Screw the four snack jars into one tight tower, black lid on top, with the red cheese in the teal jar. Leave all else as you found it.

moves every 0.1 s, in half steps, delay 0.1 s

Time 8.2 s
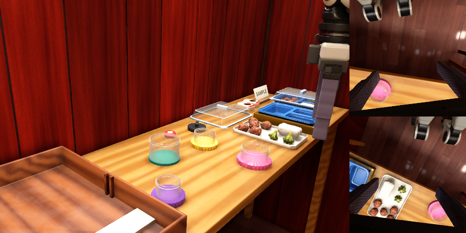C519 R618549473500600500461500408128e685496504 L578557403500600500461500408128e590502330

hold
B504500503
B514500512
B527501524
B540501535
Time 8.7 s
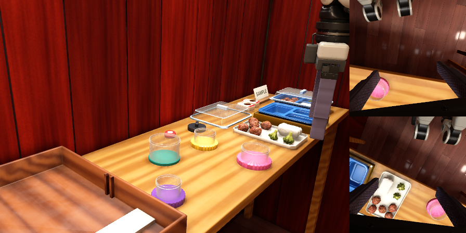C519 R613549473500600500463500407128e681496505 L575557402500600500463500407128e588502329

R496502500 L497502497 B550502544
B557502550
R497500499 B560503553
B560503553
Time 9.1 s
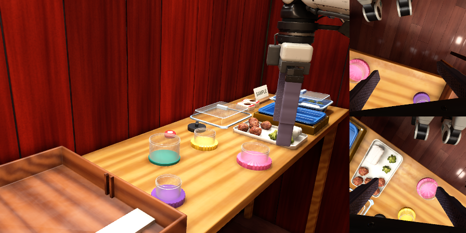C519 R575550468500600500478500402128e634496511 L548557392500600500478500402128e573502322

B557503550
B550502544
B540502536
B529501526
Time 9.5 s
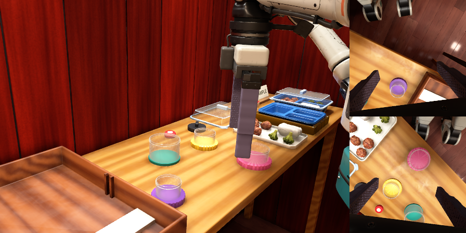C519 R543550459501600500492500400128e596496510 L527557380500600500492500400128e562502314

L502498502 B516500514
R504500501
hold
hold
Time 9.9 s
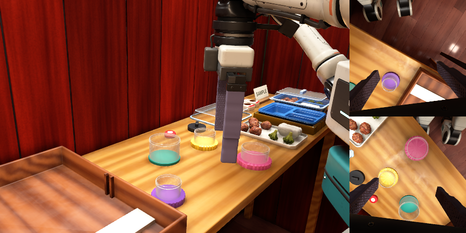C519 R538550457500600500495500400128e589496509 L524557378500600500495500400128e560502312

hold
R498500500
hold
hold
hold
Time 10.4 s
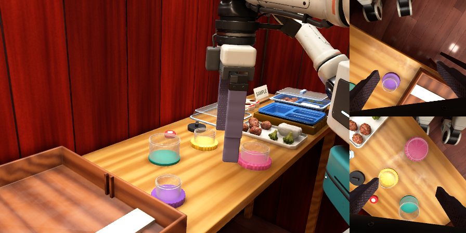C519 R538549457500600500495500400128e590496510 L524557378500600500495500400128e560502313

L498502500
L493508507498494500500
L482522518494484503500e477516523
L470538534493476507500e460534537
L462554549493468509500e450548551
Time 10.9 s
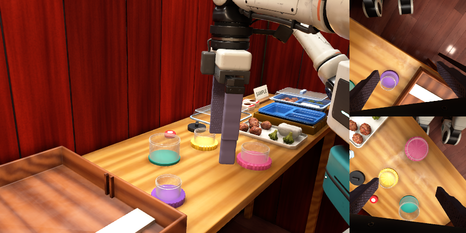C519 R538550457500600500495500400128e590496509 L520562382498600497505497400128e555505318

L461564561495460509500e447560559
L466572571497456510500e448570565
L473574576501456510500e456574566
L483570575505458509500e465574561
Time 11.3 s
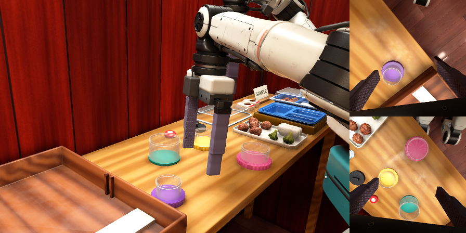C519 R538549457500600500495500400128e590496509 L514575394494599492533495406128e546516328

L490560564505464507500e476568549
L496544549505472505500e485552538
L500526530504484501500e493532521
L499510512502494502500
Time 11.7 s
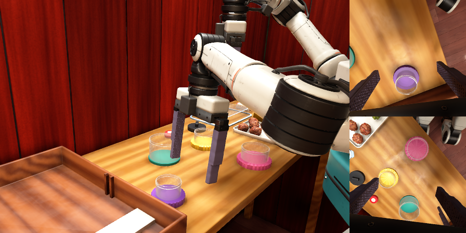C519 R538549457500600500495500400128e590496509 L512587407492599493556499417128e541530340

hold
hold
hold
R491500509500500500460 L500500502500494500500
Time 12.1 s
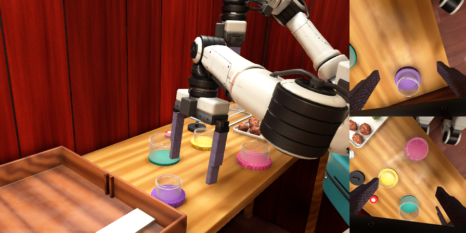C519 R538549457500600500495500400128e590496509 L512587408491599494557500418128e540532341

R478500521500502500460 L499500508500486500483
R451502544500504500460 L498500518500472498500
R428508567500506500500 L497500529504458498500
R413534581500506500460e472524503 L496500537511448493500
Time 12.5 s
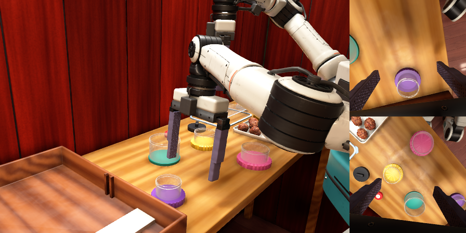C519 R530550464500600500493500400105e588498510 L512587411493599493569500428128e540531344

R408560586500506502467e468530504 L497500541520446485500
R406586586502506502500 L500500546532446482500
R410606584502506502500 L498500549540444483500
R420614572502506502500e455566510 L494498549546444484500
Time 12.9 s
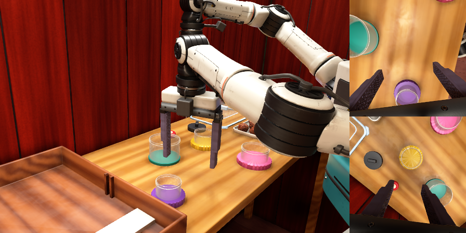C519 R510565483501600499488499401061e580505511 L511587420504599511593500463111e540534348

R437614558500506502500 L492496551549446490500
R462610535500506502500 L488496550550444496500
R484598514 L486498548548444500500
R496566500 L484502546549444506500
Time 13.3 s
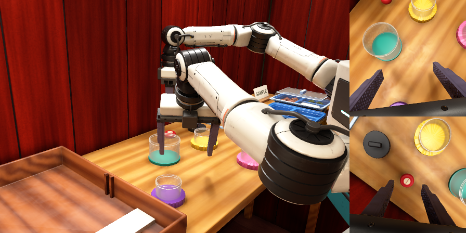C519 R499589494501600499483500401061e572519512 L509587431497588547600500505111e539543334

R500532498 L482506547548444510500
R500512498 L483508540544448515500e510552465
L482508534540452517500e508552483
L483510526537456520500e508556497
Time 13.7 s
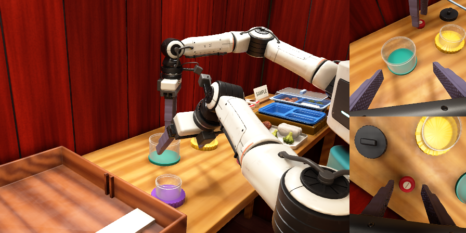C519 R499596494500600500484500401061e571523513 L505588441466567566589501545111e541553323

L486508518533460520500e509568511
L491504509522470515500
L494500503511484509500
L496500499
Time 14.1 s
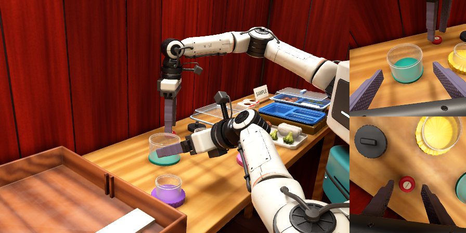C519 R499596494500600500484500401061e571523513 L503590444442547566575500567111e543567325

L498502498
hold
hold
R500512500
R500524502
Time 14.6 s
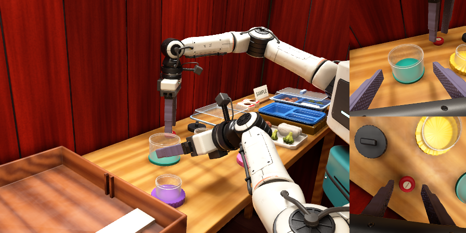C519 R499596494500600500484500401061e571523514 L503590444441547566574500567111e543568325

R498530502
R498526500e499520506
R500516500
hold
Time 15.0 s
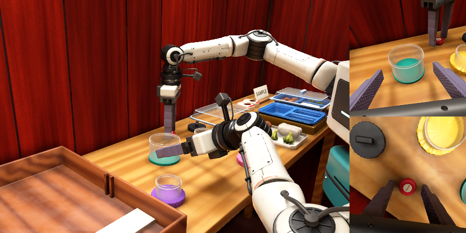C519 R499602494500600500483500401061e570527514 L503590444441547566574500567111e543568325

hold
R500498498500500500497
hold
R500500500
hold
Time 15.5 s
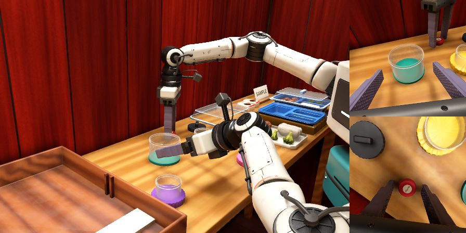C519 R499602494500600500483500401061e570527514 L503590444441547566574500567111e543568325

R500500500500500500497
hold
R500500500500500500497
hold
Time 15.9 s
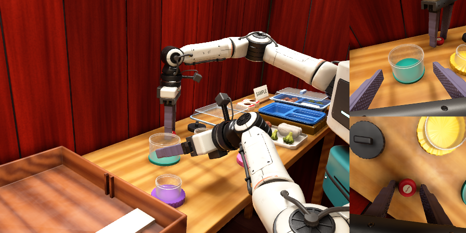C519 R499602494500600500483500401052e570527514 L503590444441547566574500567111e543568325

R500500500500500500497
hold
R500500500500500500497
hold
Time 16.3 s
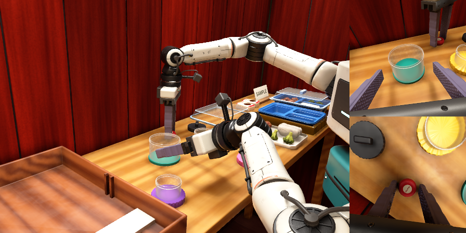C519 R499602494500600500483500401046e570527514 L503590444441547566574500567111e543568325

R500500500500500500497
hold
R500500500500500500497
hold
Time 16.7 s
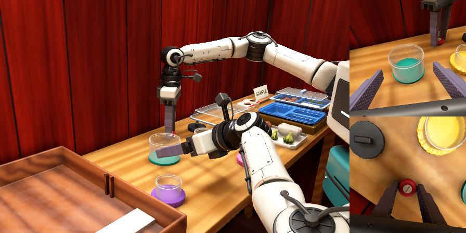C519 R499602494500600500483500401040e570527514 L503590444441547566574500567111e543568325

R500500500500500500497
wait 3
R500484500
R500462496
R497428476
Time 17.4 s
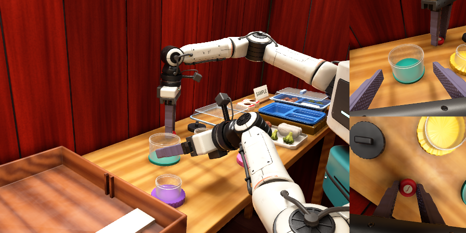C519 R499599494500600500483500401039e571525514 L503590444441547566574500567111e543568325

R496406454
R494418418
R490452390500498500500e471466445
R489480378
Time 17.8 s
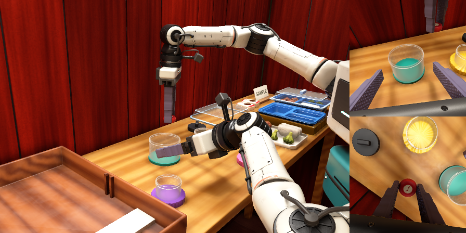C519 R498582480500600500484500401039e567517505 L503590444441547566574500567111e543568325

R489494378500498500500
R491506394
R494510418498498500500
R496512454
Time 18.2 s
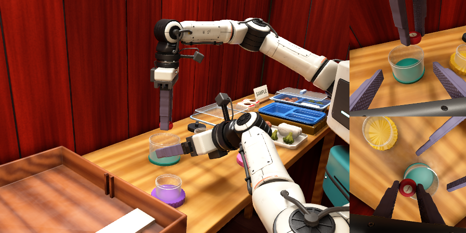C519 R496581458500600500485500401039e560516495 L503590444441547566574500567111e543568325

R498512484
R500506498500500500500
R500502500
hold
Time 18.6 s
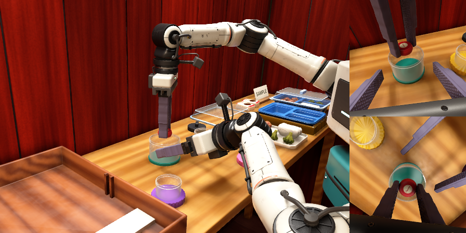C519 R495584452500600500486500401039e558517492 L503590444441547566574500567111e543568325

hold
R500504502
R500512502
R500528500
R500544500e496510502
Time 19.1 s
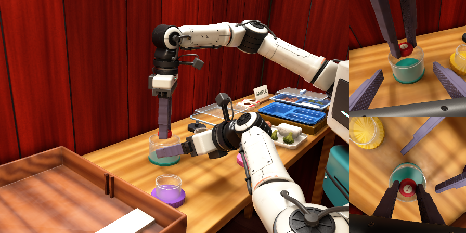C519 R495585452500600500486500401039e558518492 L503590444441547566574500567111e543568325

R500550500
R500546500
R500534502
R500518500
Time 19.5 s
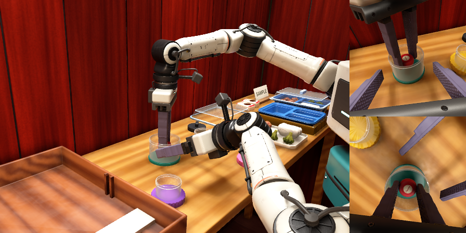C519 R495595452500600500486500401039e557521493 L503590444441547566574500567111e543567325

R500506500
hold
hold
hold
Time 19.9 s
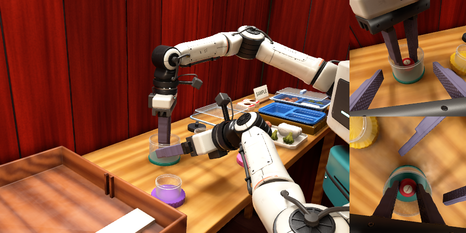C519 R495597452500600500486500401039e557522493 L503590444441547566574500567111e543568325

R500500500500500500507
hold
hold
hold
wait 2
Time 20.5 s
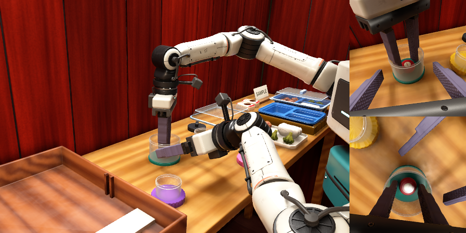C519 R495597452500600500486500401046e557522493 L503590444441547566574500567111e543568325

R500492500
R500480500
R500460500
R500436500
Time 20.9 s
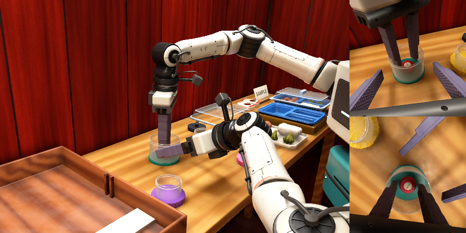C519 R495593452500600500486500401046e558520493 L503590444441547566574500567111e543568325

R500430498500498500500
R500440498500496500500
R512436501500492500540
R530410500500488500540e524456501
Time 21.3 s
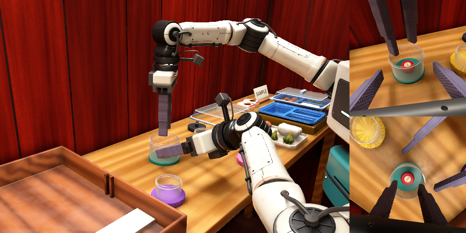C519 R496578452500600500489500401046e559515492 L502590444441547566574500567111e543568325

R560404499500484500540
R595424498500482500540
R617454500500482498540
R625482497500482498529e560482561
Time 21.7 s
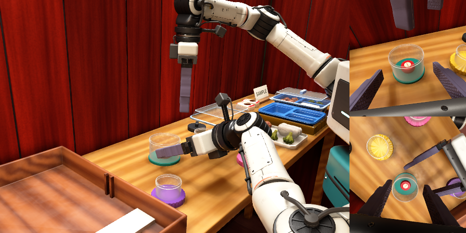C519 R515561451499600500502500400088e571506501 L503590444441547566575500567111e543568325

R627500496500482498500e559490557
R629508496500482498500e557498553
R627528496500482498500e549510550
R625560497500482496500e540522549
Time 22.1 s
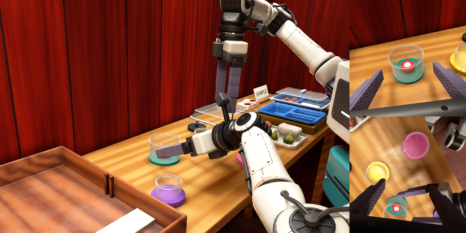C519 R539562451498600500514500401098e581504510 L503590444441547566575500567111e543568325

R606588497500484496500e527532541
R576604499500486496500e510536529
R546594498500490496500e496532519
R520566498e491522509
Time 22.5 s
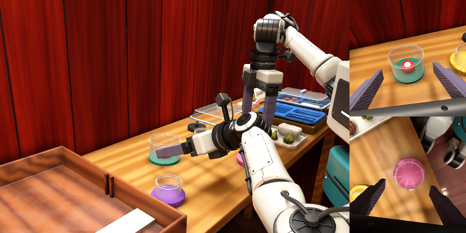C519 R559581450500600500526500403098e587510519 L503590444441547566574500567111e543568325

R506538499500498500500
R500516500
hold
hold
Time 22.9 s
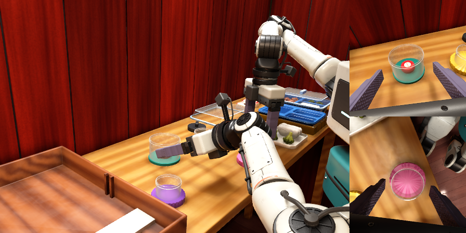C519 R560588450500600500527500404098e586514520 L503590444441547566574500567111e543568325

hold
R500508500 L493506509
R500518500 L484516518
R500532500 L470530534
R500542500 L459540543
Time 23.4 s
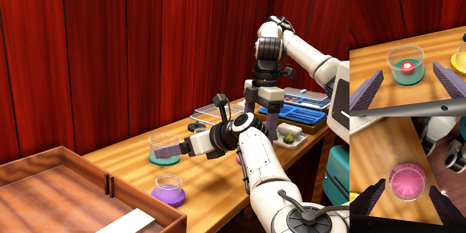C519 R560591450500600500527500404098e584515520 L500592447441547566574500567111e543569329

R500536500 L466534536
R500522500 L481522523
R500510500 L491508511
hold
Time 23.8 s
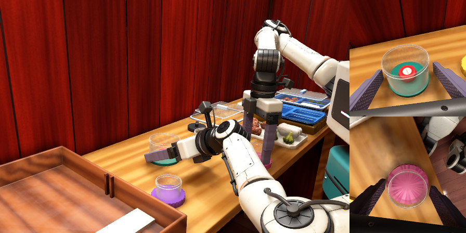C519 R560598450500600500527500404098e583517520 L494599454441547566574500567111e543572335

hold
R500498500500500500469 L500500500500500500468
hold
hold
hold
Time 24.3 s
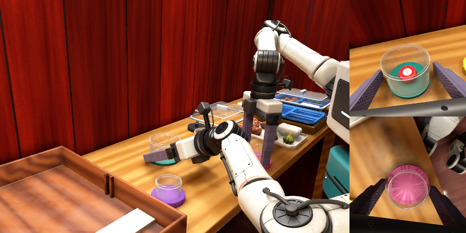C519 R560598450500600500527500404088e583517520 L494599454441547566574500567111e543572335

hold
hold
hold
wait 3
R500488500
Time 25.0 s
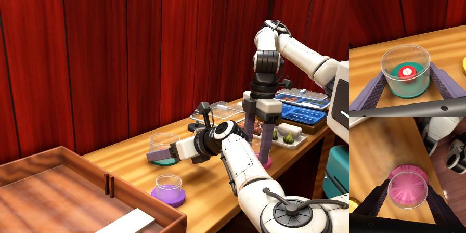C519 R560598450500600500527500404078e583517520 L494599454441547566574500567090e543572335

R496468500e510486501
R483432508e520476502
R462406519e522476501
R428408533500498498500e510484497
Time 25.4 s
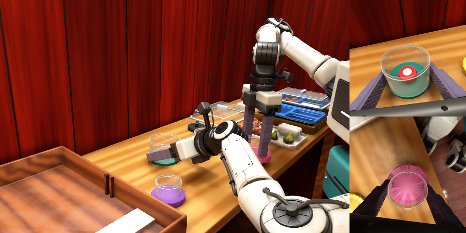C519 R557587452500600500527500404078e587513521 L494599454441547566574500567090e543572335

R395428545500496500500e491492489
R379460547500494500500e472500483
R374488542502494502500e456504473
R372502526502494502500e444502459
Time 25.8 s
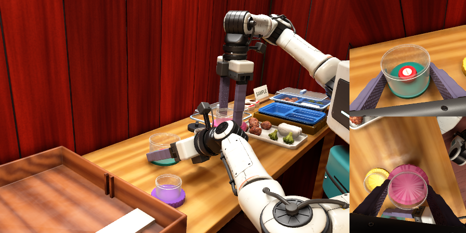C519 R538574460501600499530498405078e584513519 L494599454441547566574500567090e543571335

R371504504502494502500e434500442
R371504480502494504500e424502423
R378504463502494504500e424506411
R404510456500494504500e437510417
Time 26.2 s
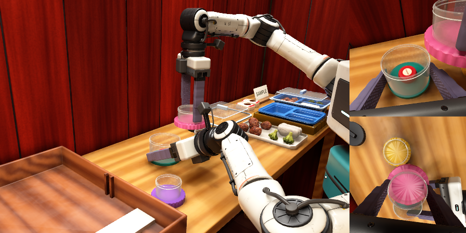C519 R507574460502600499535499406078e565514501 L494599454441547566574500567090e543572335

R434518456500494504500
R466528470
R488534483
R497524494
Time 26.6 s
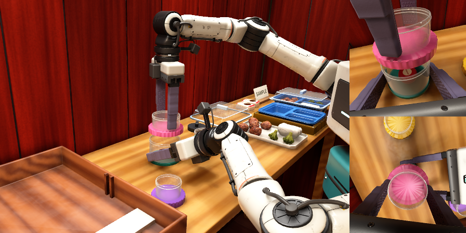C519 R495578452500600500538500407078e559517492 L494599454441547566574500567090e543572335

R500510498
hold
hold
hold
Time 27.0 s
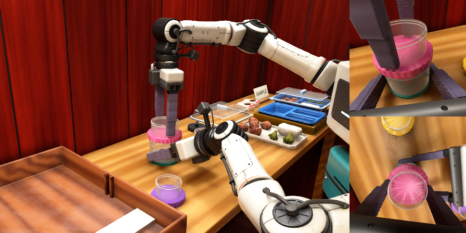C519 R495580452500600500538500407078e558517492 L494599454441547566574500567090e543572335

R500502500
R500506500
R500510502
R502512502
R500510500
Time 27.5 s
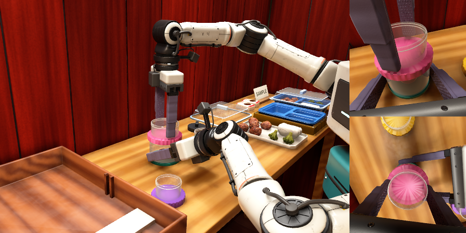C519 R495582452500600500538500407078e558518492 L494599454441547566574500567090e543572335

R500506500
hold
R500506500
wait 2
R500506500500532500500
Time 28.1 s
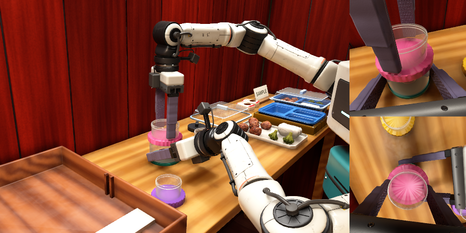C519 R495582452500600500538500407078e558518493 L494599454441547566574500567090e543572335

R500508500500566500500
R500508500500592500500e504490498
R500506500498608500500e501486494
R500506500498614500500
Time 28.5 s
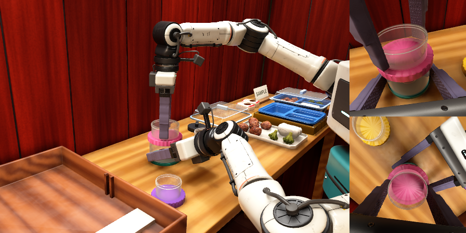C519 R495582452500600500474500403078e559516492 L494599454441547566574500567090e543572335

R500506500498616500500
R500506500500618500500e503484492
R498506498500618500500
R500506500498616500500
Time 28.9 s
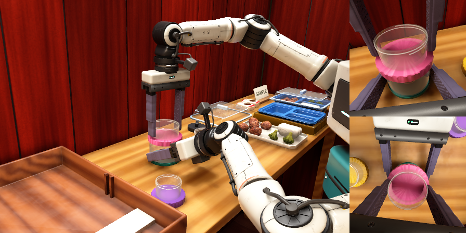C519 R495582452500600500409500458078e560513490 L494599454441547566574500567090e543571335

R500506500498616500500e507482491
R498506500500616500500
R498506498500616500500e502496498
R498506500500618502500
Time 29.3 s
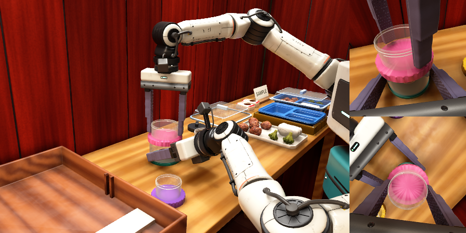C519 R495582452501600500406500533078e561510488 L494599454441547566574499567090e543572335

R500506500500618500500e500504504
R500504500500616500500
R498504500500616500500e500502502
R498504500500618500500
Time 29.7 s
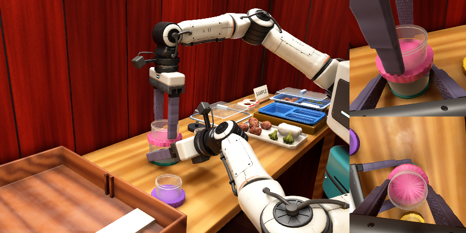C519 R495583452500600500466500594078e561510488 L494599454441547566574500567090e543572335

R498504500500618500500e500504504
R500504500500616500500
R498504500500616500500e500502500
R498504500500616500500
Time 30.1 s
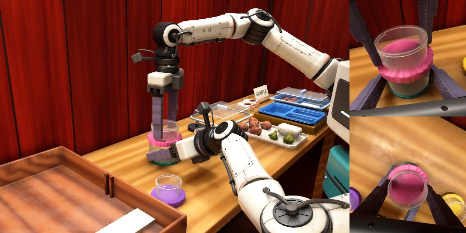C519 R495583452500600499551500586078e561510488 L494599454441547566574500567090e543571335

R498504500500616500500e498504502
R500504500500616500500
R500504500500616500500e498500498
R500504500500616500500e496504500
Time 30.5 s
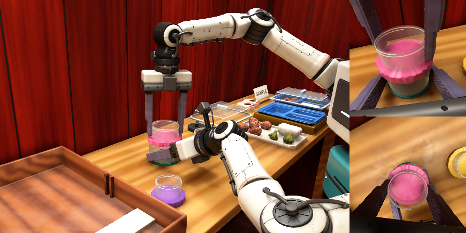C519 R495583452500600500599500516078e561509489 L494599454441547566574500567090e543571335

R498502500500614500500
R498502500500598500500
R500504500500574500511
R500502500500540500500
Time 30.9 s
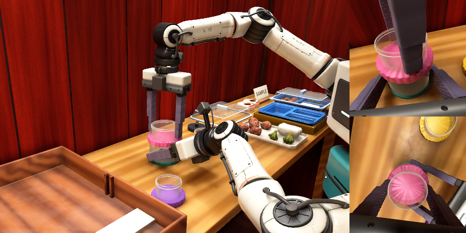C519 R495583452500600500581500441078e561509488 L494599454441547566575500567090e543571335

R500502500500514500500
hold
R500500500500494500500
R500500500500468500500
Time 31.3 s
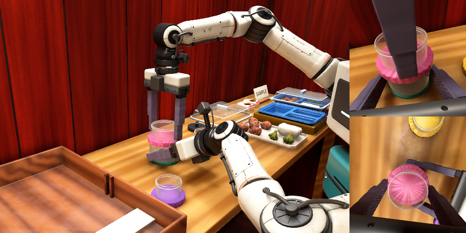C519 R495583452500600500575500433089e561508487 L494599454441547566574500567090e543572335

R500500500500440500500
R500500500500416500500
R500500500500400500500
R500500500500394500500
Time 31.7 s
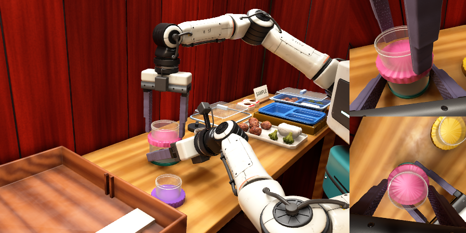C519 R495583452500600500597500477089e561510489 L494599454441547566574500567090e543572335

R500500500500392500500
R500500500500392500500
R500500500500392500500
R500500498500392500500e496510502
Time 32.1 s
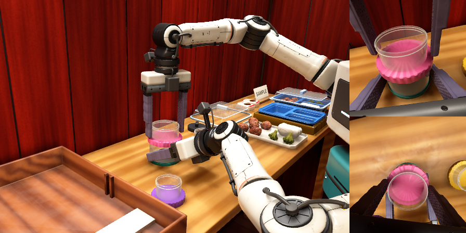C519 R495583452500600500583500556089e559514491 L494599454441547566574500567090e543572335

R500500500500392500500
R500500500500392500500
R500500500500392502500
R500500500500392502500
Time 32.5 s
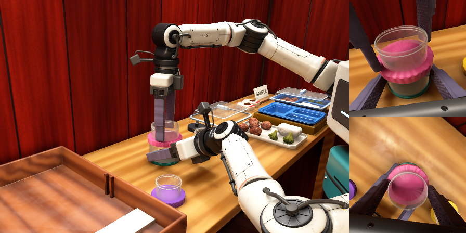C519 R495583452500600500515500599089e558517492 L494599454441547566574500567090e543572335

R500500500500392500500
R500500500500392498500e496508500
R500500500500392500500
R500500500500390500500
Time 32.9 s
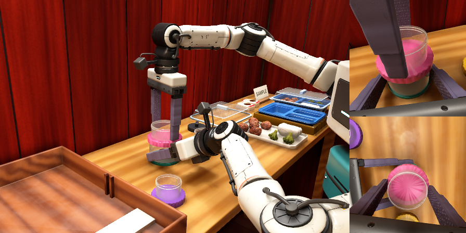C519 R495583452500600500437500578089e558519493 L493599454441547566574500567090e543571335

R500500500500392500500
R500500498500392500500
R502500500500392500500
R500500500500392500500e500504500
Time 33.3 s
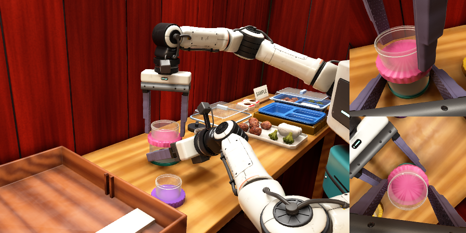C519 R495583452500600500400500496089e557523494 L494599454441547566574500567090e543571335

R500500500500392500500
R500498500500392500500
R500498500500392500500
R500500500500392500500
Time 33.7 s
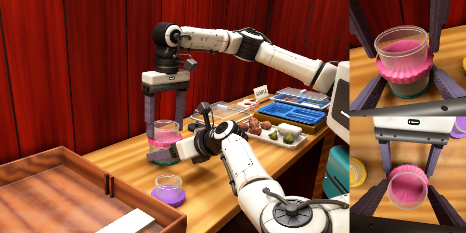C519 R495583452500600500435500424089e557525494 L494599454441547566574500567090e543572335

R500500500500392500500
R500500500500392500500
R500502500500394500500e498500498
R498500500500410500500
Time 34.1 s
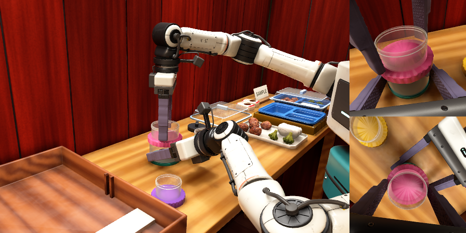C519 R495583452500600499502499400089e556527495 L494599454441547566574500567090e543572335

R500498500500432502500
R500500500500462500500
hold
R500500500500498500500
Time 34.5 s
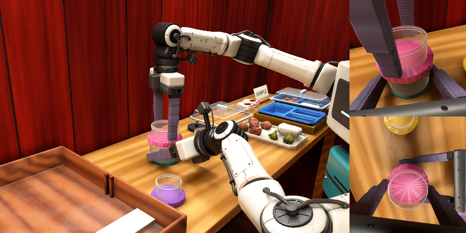C519 R495583452501600499543499410089e556527495 L494599454441547566574500567090e543571335

hold
R500500500
R500500500500502500479
hold
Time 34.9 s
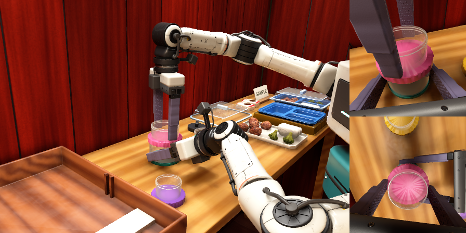C519 R495583452500600499543499410089e556527495 L494599454441547566574500567090e543571335

R500500500
hold
hold
hold
R500500500502504500500
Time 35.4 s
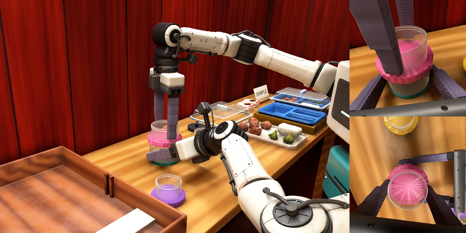C519 R495583452500600499543499410078e556527495 L494599454441547566574500567090e543571335

R500500500502530500500
R500500500500560500500
R500502500500586500500
R500502500500602500500
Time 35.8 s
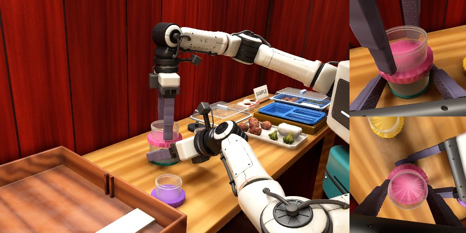C519 R495583452500600499503499400078e556526495 L494599454441547566574499567090e543572335

R500502500500608500500
R500502500500610500500
R500502500500610500500e501486496
R500502500500610498500
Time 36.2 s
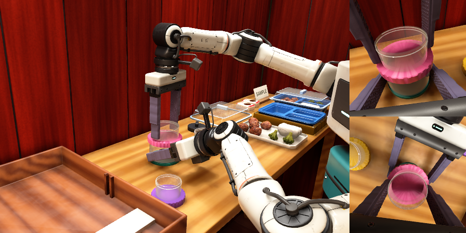C519 R495583452500600500435500424078e556525495 L494599454441547566574500567090e543571335

R500502500500612498500
R500502500500612500500
R500502498500610500500
R500502498500610500500e503486496
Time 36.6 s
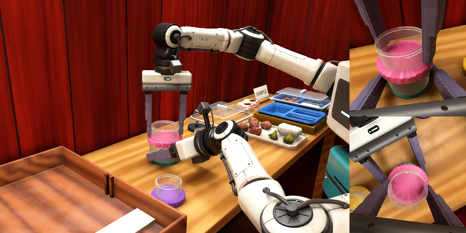C519 R495583452500600500400500498078e557523494 L494599454441547566574499567090e543571335

R500502498500610498500
R500502500498610500500
R500502500498610500500
R500502500498610500500
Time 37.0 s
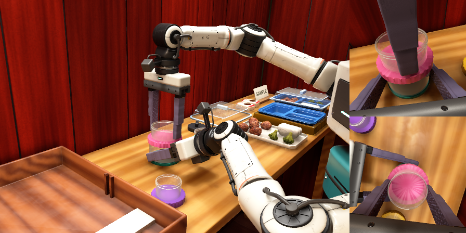C519 R495583452500600500432500573078e558520494 L494599454441547566574500567090e543571335

R498502498500610500500e503486494
R498502498500610500500
R498502500498610500500
R498502500498610500500
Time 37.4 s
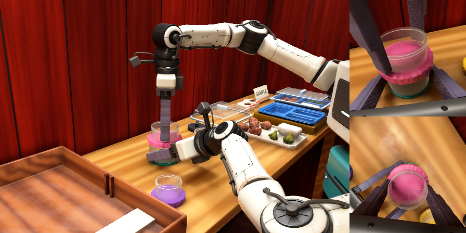C519 R495584452500600500519500598078e558517492 L493599454441547566574500567090e543571335

R498502500500612500500
R498502500500612502500e505482493
R498502500500610502500
R500502500500610500500
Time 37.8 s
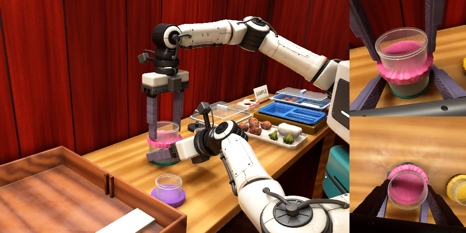C519 R495584452501600500581500559078e559515491 L493599454441547566574500567090e543571335

R498502500500610502500
R500502500500606502500
R498502500500586500500
R498502500500560500500e505486491
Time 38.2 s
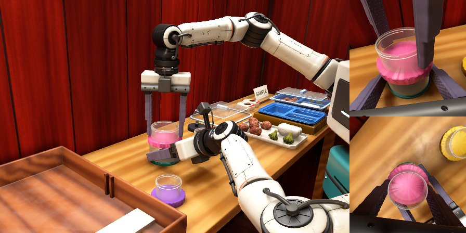C519 R495584452501600500599499484078e560512490 L494599454442547567575500566090e543571335

R498502500500534502500
L498500496
hold
hold
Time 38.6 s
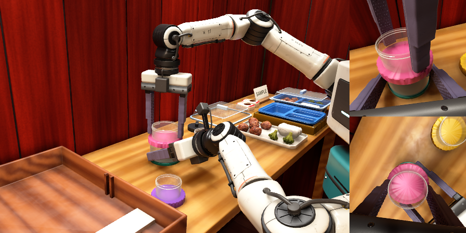C519 R496584452500600500595500469078e560510489 L494599454445547569578499563090e543570333

R496502500500512500516
hold
hold
hold
hold
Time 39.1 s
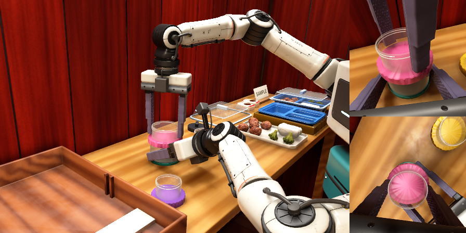C519 R495584452500600500595499468084e560510489 L494599454444547569577499563090e543571334

hold
R502482502500496500500
R504454503500480500500
R518440514500454502500
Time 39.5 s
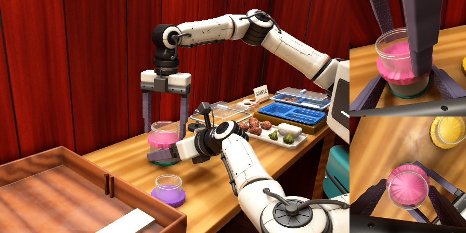C519 R495581452500600500595499469094e561509488 L494599454441547566574499567090e543572335

R540446533500420500500
R565464556500398500500
R586486572500390500500
R594502577500388500513
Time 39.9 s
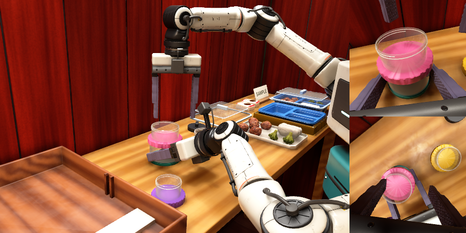C519 R506572461499600500595501531094e572508505 L494599454441547566574500567090e543572335

R594512577502388498500
R579524565502388498500e563536573
R552540542500388498500e542536549
R527550523502388498500e518536530
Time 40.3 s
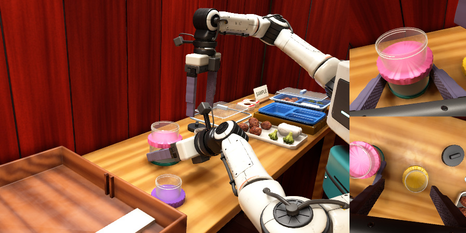C519 R524575476499600500539501592107e586516522 L494599454441547566574500567090e543572335

R511552509502388498500e500532516
R502546500500396498500e495524509
R500536498500412500500
R500524500500440500500
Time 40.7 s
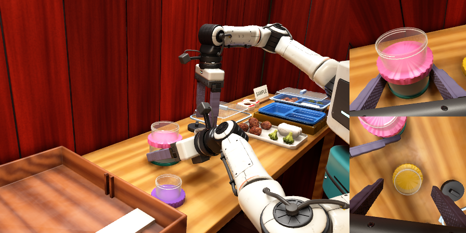C519 R527586478500600500460500592107e586522524 L494599454441547566574500567090e543572335

R500510500500472500500
R500502500500492500500
hold
hold
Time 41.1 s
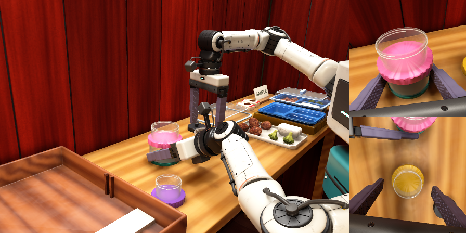C519 R527588478500600500442500581107e585523525 L494599454441547566574500567090e543572335

R500512500
R500526500
R500548500
R500562500
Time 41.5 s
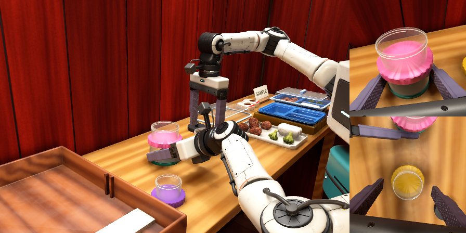C519 R527591478500600500442500582107e585524525 L494599454441547566574500567090e543572335

R500552500
R500532500
R500514500
R500504500
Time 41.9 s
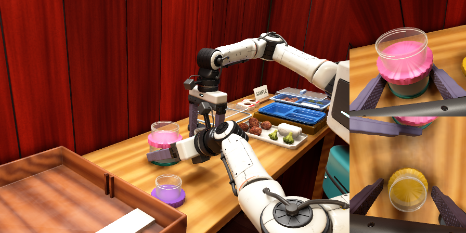C519 R527602478500600500442500582107e584528526 L494599454441547566574500567090e543572335

hold
R500500500500500500470
hold
hold
hold
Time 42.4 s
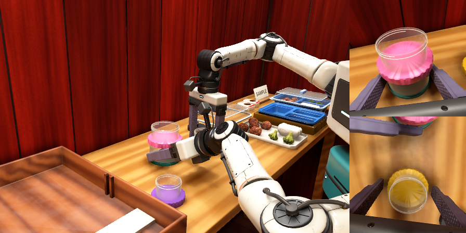C519 R527602478500600500442500582088e584528526 L494599454441547566574500567090e543572335

hold
hold
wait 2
R500488500
R498470498500498500500
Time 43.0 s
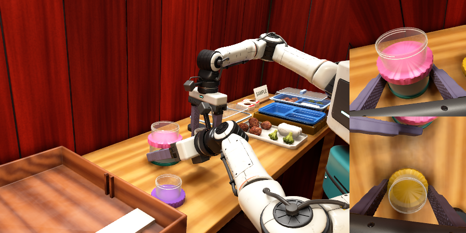C519 R527602478500600500442500582086e584528526 L494599454441547566574500567090e543572335

R489434491500494500500
R475402481500482500500e483458474
R450390458500450500500e455446447
R423396435500418500500e430452420
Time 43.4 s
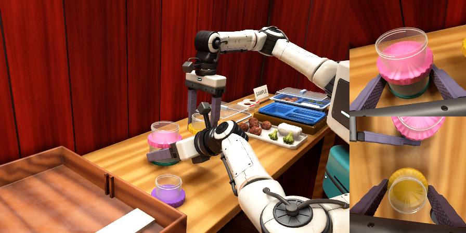C519 R521582473500600499428501569086e580520519 L494599454441547566574500567090e543571335

R410430423502400500500e416472406
R408468421500392502500e417492401
R415490430500388502500e430506410
R430500442500386502500e446516424
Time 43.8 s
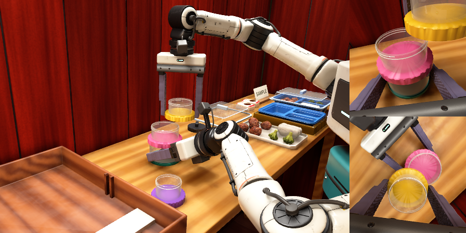C519 R501572457501600500400501496086e562516498 L494599454441547566574500567090e543572335

R457506465500386502500e468516454
R482508486498388502500e488512485
R494506499498388502500
R498506502500388500500
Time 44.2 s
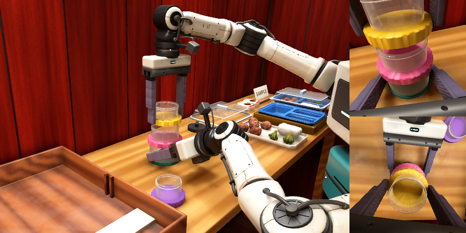C519 R496573452500600500430500428086e558519492 L494599454441547566574500567090e543572335

R500508502502388500500
R500506500500390500500
R500506500500402500500
R500504500500420500500
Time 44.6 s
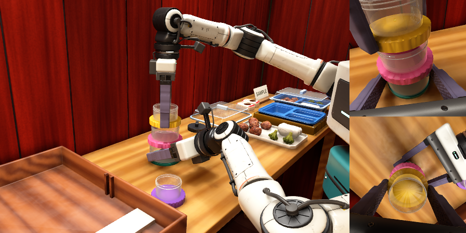C519 R496574452500600500515500401086e556523493 L494599454441547566574500567090e543572335

R500502500500452500500
R500502500500480500500
hold
hold
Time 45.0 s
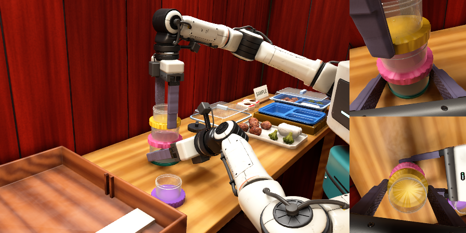C519 R495575452500600500537500407086e556523493 L494599454441547566574500567090e543572335

hold
R502500502
R502504502
R500508502
R500512500
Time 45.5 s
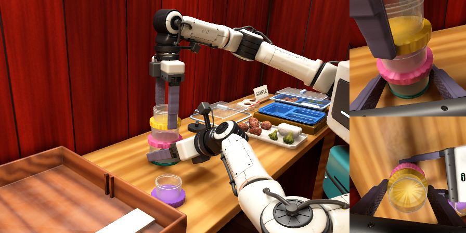C519 R496575452500600500537500407086e556523493 L494599454441547566574500567090e543572335

R500510500
hold
R500502500
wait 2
R500502500500530500500e504492501
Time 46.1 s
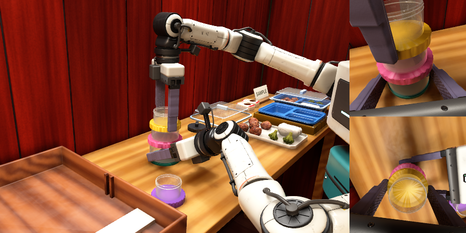C519 R496577452500600500537500407086e556524494 L494599454441547566574500567090e543572335

R500502500500566500500
R500502500500592500500
R500502500500606500500
R500502502500612500500
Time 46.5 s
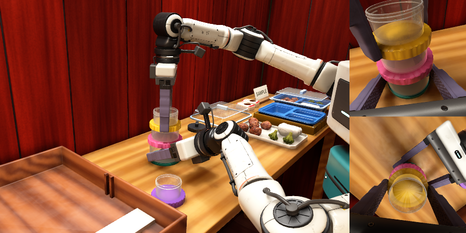C519 R496577452500600500474500404086e557523493 L494599454441547566575500567090e543571335

R500502502500614500500
R500502502500616500500e506486499
R500502502500616500500
R500502502500614500500
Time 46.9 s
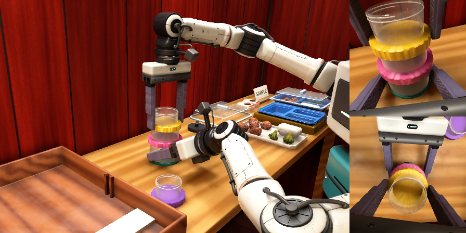C519 R496577452500600500409500459086e558520493 L494599454441547566575500567090e543571335

R500502502500614500500
R500502502500614500500
R502502502500614498500e503484496
R502502502500616498500
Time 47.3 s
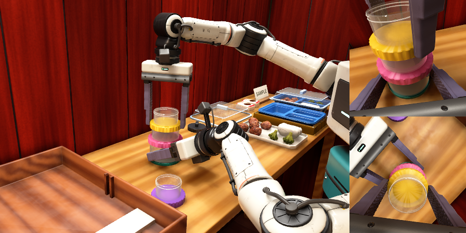C519 R496577452500600499405500533086e558519493 L494599454441547566575500567090e543571335

R502502502502616500500
R502502500502614500500
R502502500500614498500
R502502502500614498500
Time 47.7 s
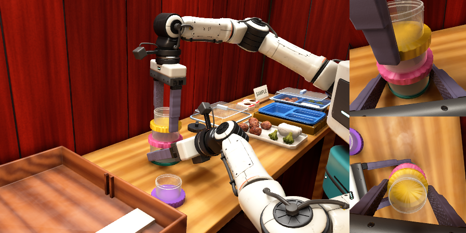C519 R496577452500600500475500597086e559515492 L494599454441547566575500566090e543572335

R502502500500614498500e507482493
R502502500500616500500
R502502500500616500500
R502502500500614498500
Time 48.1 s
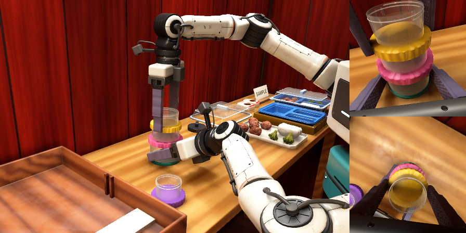C519 R496577452500600500550500587086e560512491 L494599454441547566575500567090e543571335

R502502500500614498500
R502502500500614500500
R502500498500614500500e506480487
R500502498500614500500
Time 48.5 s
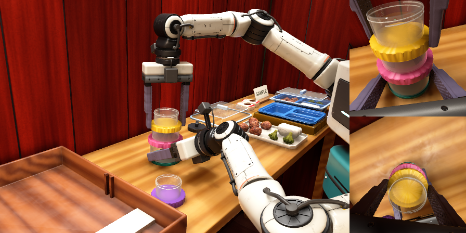C519 R496577452500600500600500507086e561508489 L494599454441547566575500567090e543572335

R500502498500612500500
R500500500500596500500
R500500500500572500511
R500500500500540500500
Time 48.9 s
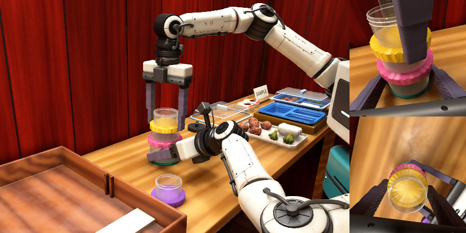C519 R496578452500600500583500444086e562506487 L494599454441547566575500567090e543572335

R500500500500514500500
hold
hold
hold
hold
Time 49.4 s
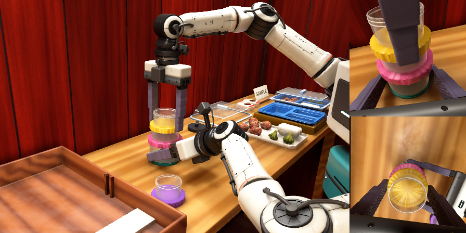C519 R496578452500600500576500435086e562505486 L494599454441547566574500567090e543571335

hold
hold
hold
R500500500500496500500
R500500500500470500500
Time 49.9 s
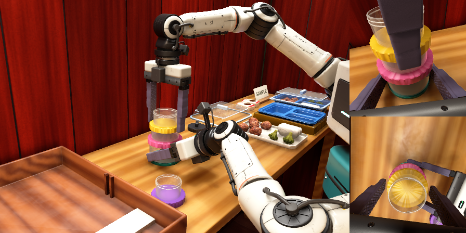C519 R496578452500600500577500436097e562505486 L494599454441547566574500567090e543571335

R500500500500440500500
R500500502500416500500
R500500500500400500500e497510508
R500500500500394500500
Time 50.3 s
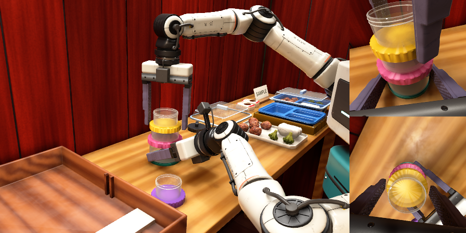C519 R496578452500600500598500480097e562507488 L494599454441547566574500567090e543571335

R500500500500394500500
R500500500500392500500
R500500500500392500500
R500500500500392500500
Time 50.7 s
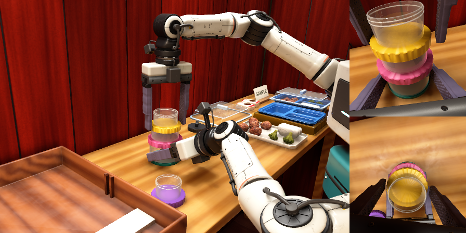C519 R496578452500600500581500558097e561511490 L494599454441547566574500567090e543571335

R500500500500392500500
R500500500500392500500e499508504
R500500500500394500500
R500500500500394500500
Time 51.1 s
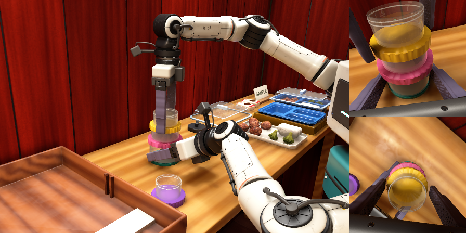C519 R496577452500600500512500599097e560514491 L494599454441547566574500567090e543571335

R500500500500392500500
R500500500500392500500
R500500500500392500500
R500500500500392500500
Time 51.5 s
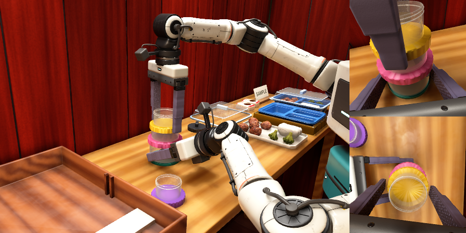C519 R496578452500600500436500577097e559517492 L494599454441547566574500567090e543571335

R500500500500392500500e498506502
R500500500500392500500
R500500500500394500500
R500500500500394500500
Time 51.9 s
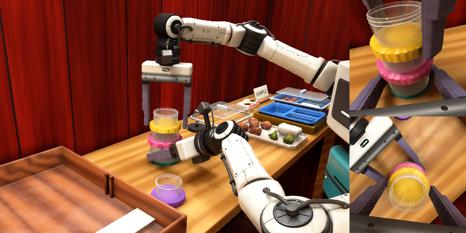C519 R496577452500600500400500495097e558520493 L494599454441547566574500567090e543571335

R500500500500392500500
R500500500500392500500
R502500500500392500500e496504499
R500500500500392500500
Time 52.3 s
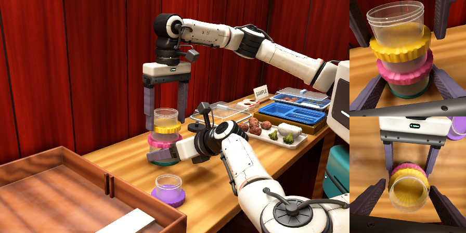C519 R496578452500600500429500430097e557522494 L494599454441547566574500567090e543571335

R500498498500396500500
R500500500500412500500
R500500500500432500500
R500500500502462500500
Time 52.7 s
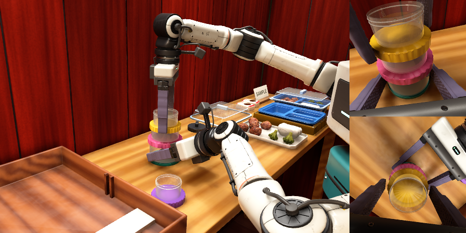C519 R496577452500600499493499400097e557523494 L494599454441547566574500567090e543572335

R500500500502486500500
R500500500500498500500
hold
R500500500500502500479
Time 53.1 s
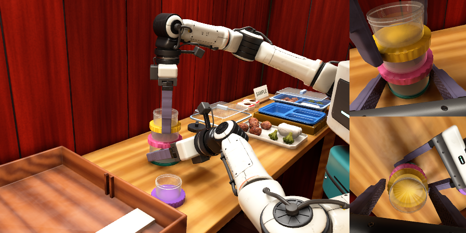C519 R496577452500600500504500400097e557524494 L494599454441547566574500567090e543571335

hold
hold
hold
hold
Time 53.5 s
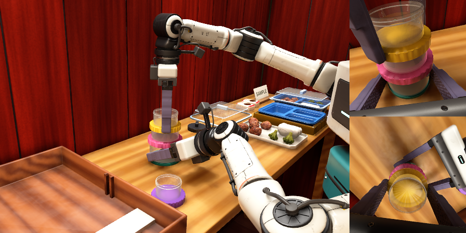C519 R496577452500600500504500400086e556524494 L494599454441547566574500567090e543571335

hold
R500500500500504500500
R500500500500530500500
R500500500500564500500
R500500500500590500500e504488500
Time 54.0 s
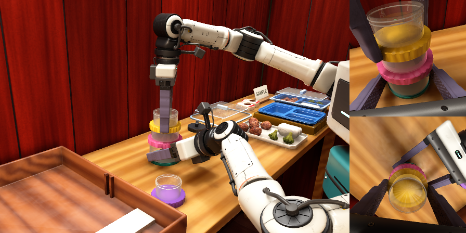C519 R496577452500600500479500402086e557523494 L494599454441547566575500567090e543571335

R500502500500606500500
R500502502500614500500
R500502502500614500500
R500502502500614500500
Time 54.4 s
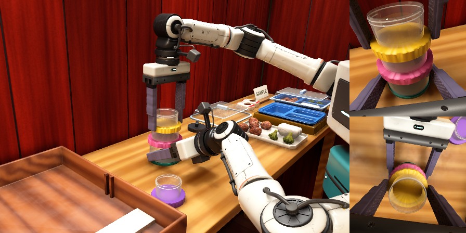C519 R496577452500600499414500450086e557521494 L494599454441547566575500567090e543571335

R500502502500616500500e504486498
R500502502500616500500
R502502502500616498500
R502502502502614498500
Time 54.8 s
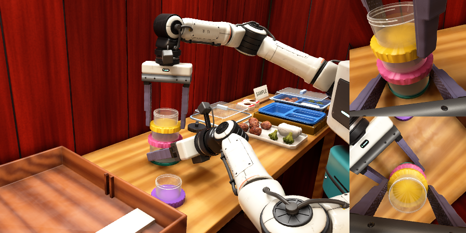C519 R496578452500600499406500535086e558519493 L494599454441547566575500566090e543571335

R502502502502614498500e505484493
R502502502500616500500
R502502502500616500500
R502502502500614498500
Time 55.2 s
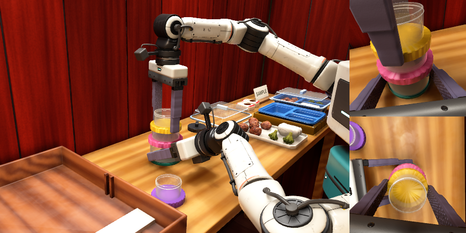C519 R496578452499600500457500590086e559516492 L494599454441547566575500566090e543572335

R502504500500614498500
R502504500500616498500e505482491
R502504500500616498500
R502504500500614500500
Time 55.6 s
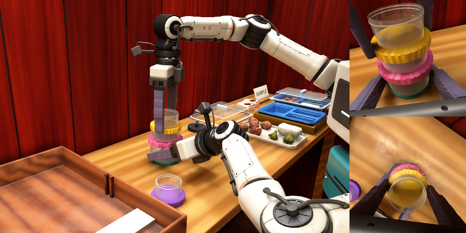C519 R495578452500600500552500586086e560512491 L494599454441547566575500567090e543571335

R502504498500614500500
R502504498500614500500
R502504498500614500500
R502504498500616500500
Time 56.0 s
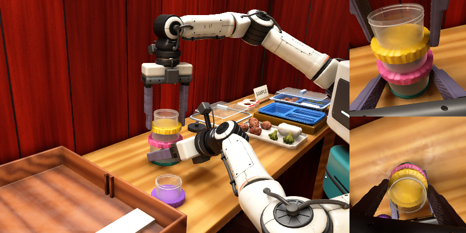C519 R496578452500600500599500515086e561510489 L494599454441547566574500567090e543572335

R502504498500612500500e506480487
R500504498500588500500
R500504500500560500500
R500504500500532500500
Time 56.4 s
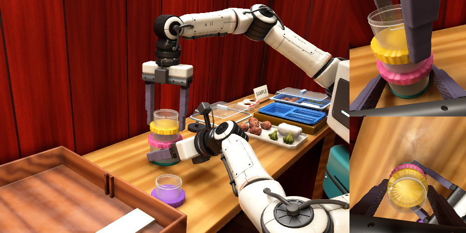C519 R496578452500600500589500455086e562507487 L494599454442547566575499566090e543571335

R500504500500512500500
hold
hold
R500504498500514500500
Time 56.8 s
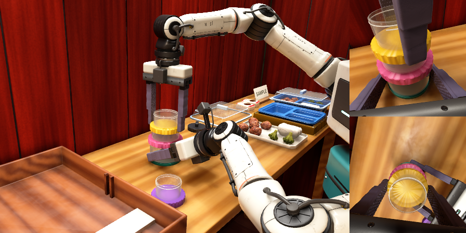C519 R496578452500600500585500448086e562506487 L494599454442547567575500566090e543571334

R500504498500524500500
hold
R500504500500506500500
R500504500500504500500
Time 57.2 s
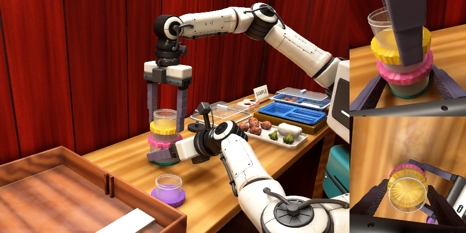C519 R496578452500600500580500439086e562506487 L494599454442547567575500566090e543571334

hold
R500504500500506500500
R500504500500524500500
R498504498500542500500
R498504498500538500500
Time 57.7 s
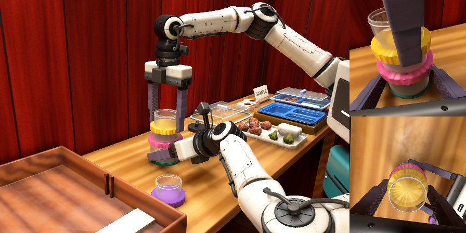C519 R496578452500600500572500431086e562505486 L494599454445547569578499563090e543570333

hold
hold
hold
R496504502500514500517
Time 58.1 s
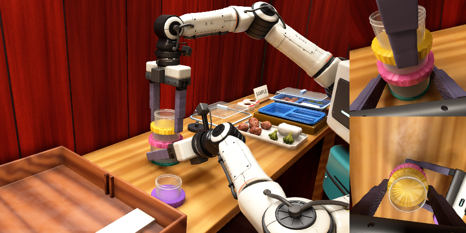C519 R496578452500600499569499428086e562505486 L494598454445546569578499563089e543571333

hold
hold
R498504502
hold
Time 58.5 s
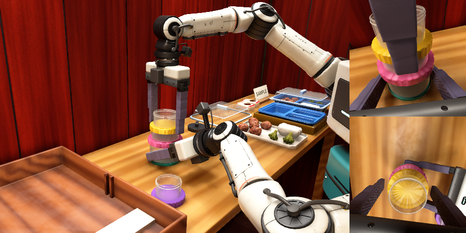C519 R496579452501600499567499425103e562505486 L493598454441547566575499567089e543571334

hold
R498484500500494500500
R498454496500480500500
R487440475500452502500
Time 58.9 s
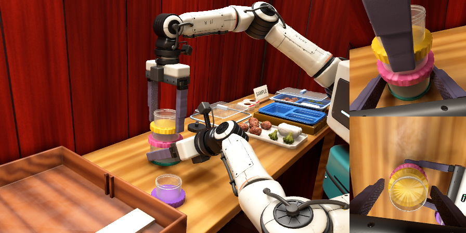C519 R496574452500600499570499429103e563504485 L493598454441547566574499567089e543572335

R471446445500420502500
R462468420502406500500
R463488410502410500500
R464498408500416500494
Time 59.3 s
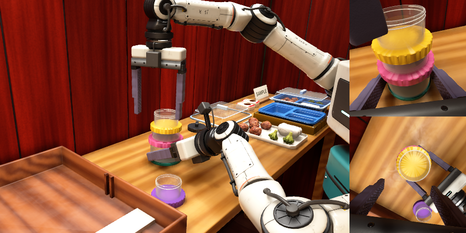C519 R489566439500600500597500478103e558507474 L494598454441546566574499567089e543572335

R479502398500410500500
R502502383500398502500
R528500384500390502500
R549500395500388502500
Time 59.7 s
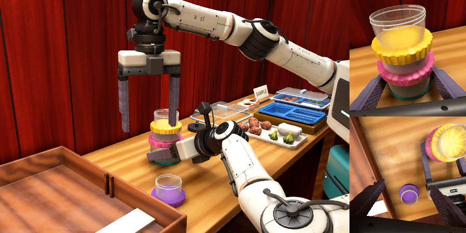C519 R488566415500600500587500549097e553516449 L494598454441546566574499567089e543572335

R553500427498388500500
R548502462498388498500e509474525
R529524486498390498500
R510550499498390500500
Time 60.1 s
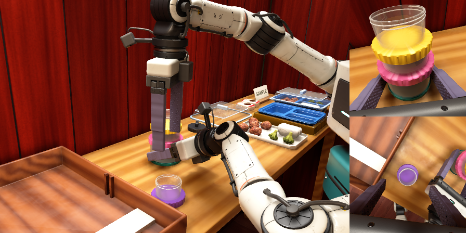C519 R499568401500600500510500600097e555512450 L494598454441546566574499567089e543572335

R500576502498398500500
R500590500500414498500
R500576500500444498500
R500546500500476500500
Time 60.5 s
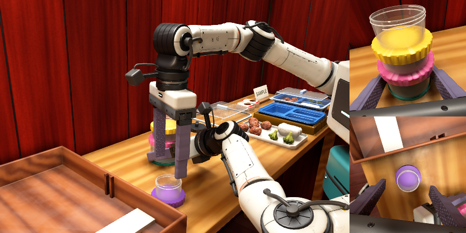C519 R499584401501600500451500587097e552517455 L494598454441546566574499567089e543572335

R500518500
R500506500500500500500
hold
hold
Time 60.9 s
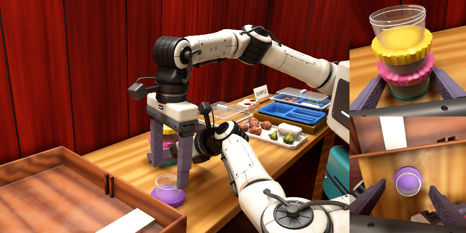C519 R499588401500600500446500584097e550520456 L494598454441546566574499567089e543572335

R500510500
R498524500
R498548502
R500562500
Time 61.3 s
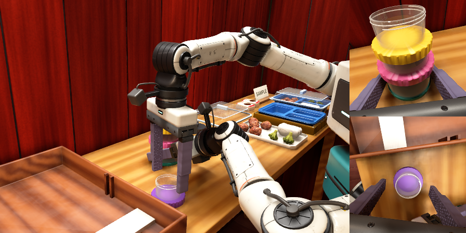C519 R499593401500600500446500584097e549523456 L494598454441546566574499567089e543572335

R500554500
R500534500
hold
R498504500
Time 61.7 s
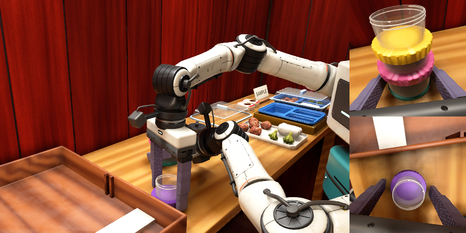C519 R499602401501600500447500585097e548526457 L494598454441546566574499567089e543572335

R498500500
R500500500500500500470
hold
hold
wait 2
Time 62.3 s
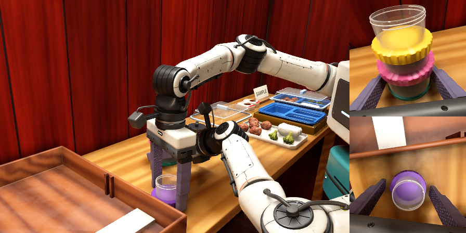C519 R499602401500600500447500585097e548526457 L494598454441546566574499567089e543572335

hold
hold
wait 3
R500488500
R500470500500498500500
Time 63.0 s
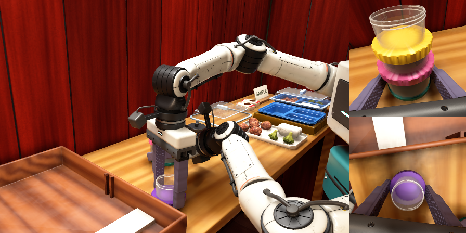C519 R499602401500600500447500585076e548526457 L494598454441546566574499567089e543572335

R498434502500492500500
R498402500500482500500
R500382500500452500500
R502378500500418500500
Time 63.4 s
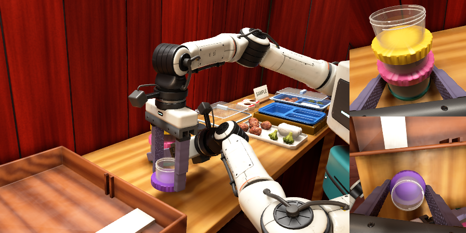C519 R499585401500600500437500578076e551519455 L494598454441546566574499567089e543572335

R500384500500398500500
R499398506500390500500
R499434528502388500500
R497468555502388500500e505484538
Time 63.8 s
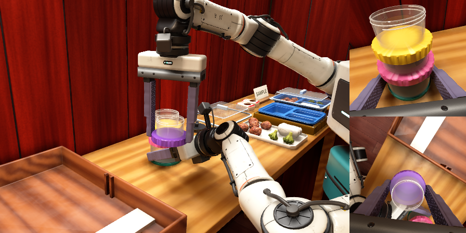C519 R499560403500600499401500511076e554513451 L494598454441546566574499567089e543572335

R493490590500388500500e500486581
R492498614500388498500e500498601
R493500624500388498500
R493502624500388500500
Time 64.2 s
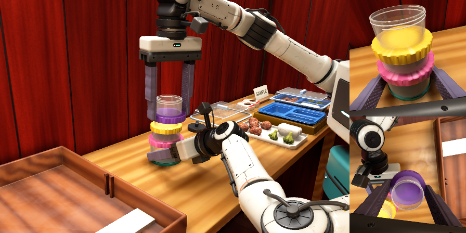C519 R497558423500600499427500432076e554512471 L494598454441546566574499567089e543572335

R493506620502386500500
R493514610502388500500
R495524577502400500500
R497532543502418500500
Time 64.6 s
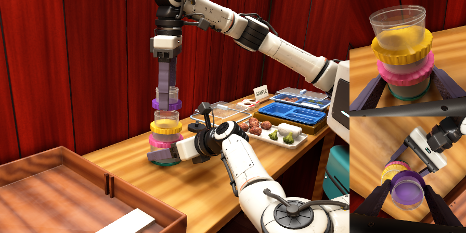C519 R496560446500600499493499400076e556515485 L494598454441546566574499567089e543572335

R498524516502450500500
R500512504500480500500
hold
hold
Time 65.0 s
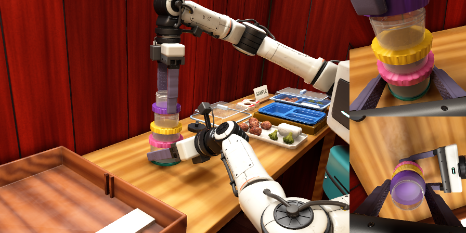C519 R496564452500600500533500406076e557519490 L494598454441546566574499567089e543572335

R498500498500500500500
hold
R500500500
R500502502
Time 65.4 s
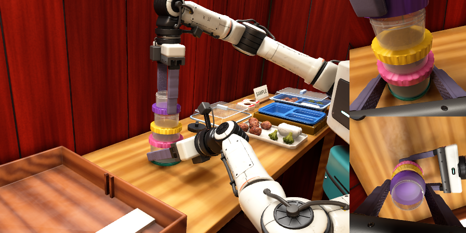C519 R496565452500600500533500406076e557519490 L494598454441546566574499567089e543572335

R500504502
R500510502
R500514500
R500512500
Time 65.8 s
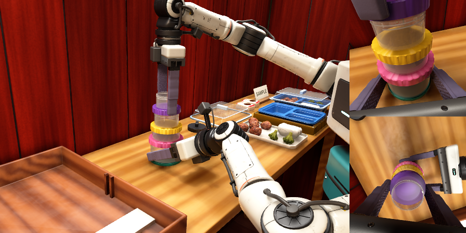C519 R496566452500600500533500406076e557520491 L494598454441546566574499567089e543572335

R500506500
hold
hold
R498504502502532500500
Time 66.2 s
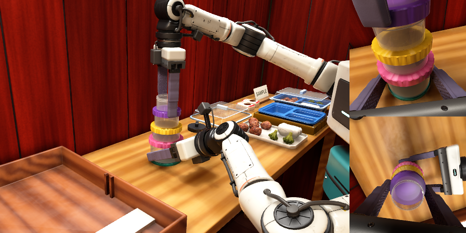C519 R496567452500600499533499406076e557520491 L494598454441546566574499567089e543572335

R498504502502566500500e504490498
R498504502500590500500
R498504502500606500500
R498504502502614500500
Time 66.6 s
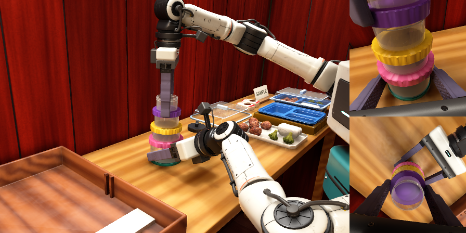C519 R496567452500600499481499402076e557519491 L494598454441547566575499567089e543572335

R498504502502616500500
R498504502502616500500
R498504502502616500500e508486499
R498504502502616500500
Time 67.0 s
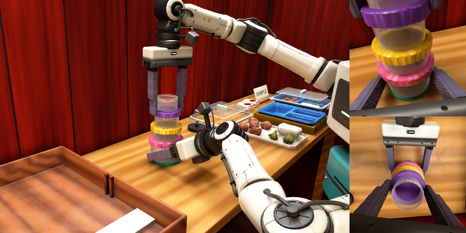C519 R496567452500600499413500451076e558517491 L494598454441547566575499567089e543572335

R500504502502616500500
R500504502502616500500
R500504504502616500500
R500504504502616500500e505484495
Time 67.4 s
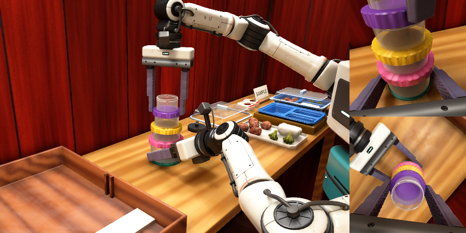C519 R496567452500600499411501546076e559514491 L494598454441546566575499567089e543572335

R500504502502614500500
R500504502502614500500
R500504502502614498500
R500504502502614498500
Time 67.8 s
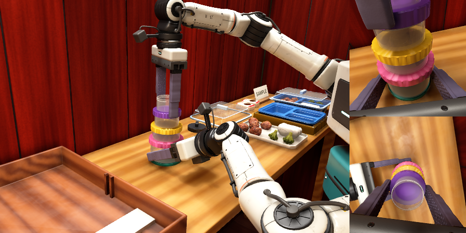C519 R496567452500600499468501595076e560512490 L494598454441546566575499567089e543572335

R500504502502614500500e507482491
R500504502502616500500
R500504502502616498500
R500504502502614498500
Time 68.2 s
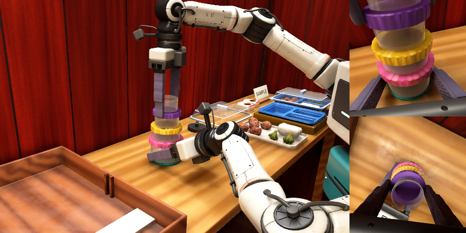C519 R496567452500600499552501585076e561509489 L494598454441546566575499567089e543572335

R500502502502614498500
R500502502502614500500e506480487
R500502502502614500500
R500502502502614498500
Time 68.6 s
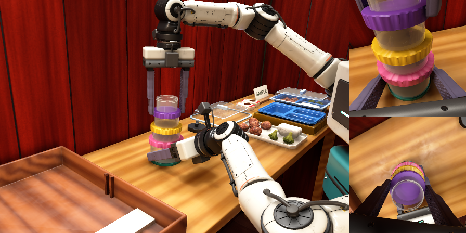C519 R496568452500600499600500504076e563505486 L494598454441547566575499567089e543572335

R500502500502612498500
R500502500502596500500
R500502502502572500511
R500502502502540500500
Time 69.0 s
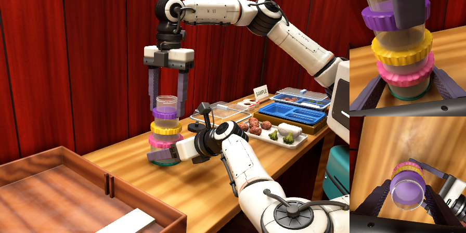C519 R496568452500600499581500442076e564503485 L494598454441546566575499567089e543572335

R498502502502514500500
hold
hold
hold
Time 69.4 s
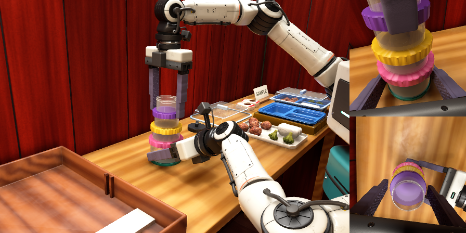C519 R496568452500600500574500433087e564502484 L494598454441547566575499567089e543572335

R500500498500494500500
R500500498500468500500
R500500500500438500500e499504504
R500500500500412500500
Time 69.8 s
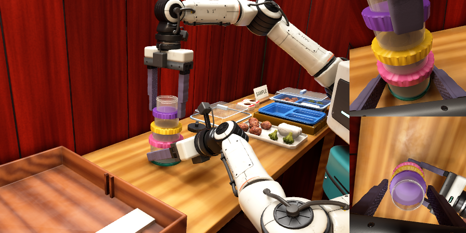C519 R496568452500600500588500453087e564503484 L494598454441547566575499567089e543572335

R500500500500394500500
R500500500500388500500
R500500500500386500500
R500500500500386500500
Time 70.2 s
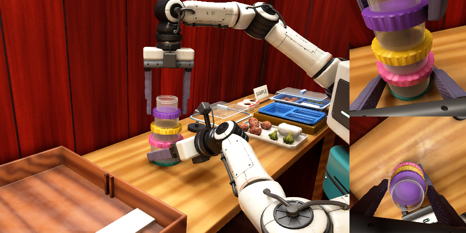C519 R496568452500600500594500534087e562506487 L494598454441547566575499567089e543572335

R500502500500386500500
R498500500500386500500e497510506
R498500500500386500500
R500500500500388500500
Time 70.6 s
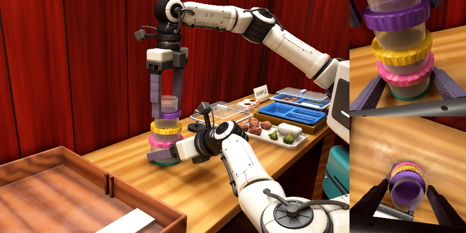C519 R496568452500600500535500594087e561509488 L494598454441547566575499567089e543572335

R500502500500388500500
R500500500500386500500
R500500500500386500500
R500500500500386500500e498508502
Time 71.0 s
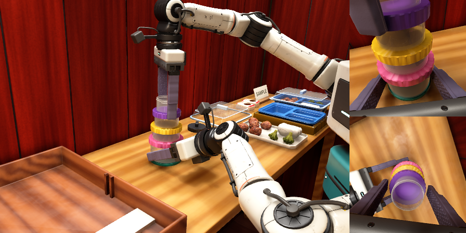C519 R496568452500600500461500592087e560512490 L494598454441547566575499567089e543572335

R500500500500386500500
R498500500500386500500
R500500500500386500500
R500500500500386500500
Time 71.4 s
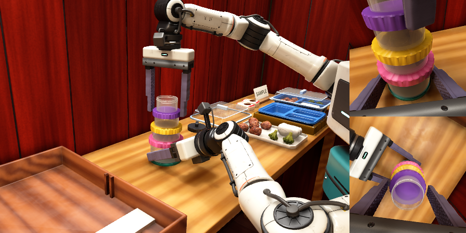C519 R496568452500600500404500529087e559514490 L494598454441547566575499567089e543572335

R500500500500386500500
R500500500500388500500e498504502
R500500500500388500500
R500502500500386500500
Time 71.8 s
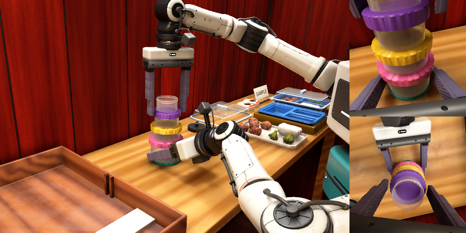C519 R496567452500600500422499437087e558517491 L494598454441547566575499567089e543572335

R498502500500386500500
R498500500502386500500
R500500500502390500500
R500500500500406500500
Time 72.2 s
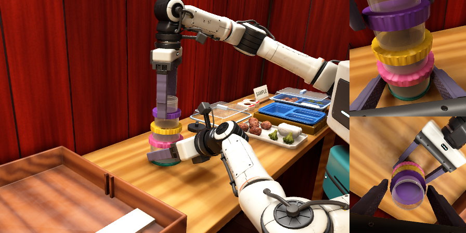C519 R496568452500600500497500400087e557520491 L494598454441547566575499567089e543572335

R500500500500428500500
R500500500500460500500
R500500500500486500500e502494500
hold
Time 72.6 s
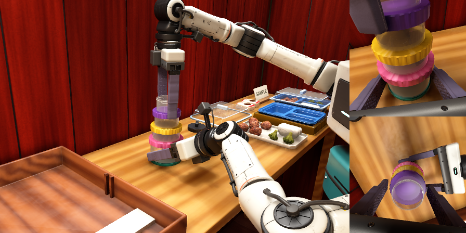C519 R496568452500600500531500405087e557520492 L494598454441547566575499567089e543572335

hold
R500502500500500500479
hold
hold
hold
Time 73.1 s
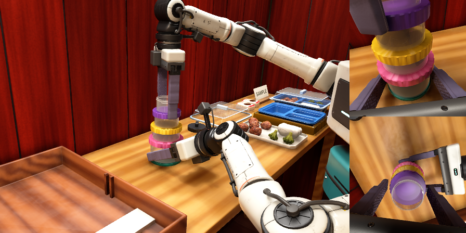C519 R496568452500600500531500405077e557520492 L494598454441547566575499567089e543572335

hold
hold
R500500500500506500500
R500500500500532500500
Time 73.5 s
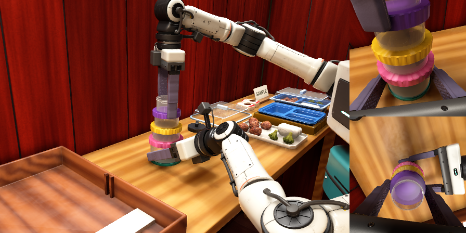C519 R496568452500600500530500405077e557520492 L494598454441547566575499567089e543572335

R498500500500562500500
R498500500500588500500
R500500500500604500500
R500500502500610500500
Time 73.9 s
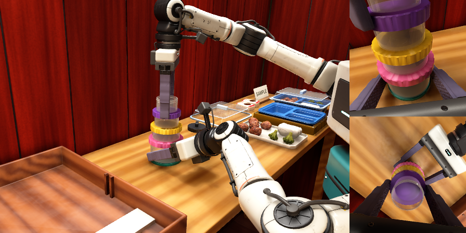C519 R496568452500600500469500405077e557519491 L494598454441547566575499567089e543572335

R498500502500612500500e506486497
R498500502500612500500
R498502500502612500500
R498502502502612500500
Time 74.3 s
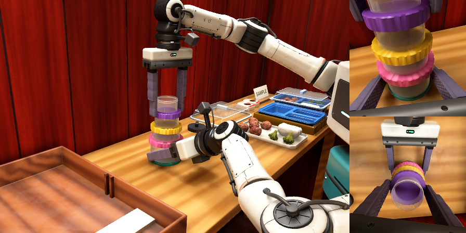C519 R496568452501600499413500452077e558517491 L494598454441547566575500567089e543572335

R500502502502612502500
R500500502502612502500
R498502502502612500500e505484495
R498502502502612500500
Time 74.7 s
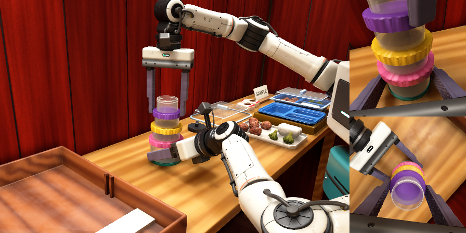C519 R496568452501600499410501544077e559514490 L494598454441547566575500567089e543572335

R500502502502612502500
R500500502502612502500
R498500502502614500500
R498502502504614500500e505482489
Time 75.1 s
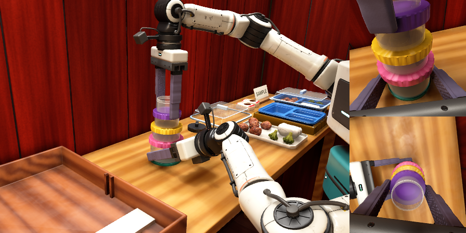C519 R496568452500600498464502593077e560513491 L494598454441546566575500567089e543572335

R500502502504612500500
R500500502504612500500
R500500502504612500500
R500500502504612500500
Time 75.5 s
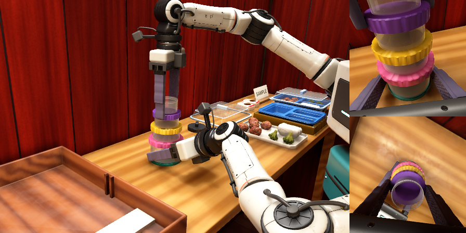C519 R496568452500600499557501582077e561509489 L494598454441546566575499567089e543572335

R500500502502612500500e506480485
R502500502502612498500
R500500502502612498500
R500502500502612498500
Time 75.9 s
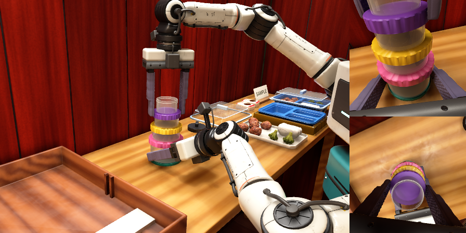C519 R496568452499600499599501511077e563505487 L494598454441547566575499567089e543572335

R500502500502608498500
R500502500502586498500
R500500502500562498500
R498500500500540500500
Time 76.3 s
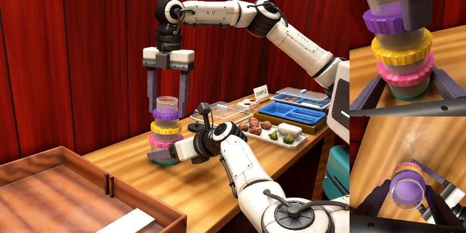C519 R496568452500600500588499453078e563503485 L494598454445546569578499563089e543571333

hold
hold
R498502502500514500515
hold
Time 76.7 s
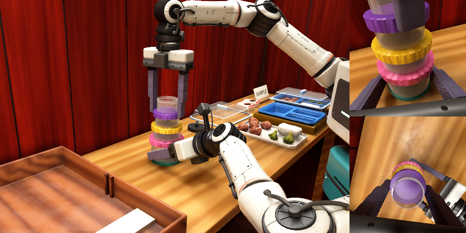C519 R496568452501600500586499450077e563503485 L494598454445546569578500562089e543571333

hold
hold
R500500500500502502500
R505500509500488502500
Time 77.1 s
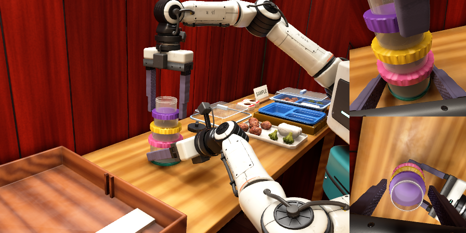C519 R496569452500600500584499445092e563503485 L494598454441546566574499567089e543572335

R511500527500470500500
R525500559500438500500
R539500590500406500500e538518592
R548498609500392500500
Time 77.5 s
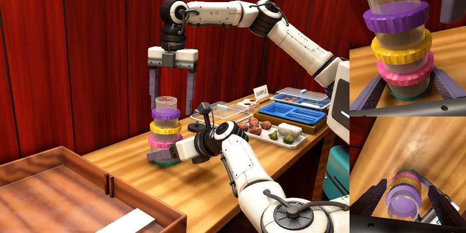C519 R500569462500600500598500478092e567503492 L494598453441546566574499567089e543572335

R551500615500390498495
R551500615500388498500
R551504615502388500500
R550516615502388500500
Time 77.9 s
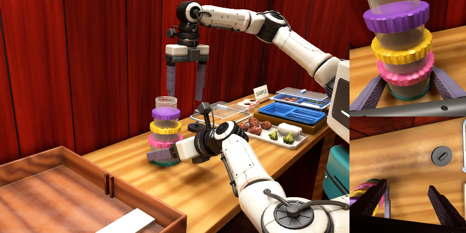C519 R512569487500600499581501559087e579510513 L494598453441546566574499567089e543572334

R548534613502386500500e562546561
R540562596500386498500e555550550
R531582573502388498500e541552539
R517586542502394500500e526544527
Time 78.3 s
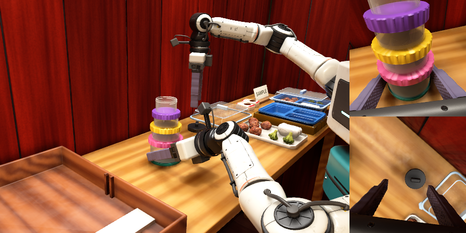C519 R522581511500600499498501600087e594524529 L494598453441546566574499567089e543572334

R508574515500404500500
R502548502500434500500
R498522500500468500500
R498506500500488500500
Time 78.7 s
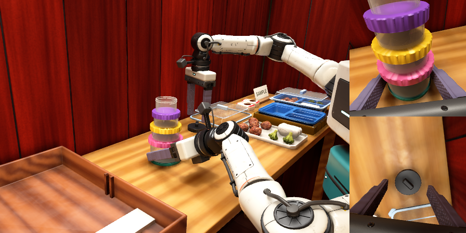C519 R523592513500600499450501587087e596529532 L494598453441546566574499567089e543572334

hold
hold
R500508500
R500518500
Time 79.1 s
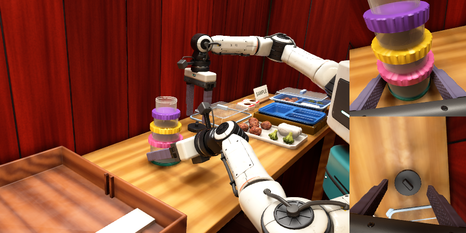C519 R523593513500600499448501585087e596529532 L494598453441546566574499567089e543572335

R500532500
R500540500
R500534500
R500522500
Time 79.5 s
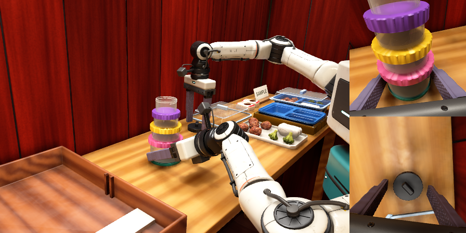C519 R523600513500600500448501585087e596531532 L494598453441546566574499567089e543572334

hold
hold
R498500500500500500469
hold
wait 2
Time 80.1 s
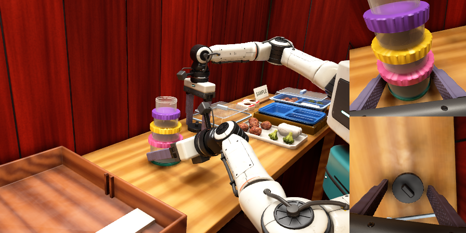C519 R523602513500600499448501585087e595532532 L494598453441546566574499567089e543572335

hold
hold
hold
hold
R500488500
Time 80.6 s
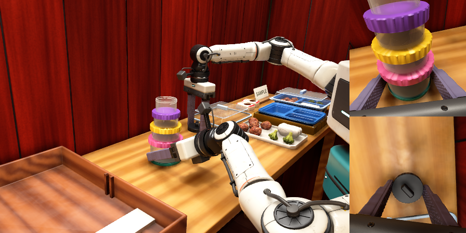C519 R523602513500600499448501585066e595532532 L494598453441546566574499567089e543572335

R500470500
R498434496500494500500
R495402489500482500500e492462487
R481382460502450500500e470446471
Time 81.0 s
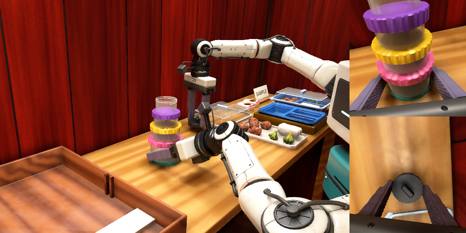C519 R523594513500600499446500584066e595530532 L494598454441546566574499567089e543572334

R467378428502418500500e448440454
R456378403502400498500e432436436
R452382391500392498500e426438421
R450408385500388500500e427450414
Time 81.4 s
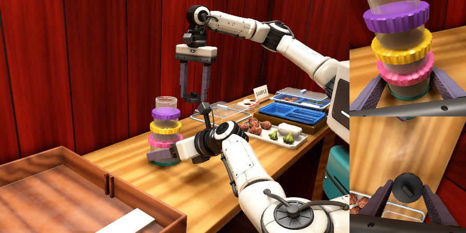C519 R515564495500600500406500534066e581514517 L493598454441546566574499567089e543572335

R447438384500388500500e429468412
R447470384500388500500e433484414
R448494386498388500500e437496413
R451502395498388500500e445504414
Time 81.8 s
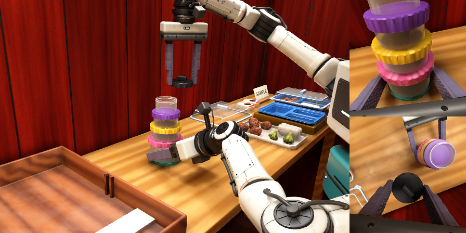C519 R505552473501600500408501461066e569509502 L493598454441546566574499567089e543572335

R456504407500388502500e454506419
R470508437500388502500e471510447
R484510470498390502500e485512480
R495510493498402500500e494512499
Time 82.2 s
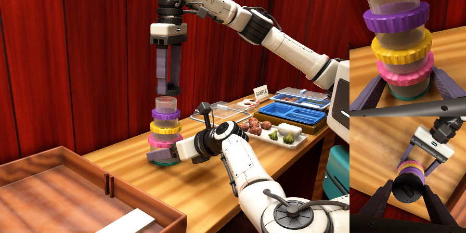C519 R496553452500600500480501402066e558511485 L493598454441546566574499567089e543572335

R500510500500422500500e497508504
R500506500500454500500
R498502500
R498500500500498500500
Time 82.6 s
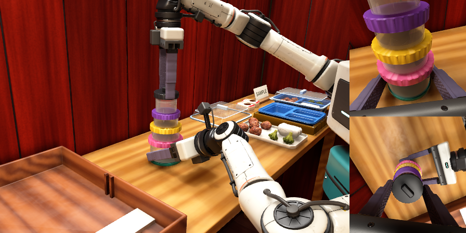C519 R496555452500600500528500404066e558512485 L493598454441546566574499567089e543572335

R500500500
hold
R500500502500500500500
hold
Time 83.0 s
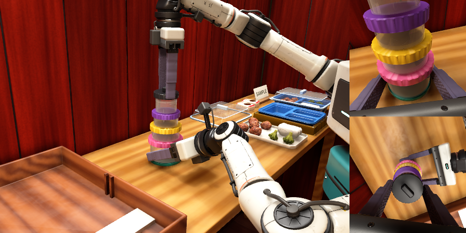C519 R496555452500600500528500404066e558512485 L493598454441546566574499567089e543572335

R500502502
R500506502
R500512502
R500514502
R500512500
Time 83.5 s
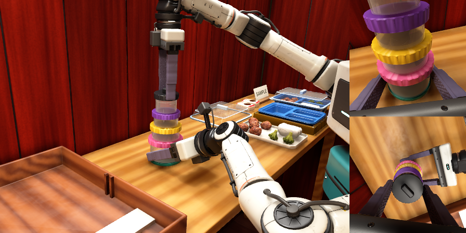C519 R496556452500600500528500404066e558513486 L493598454441546566574499567089e543572335

R500508500
hold
hold
R498506502502532500500
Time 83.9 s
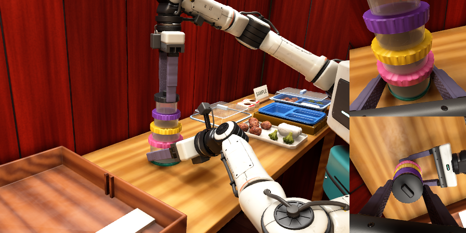C519 R496557452500600499528499404066e558513487 L493598454441546566574499567089e543572335

R498506502502566500500
R499506504502590500500
R499506504502608500500
R497506504502616500500
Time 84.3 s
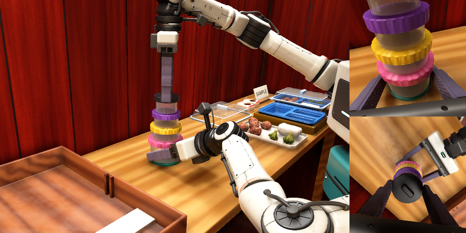C519 R496557452500600499476499403066e558513487 L494598454441546566574499567089e543572335

R497506504502616500500e506488499
R499506504502616500500
R499506504502616500500
R499506504502616500500
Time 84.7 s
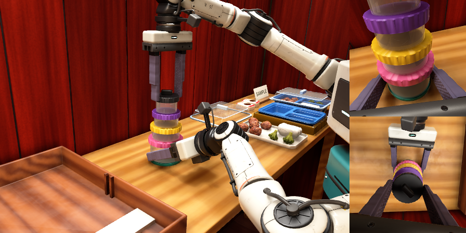C519 R496557452500600499410500456066e559511487 L494598454441546566574500567089e543572335

R499506504502618500500
R499506504502618500500e507486495
R499506504502616500500
R499506504504616500500
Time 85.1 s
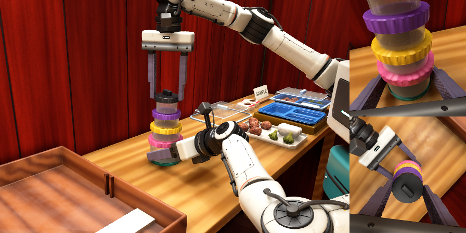C519 R496557452500600498405501531066e560509486 L494598454441546566574500567089e543572335

R499504504504616500500
R499504504504616500500
R499504504502616500500e509482495
R500504504504616500500 L500502500
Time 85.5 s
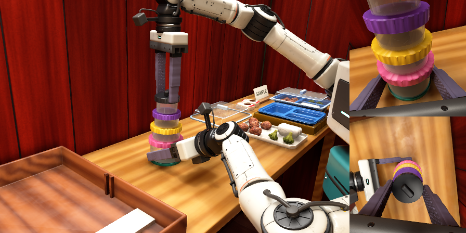C519 R496557452501600498473502596066e562506485 L494598454441546566574500567089e543572335

R500504504504616500500
R500504504504616500500
R500504504504614500500
R500504502504614500500
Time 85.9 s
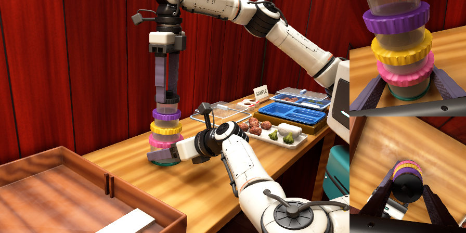C519 R496558452500600498548501588066e563504484 L494598454441546566574500567089e543572335

R500502502504614500500
R500502502502614498500
R500502502502616498500
R500502502502616500500
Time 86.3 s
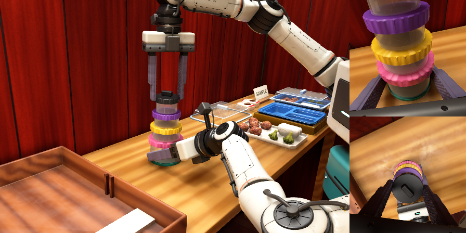C519 R496558452500600499600500509066e564500482 L494598454441547566574499567089e543572335

R500502500502610500500
R498502500500594500500
R498502500500574500511
R498502500502542500500
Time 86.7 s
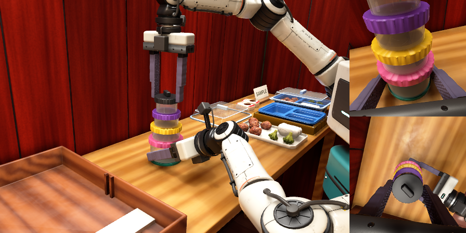C519 R496558452500600499578499437066e565498480 L494598454441547566575499567089e543572335

hold
R498502502
hold
hold
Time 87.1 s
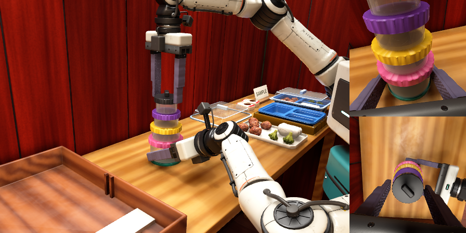C519 R496558452501600500570500428077e565498479 L494598454441546566575499567089e543572335

R500498500500494500500
R500500500500468500500
R500500500500438500500
R500500498500412500500
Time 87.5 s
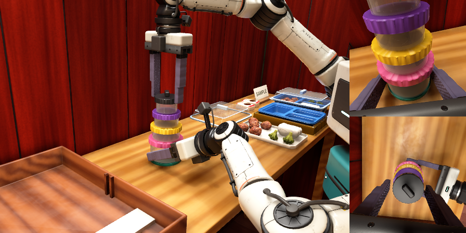C519 R496558452500600500581500441077e565499480 L494598454441547566575499567089e543572335

R500500498500396500500
R500502500500388500500
R500500500500386500500
R498500500500386500500
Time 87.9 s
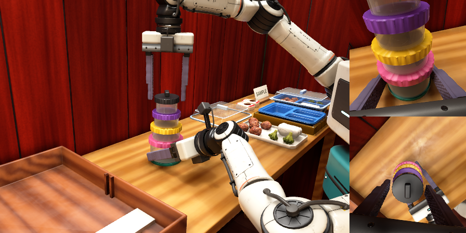C519 R496558452500600500600500506077e564501482 L494598454441547566575499567089e543572335

R498500500500388500500
R500502500500388500500
R500500500500386500500e497508506
R500500500500386500500
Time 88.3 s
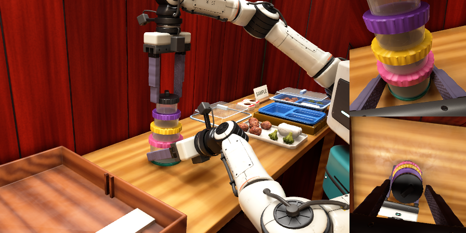C519 R496558452500600500560500580077e562505484 L494598454441547566575499567089e543572335

R500500500500388500500
R500500500500388500500
R500500500500386500500
R500500500500386500500
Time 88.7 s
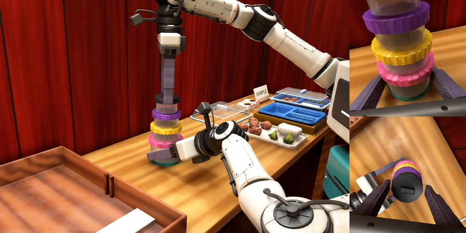C519 R496558452500600500468500595077e561508486 L494598454441547566575499567089e543572335

R500500500500386500500e496508500
R500500500500388500500
R500500500500388500500
R500500500500386500500
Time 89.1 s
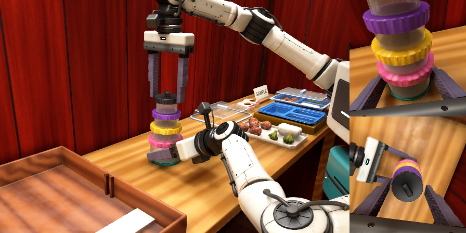C519 R496558452500600500412500547077e560510487 L494598454441546566574499567089e543572335

R498500500500386500500
R500500500500388500500e494506501
R500502500500388500500
R500502500502386500500
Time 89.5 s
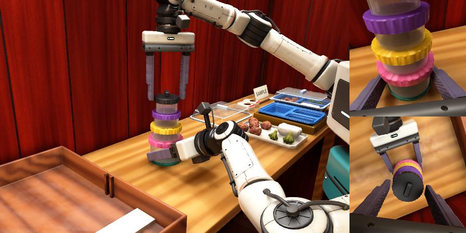C519 R496558452500600499412500453077e559512488 L494598454441547566575499567089e543572335

R500502500502386500500
R500498500500386500500
R500500500500390500500e498502498
R498500500500406500500
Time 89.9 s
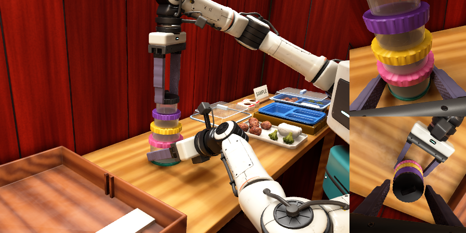C519 R496558452500600500478500402077e558514488 L494598454441547566575499567089e543572335

R500500500500428500500
R500502500500460500500
hold
hold
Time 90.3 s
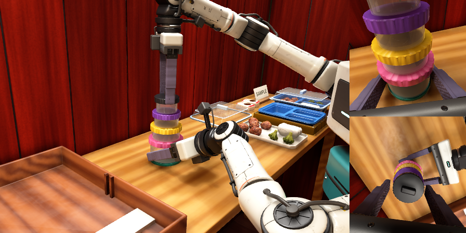C519 R496558452500600499523499403077e558515488 L494598454441547566574499567089e543572335

R500500500500500500479
hold
hold
hold
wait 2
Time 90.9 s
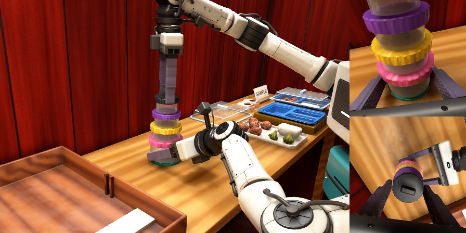C519 R496558452500600499523499403066e558515488 L494598454441547566575499567089e543572335

R500500502502506500500
R500500502502532500500
R500500502500562500500
R498500502500586500500
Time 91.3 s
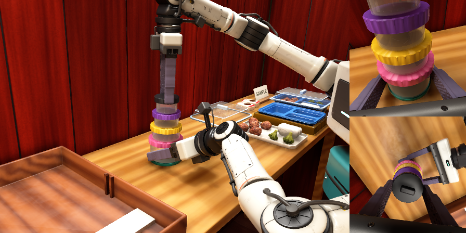C519 R496558452500600499506499400066e558515488 L494598454441547566575500567089e543572335

R498500502502602500500
R498500500502610500500
R500500500500612500500e506486499
R500500502500612500500
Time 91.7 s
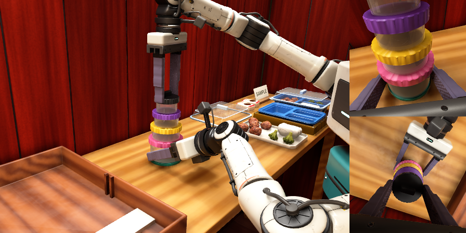C519 R496558452501600500434500425066e558513487 L494598454441547566575500567089e543572335

R498500500502612502500
R498500500502612502500
R498500500500612502500
R498500502500612502500
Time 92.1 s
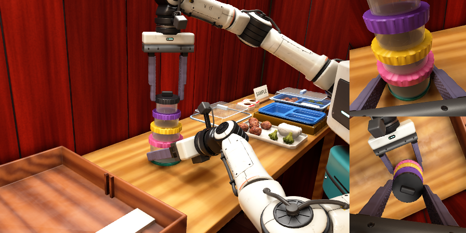C519 R496558452501600500401501490066e559511486 L494598454441547566575500567089e543572335

R498500502500612502500e508484499
R498500500502612502500
R498500500502612504500
R496500502504612503500
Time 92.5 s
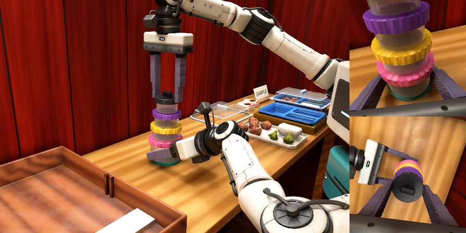C519 R496558452502600499427502568066e560509486 L494598454441546566575500567089e543572335

R499500504504612501500
R498500502504612501500
R498500502504612501500e509480493
R500500504504612500500
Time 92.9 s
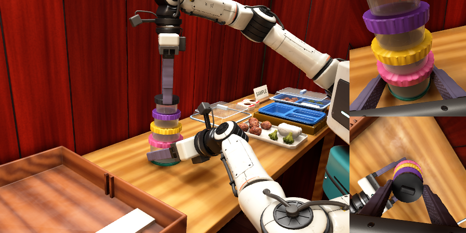C519 R496558452500600498514502599066e562506486 L494598454441546566575499567089e543572335

R500500502504612500500
R500500502504610498500
R500500502502610498500
R500500502502612498500
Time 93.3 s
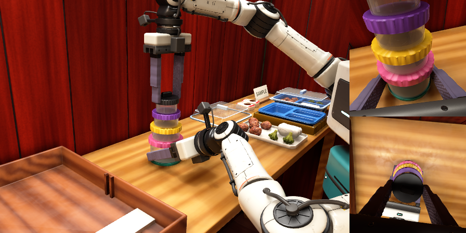C519 R496559452500600499584501555066e563504484 L494598454441547566574499567089e543571335

R500502502502612498500e508482483
R500502500502612500500
R500502500502608500500
R500502500502586500500
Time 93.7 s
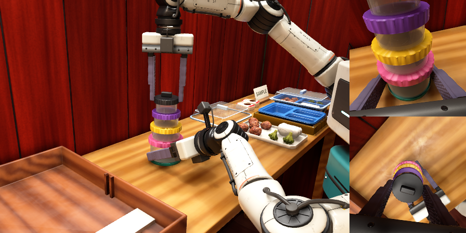C519 R496559452500600499596500474066e565500481 L494598454441547566575500567089e543572335

R500500502500560500500
R498500502500536500500
R496500502500524500500
hold
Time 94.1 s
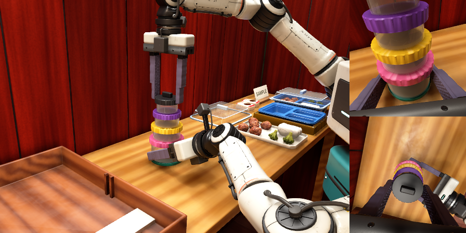C519 R496559452501600499584499446067e565500481 L494598454445546570579499562089e543571333

hold
R498502500500516502525 L494502497498486498524
hold
hold
hold
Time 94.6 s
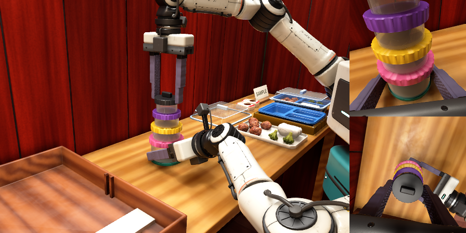C519 R496559452500600499582499442066e565499481 L493599453444546568577499564111e543571333

hold
hold
R500498498 L502500500
R500492500 L505496495
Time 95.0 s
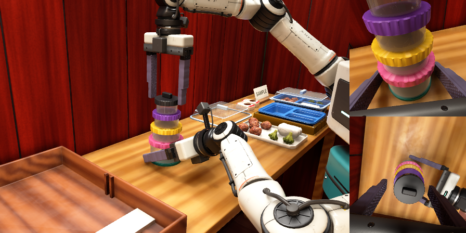C519 R496559452500600499580500440091e565499481 L493599454442547566575499566113e543571335

R500480500 L511490489
R500458500 L523480473e499488474
R500438498 L535470459e501484458
R502428498 L542464452e502480453
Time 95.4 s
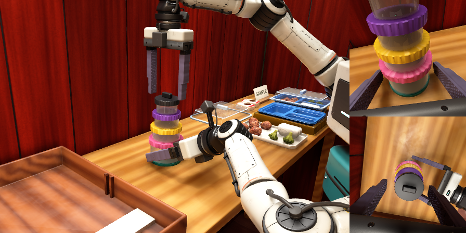C519 R496552452500600499580500439091e565498477 L497595449441547566575499567113e543570329

R502432500 L542462452e505482455
R500452500 L537468459
R500474500 L528476468
L516488482
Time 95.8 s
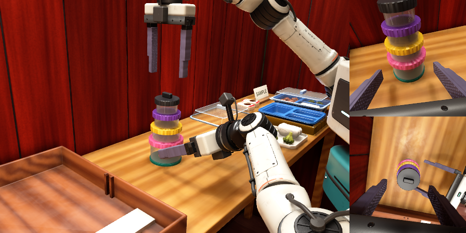C519 R496540452500600499580500439091e564497472 L505588441441547566575499567113e544567321

L507496493
R500500500
hold
hold
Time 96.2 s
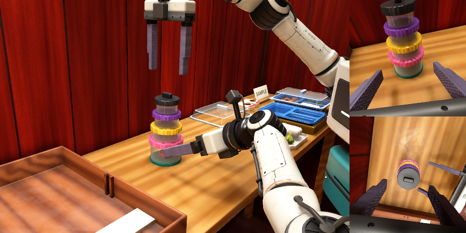C519 R496539452500600499580500439091e564498471 L508587438442547566575499566113e544566319

hold
hold
hold
hold
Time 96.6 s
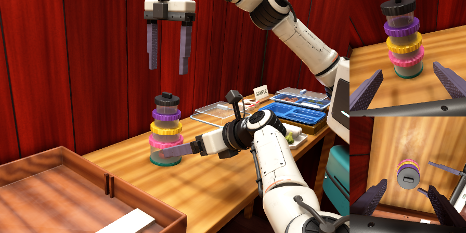C519 R496539452500600499580500439091e564498471 L508587438442547566575499566113e544566319

hold
hold
hold
hold
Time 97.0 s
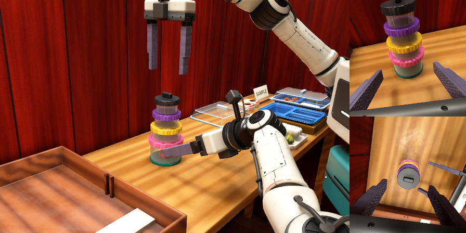C519 R496539452500600499580500439091e564498471 L508587438442547566575499566113e544566319

done
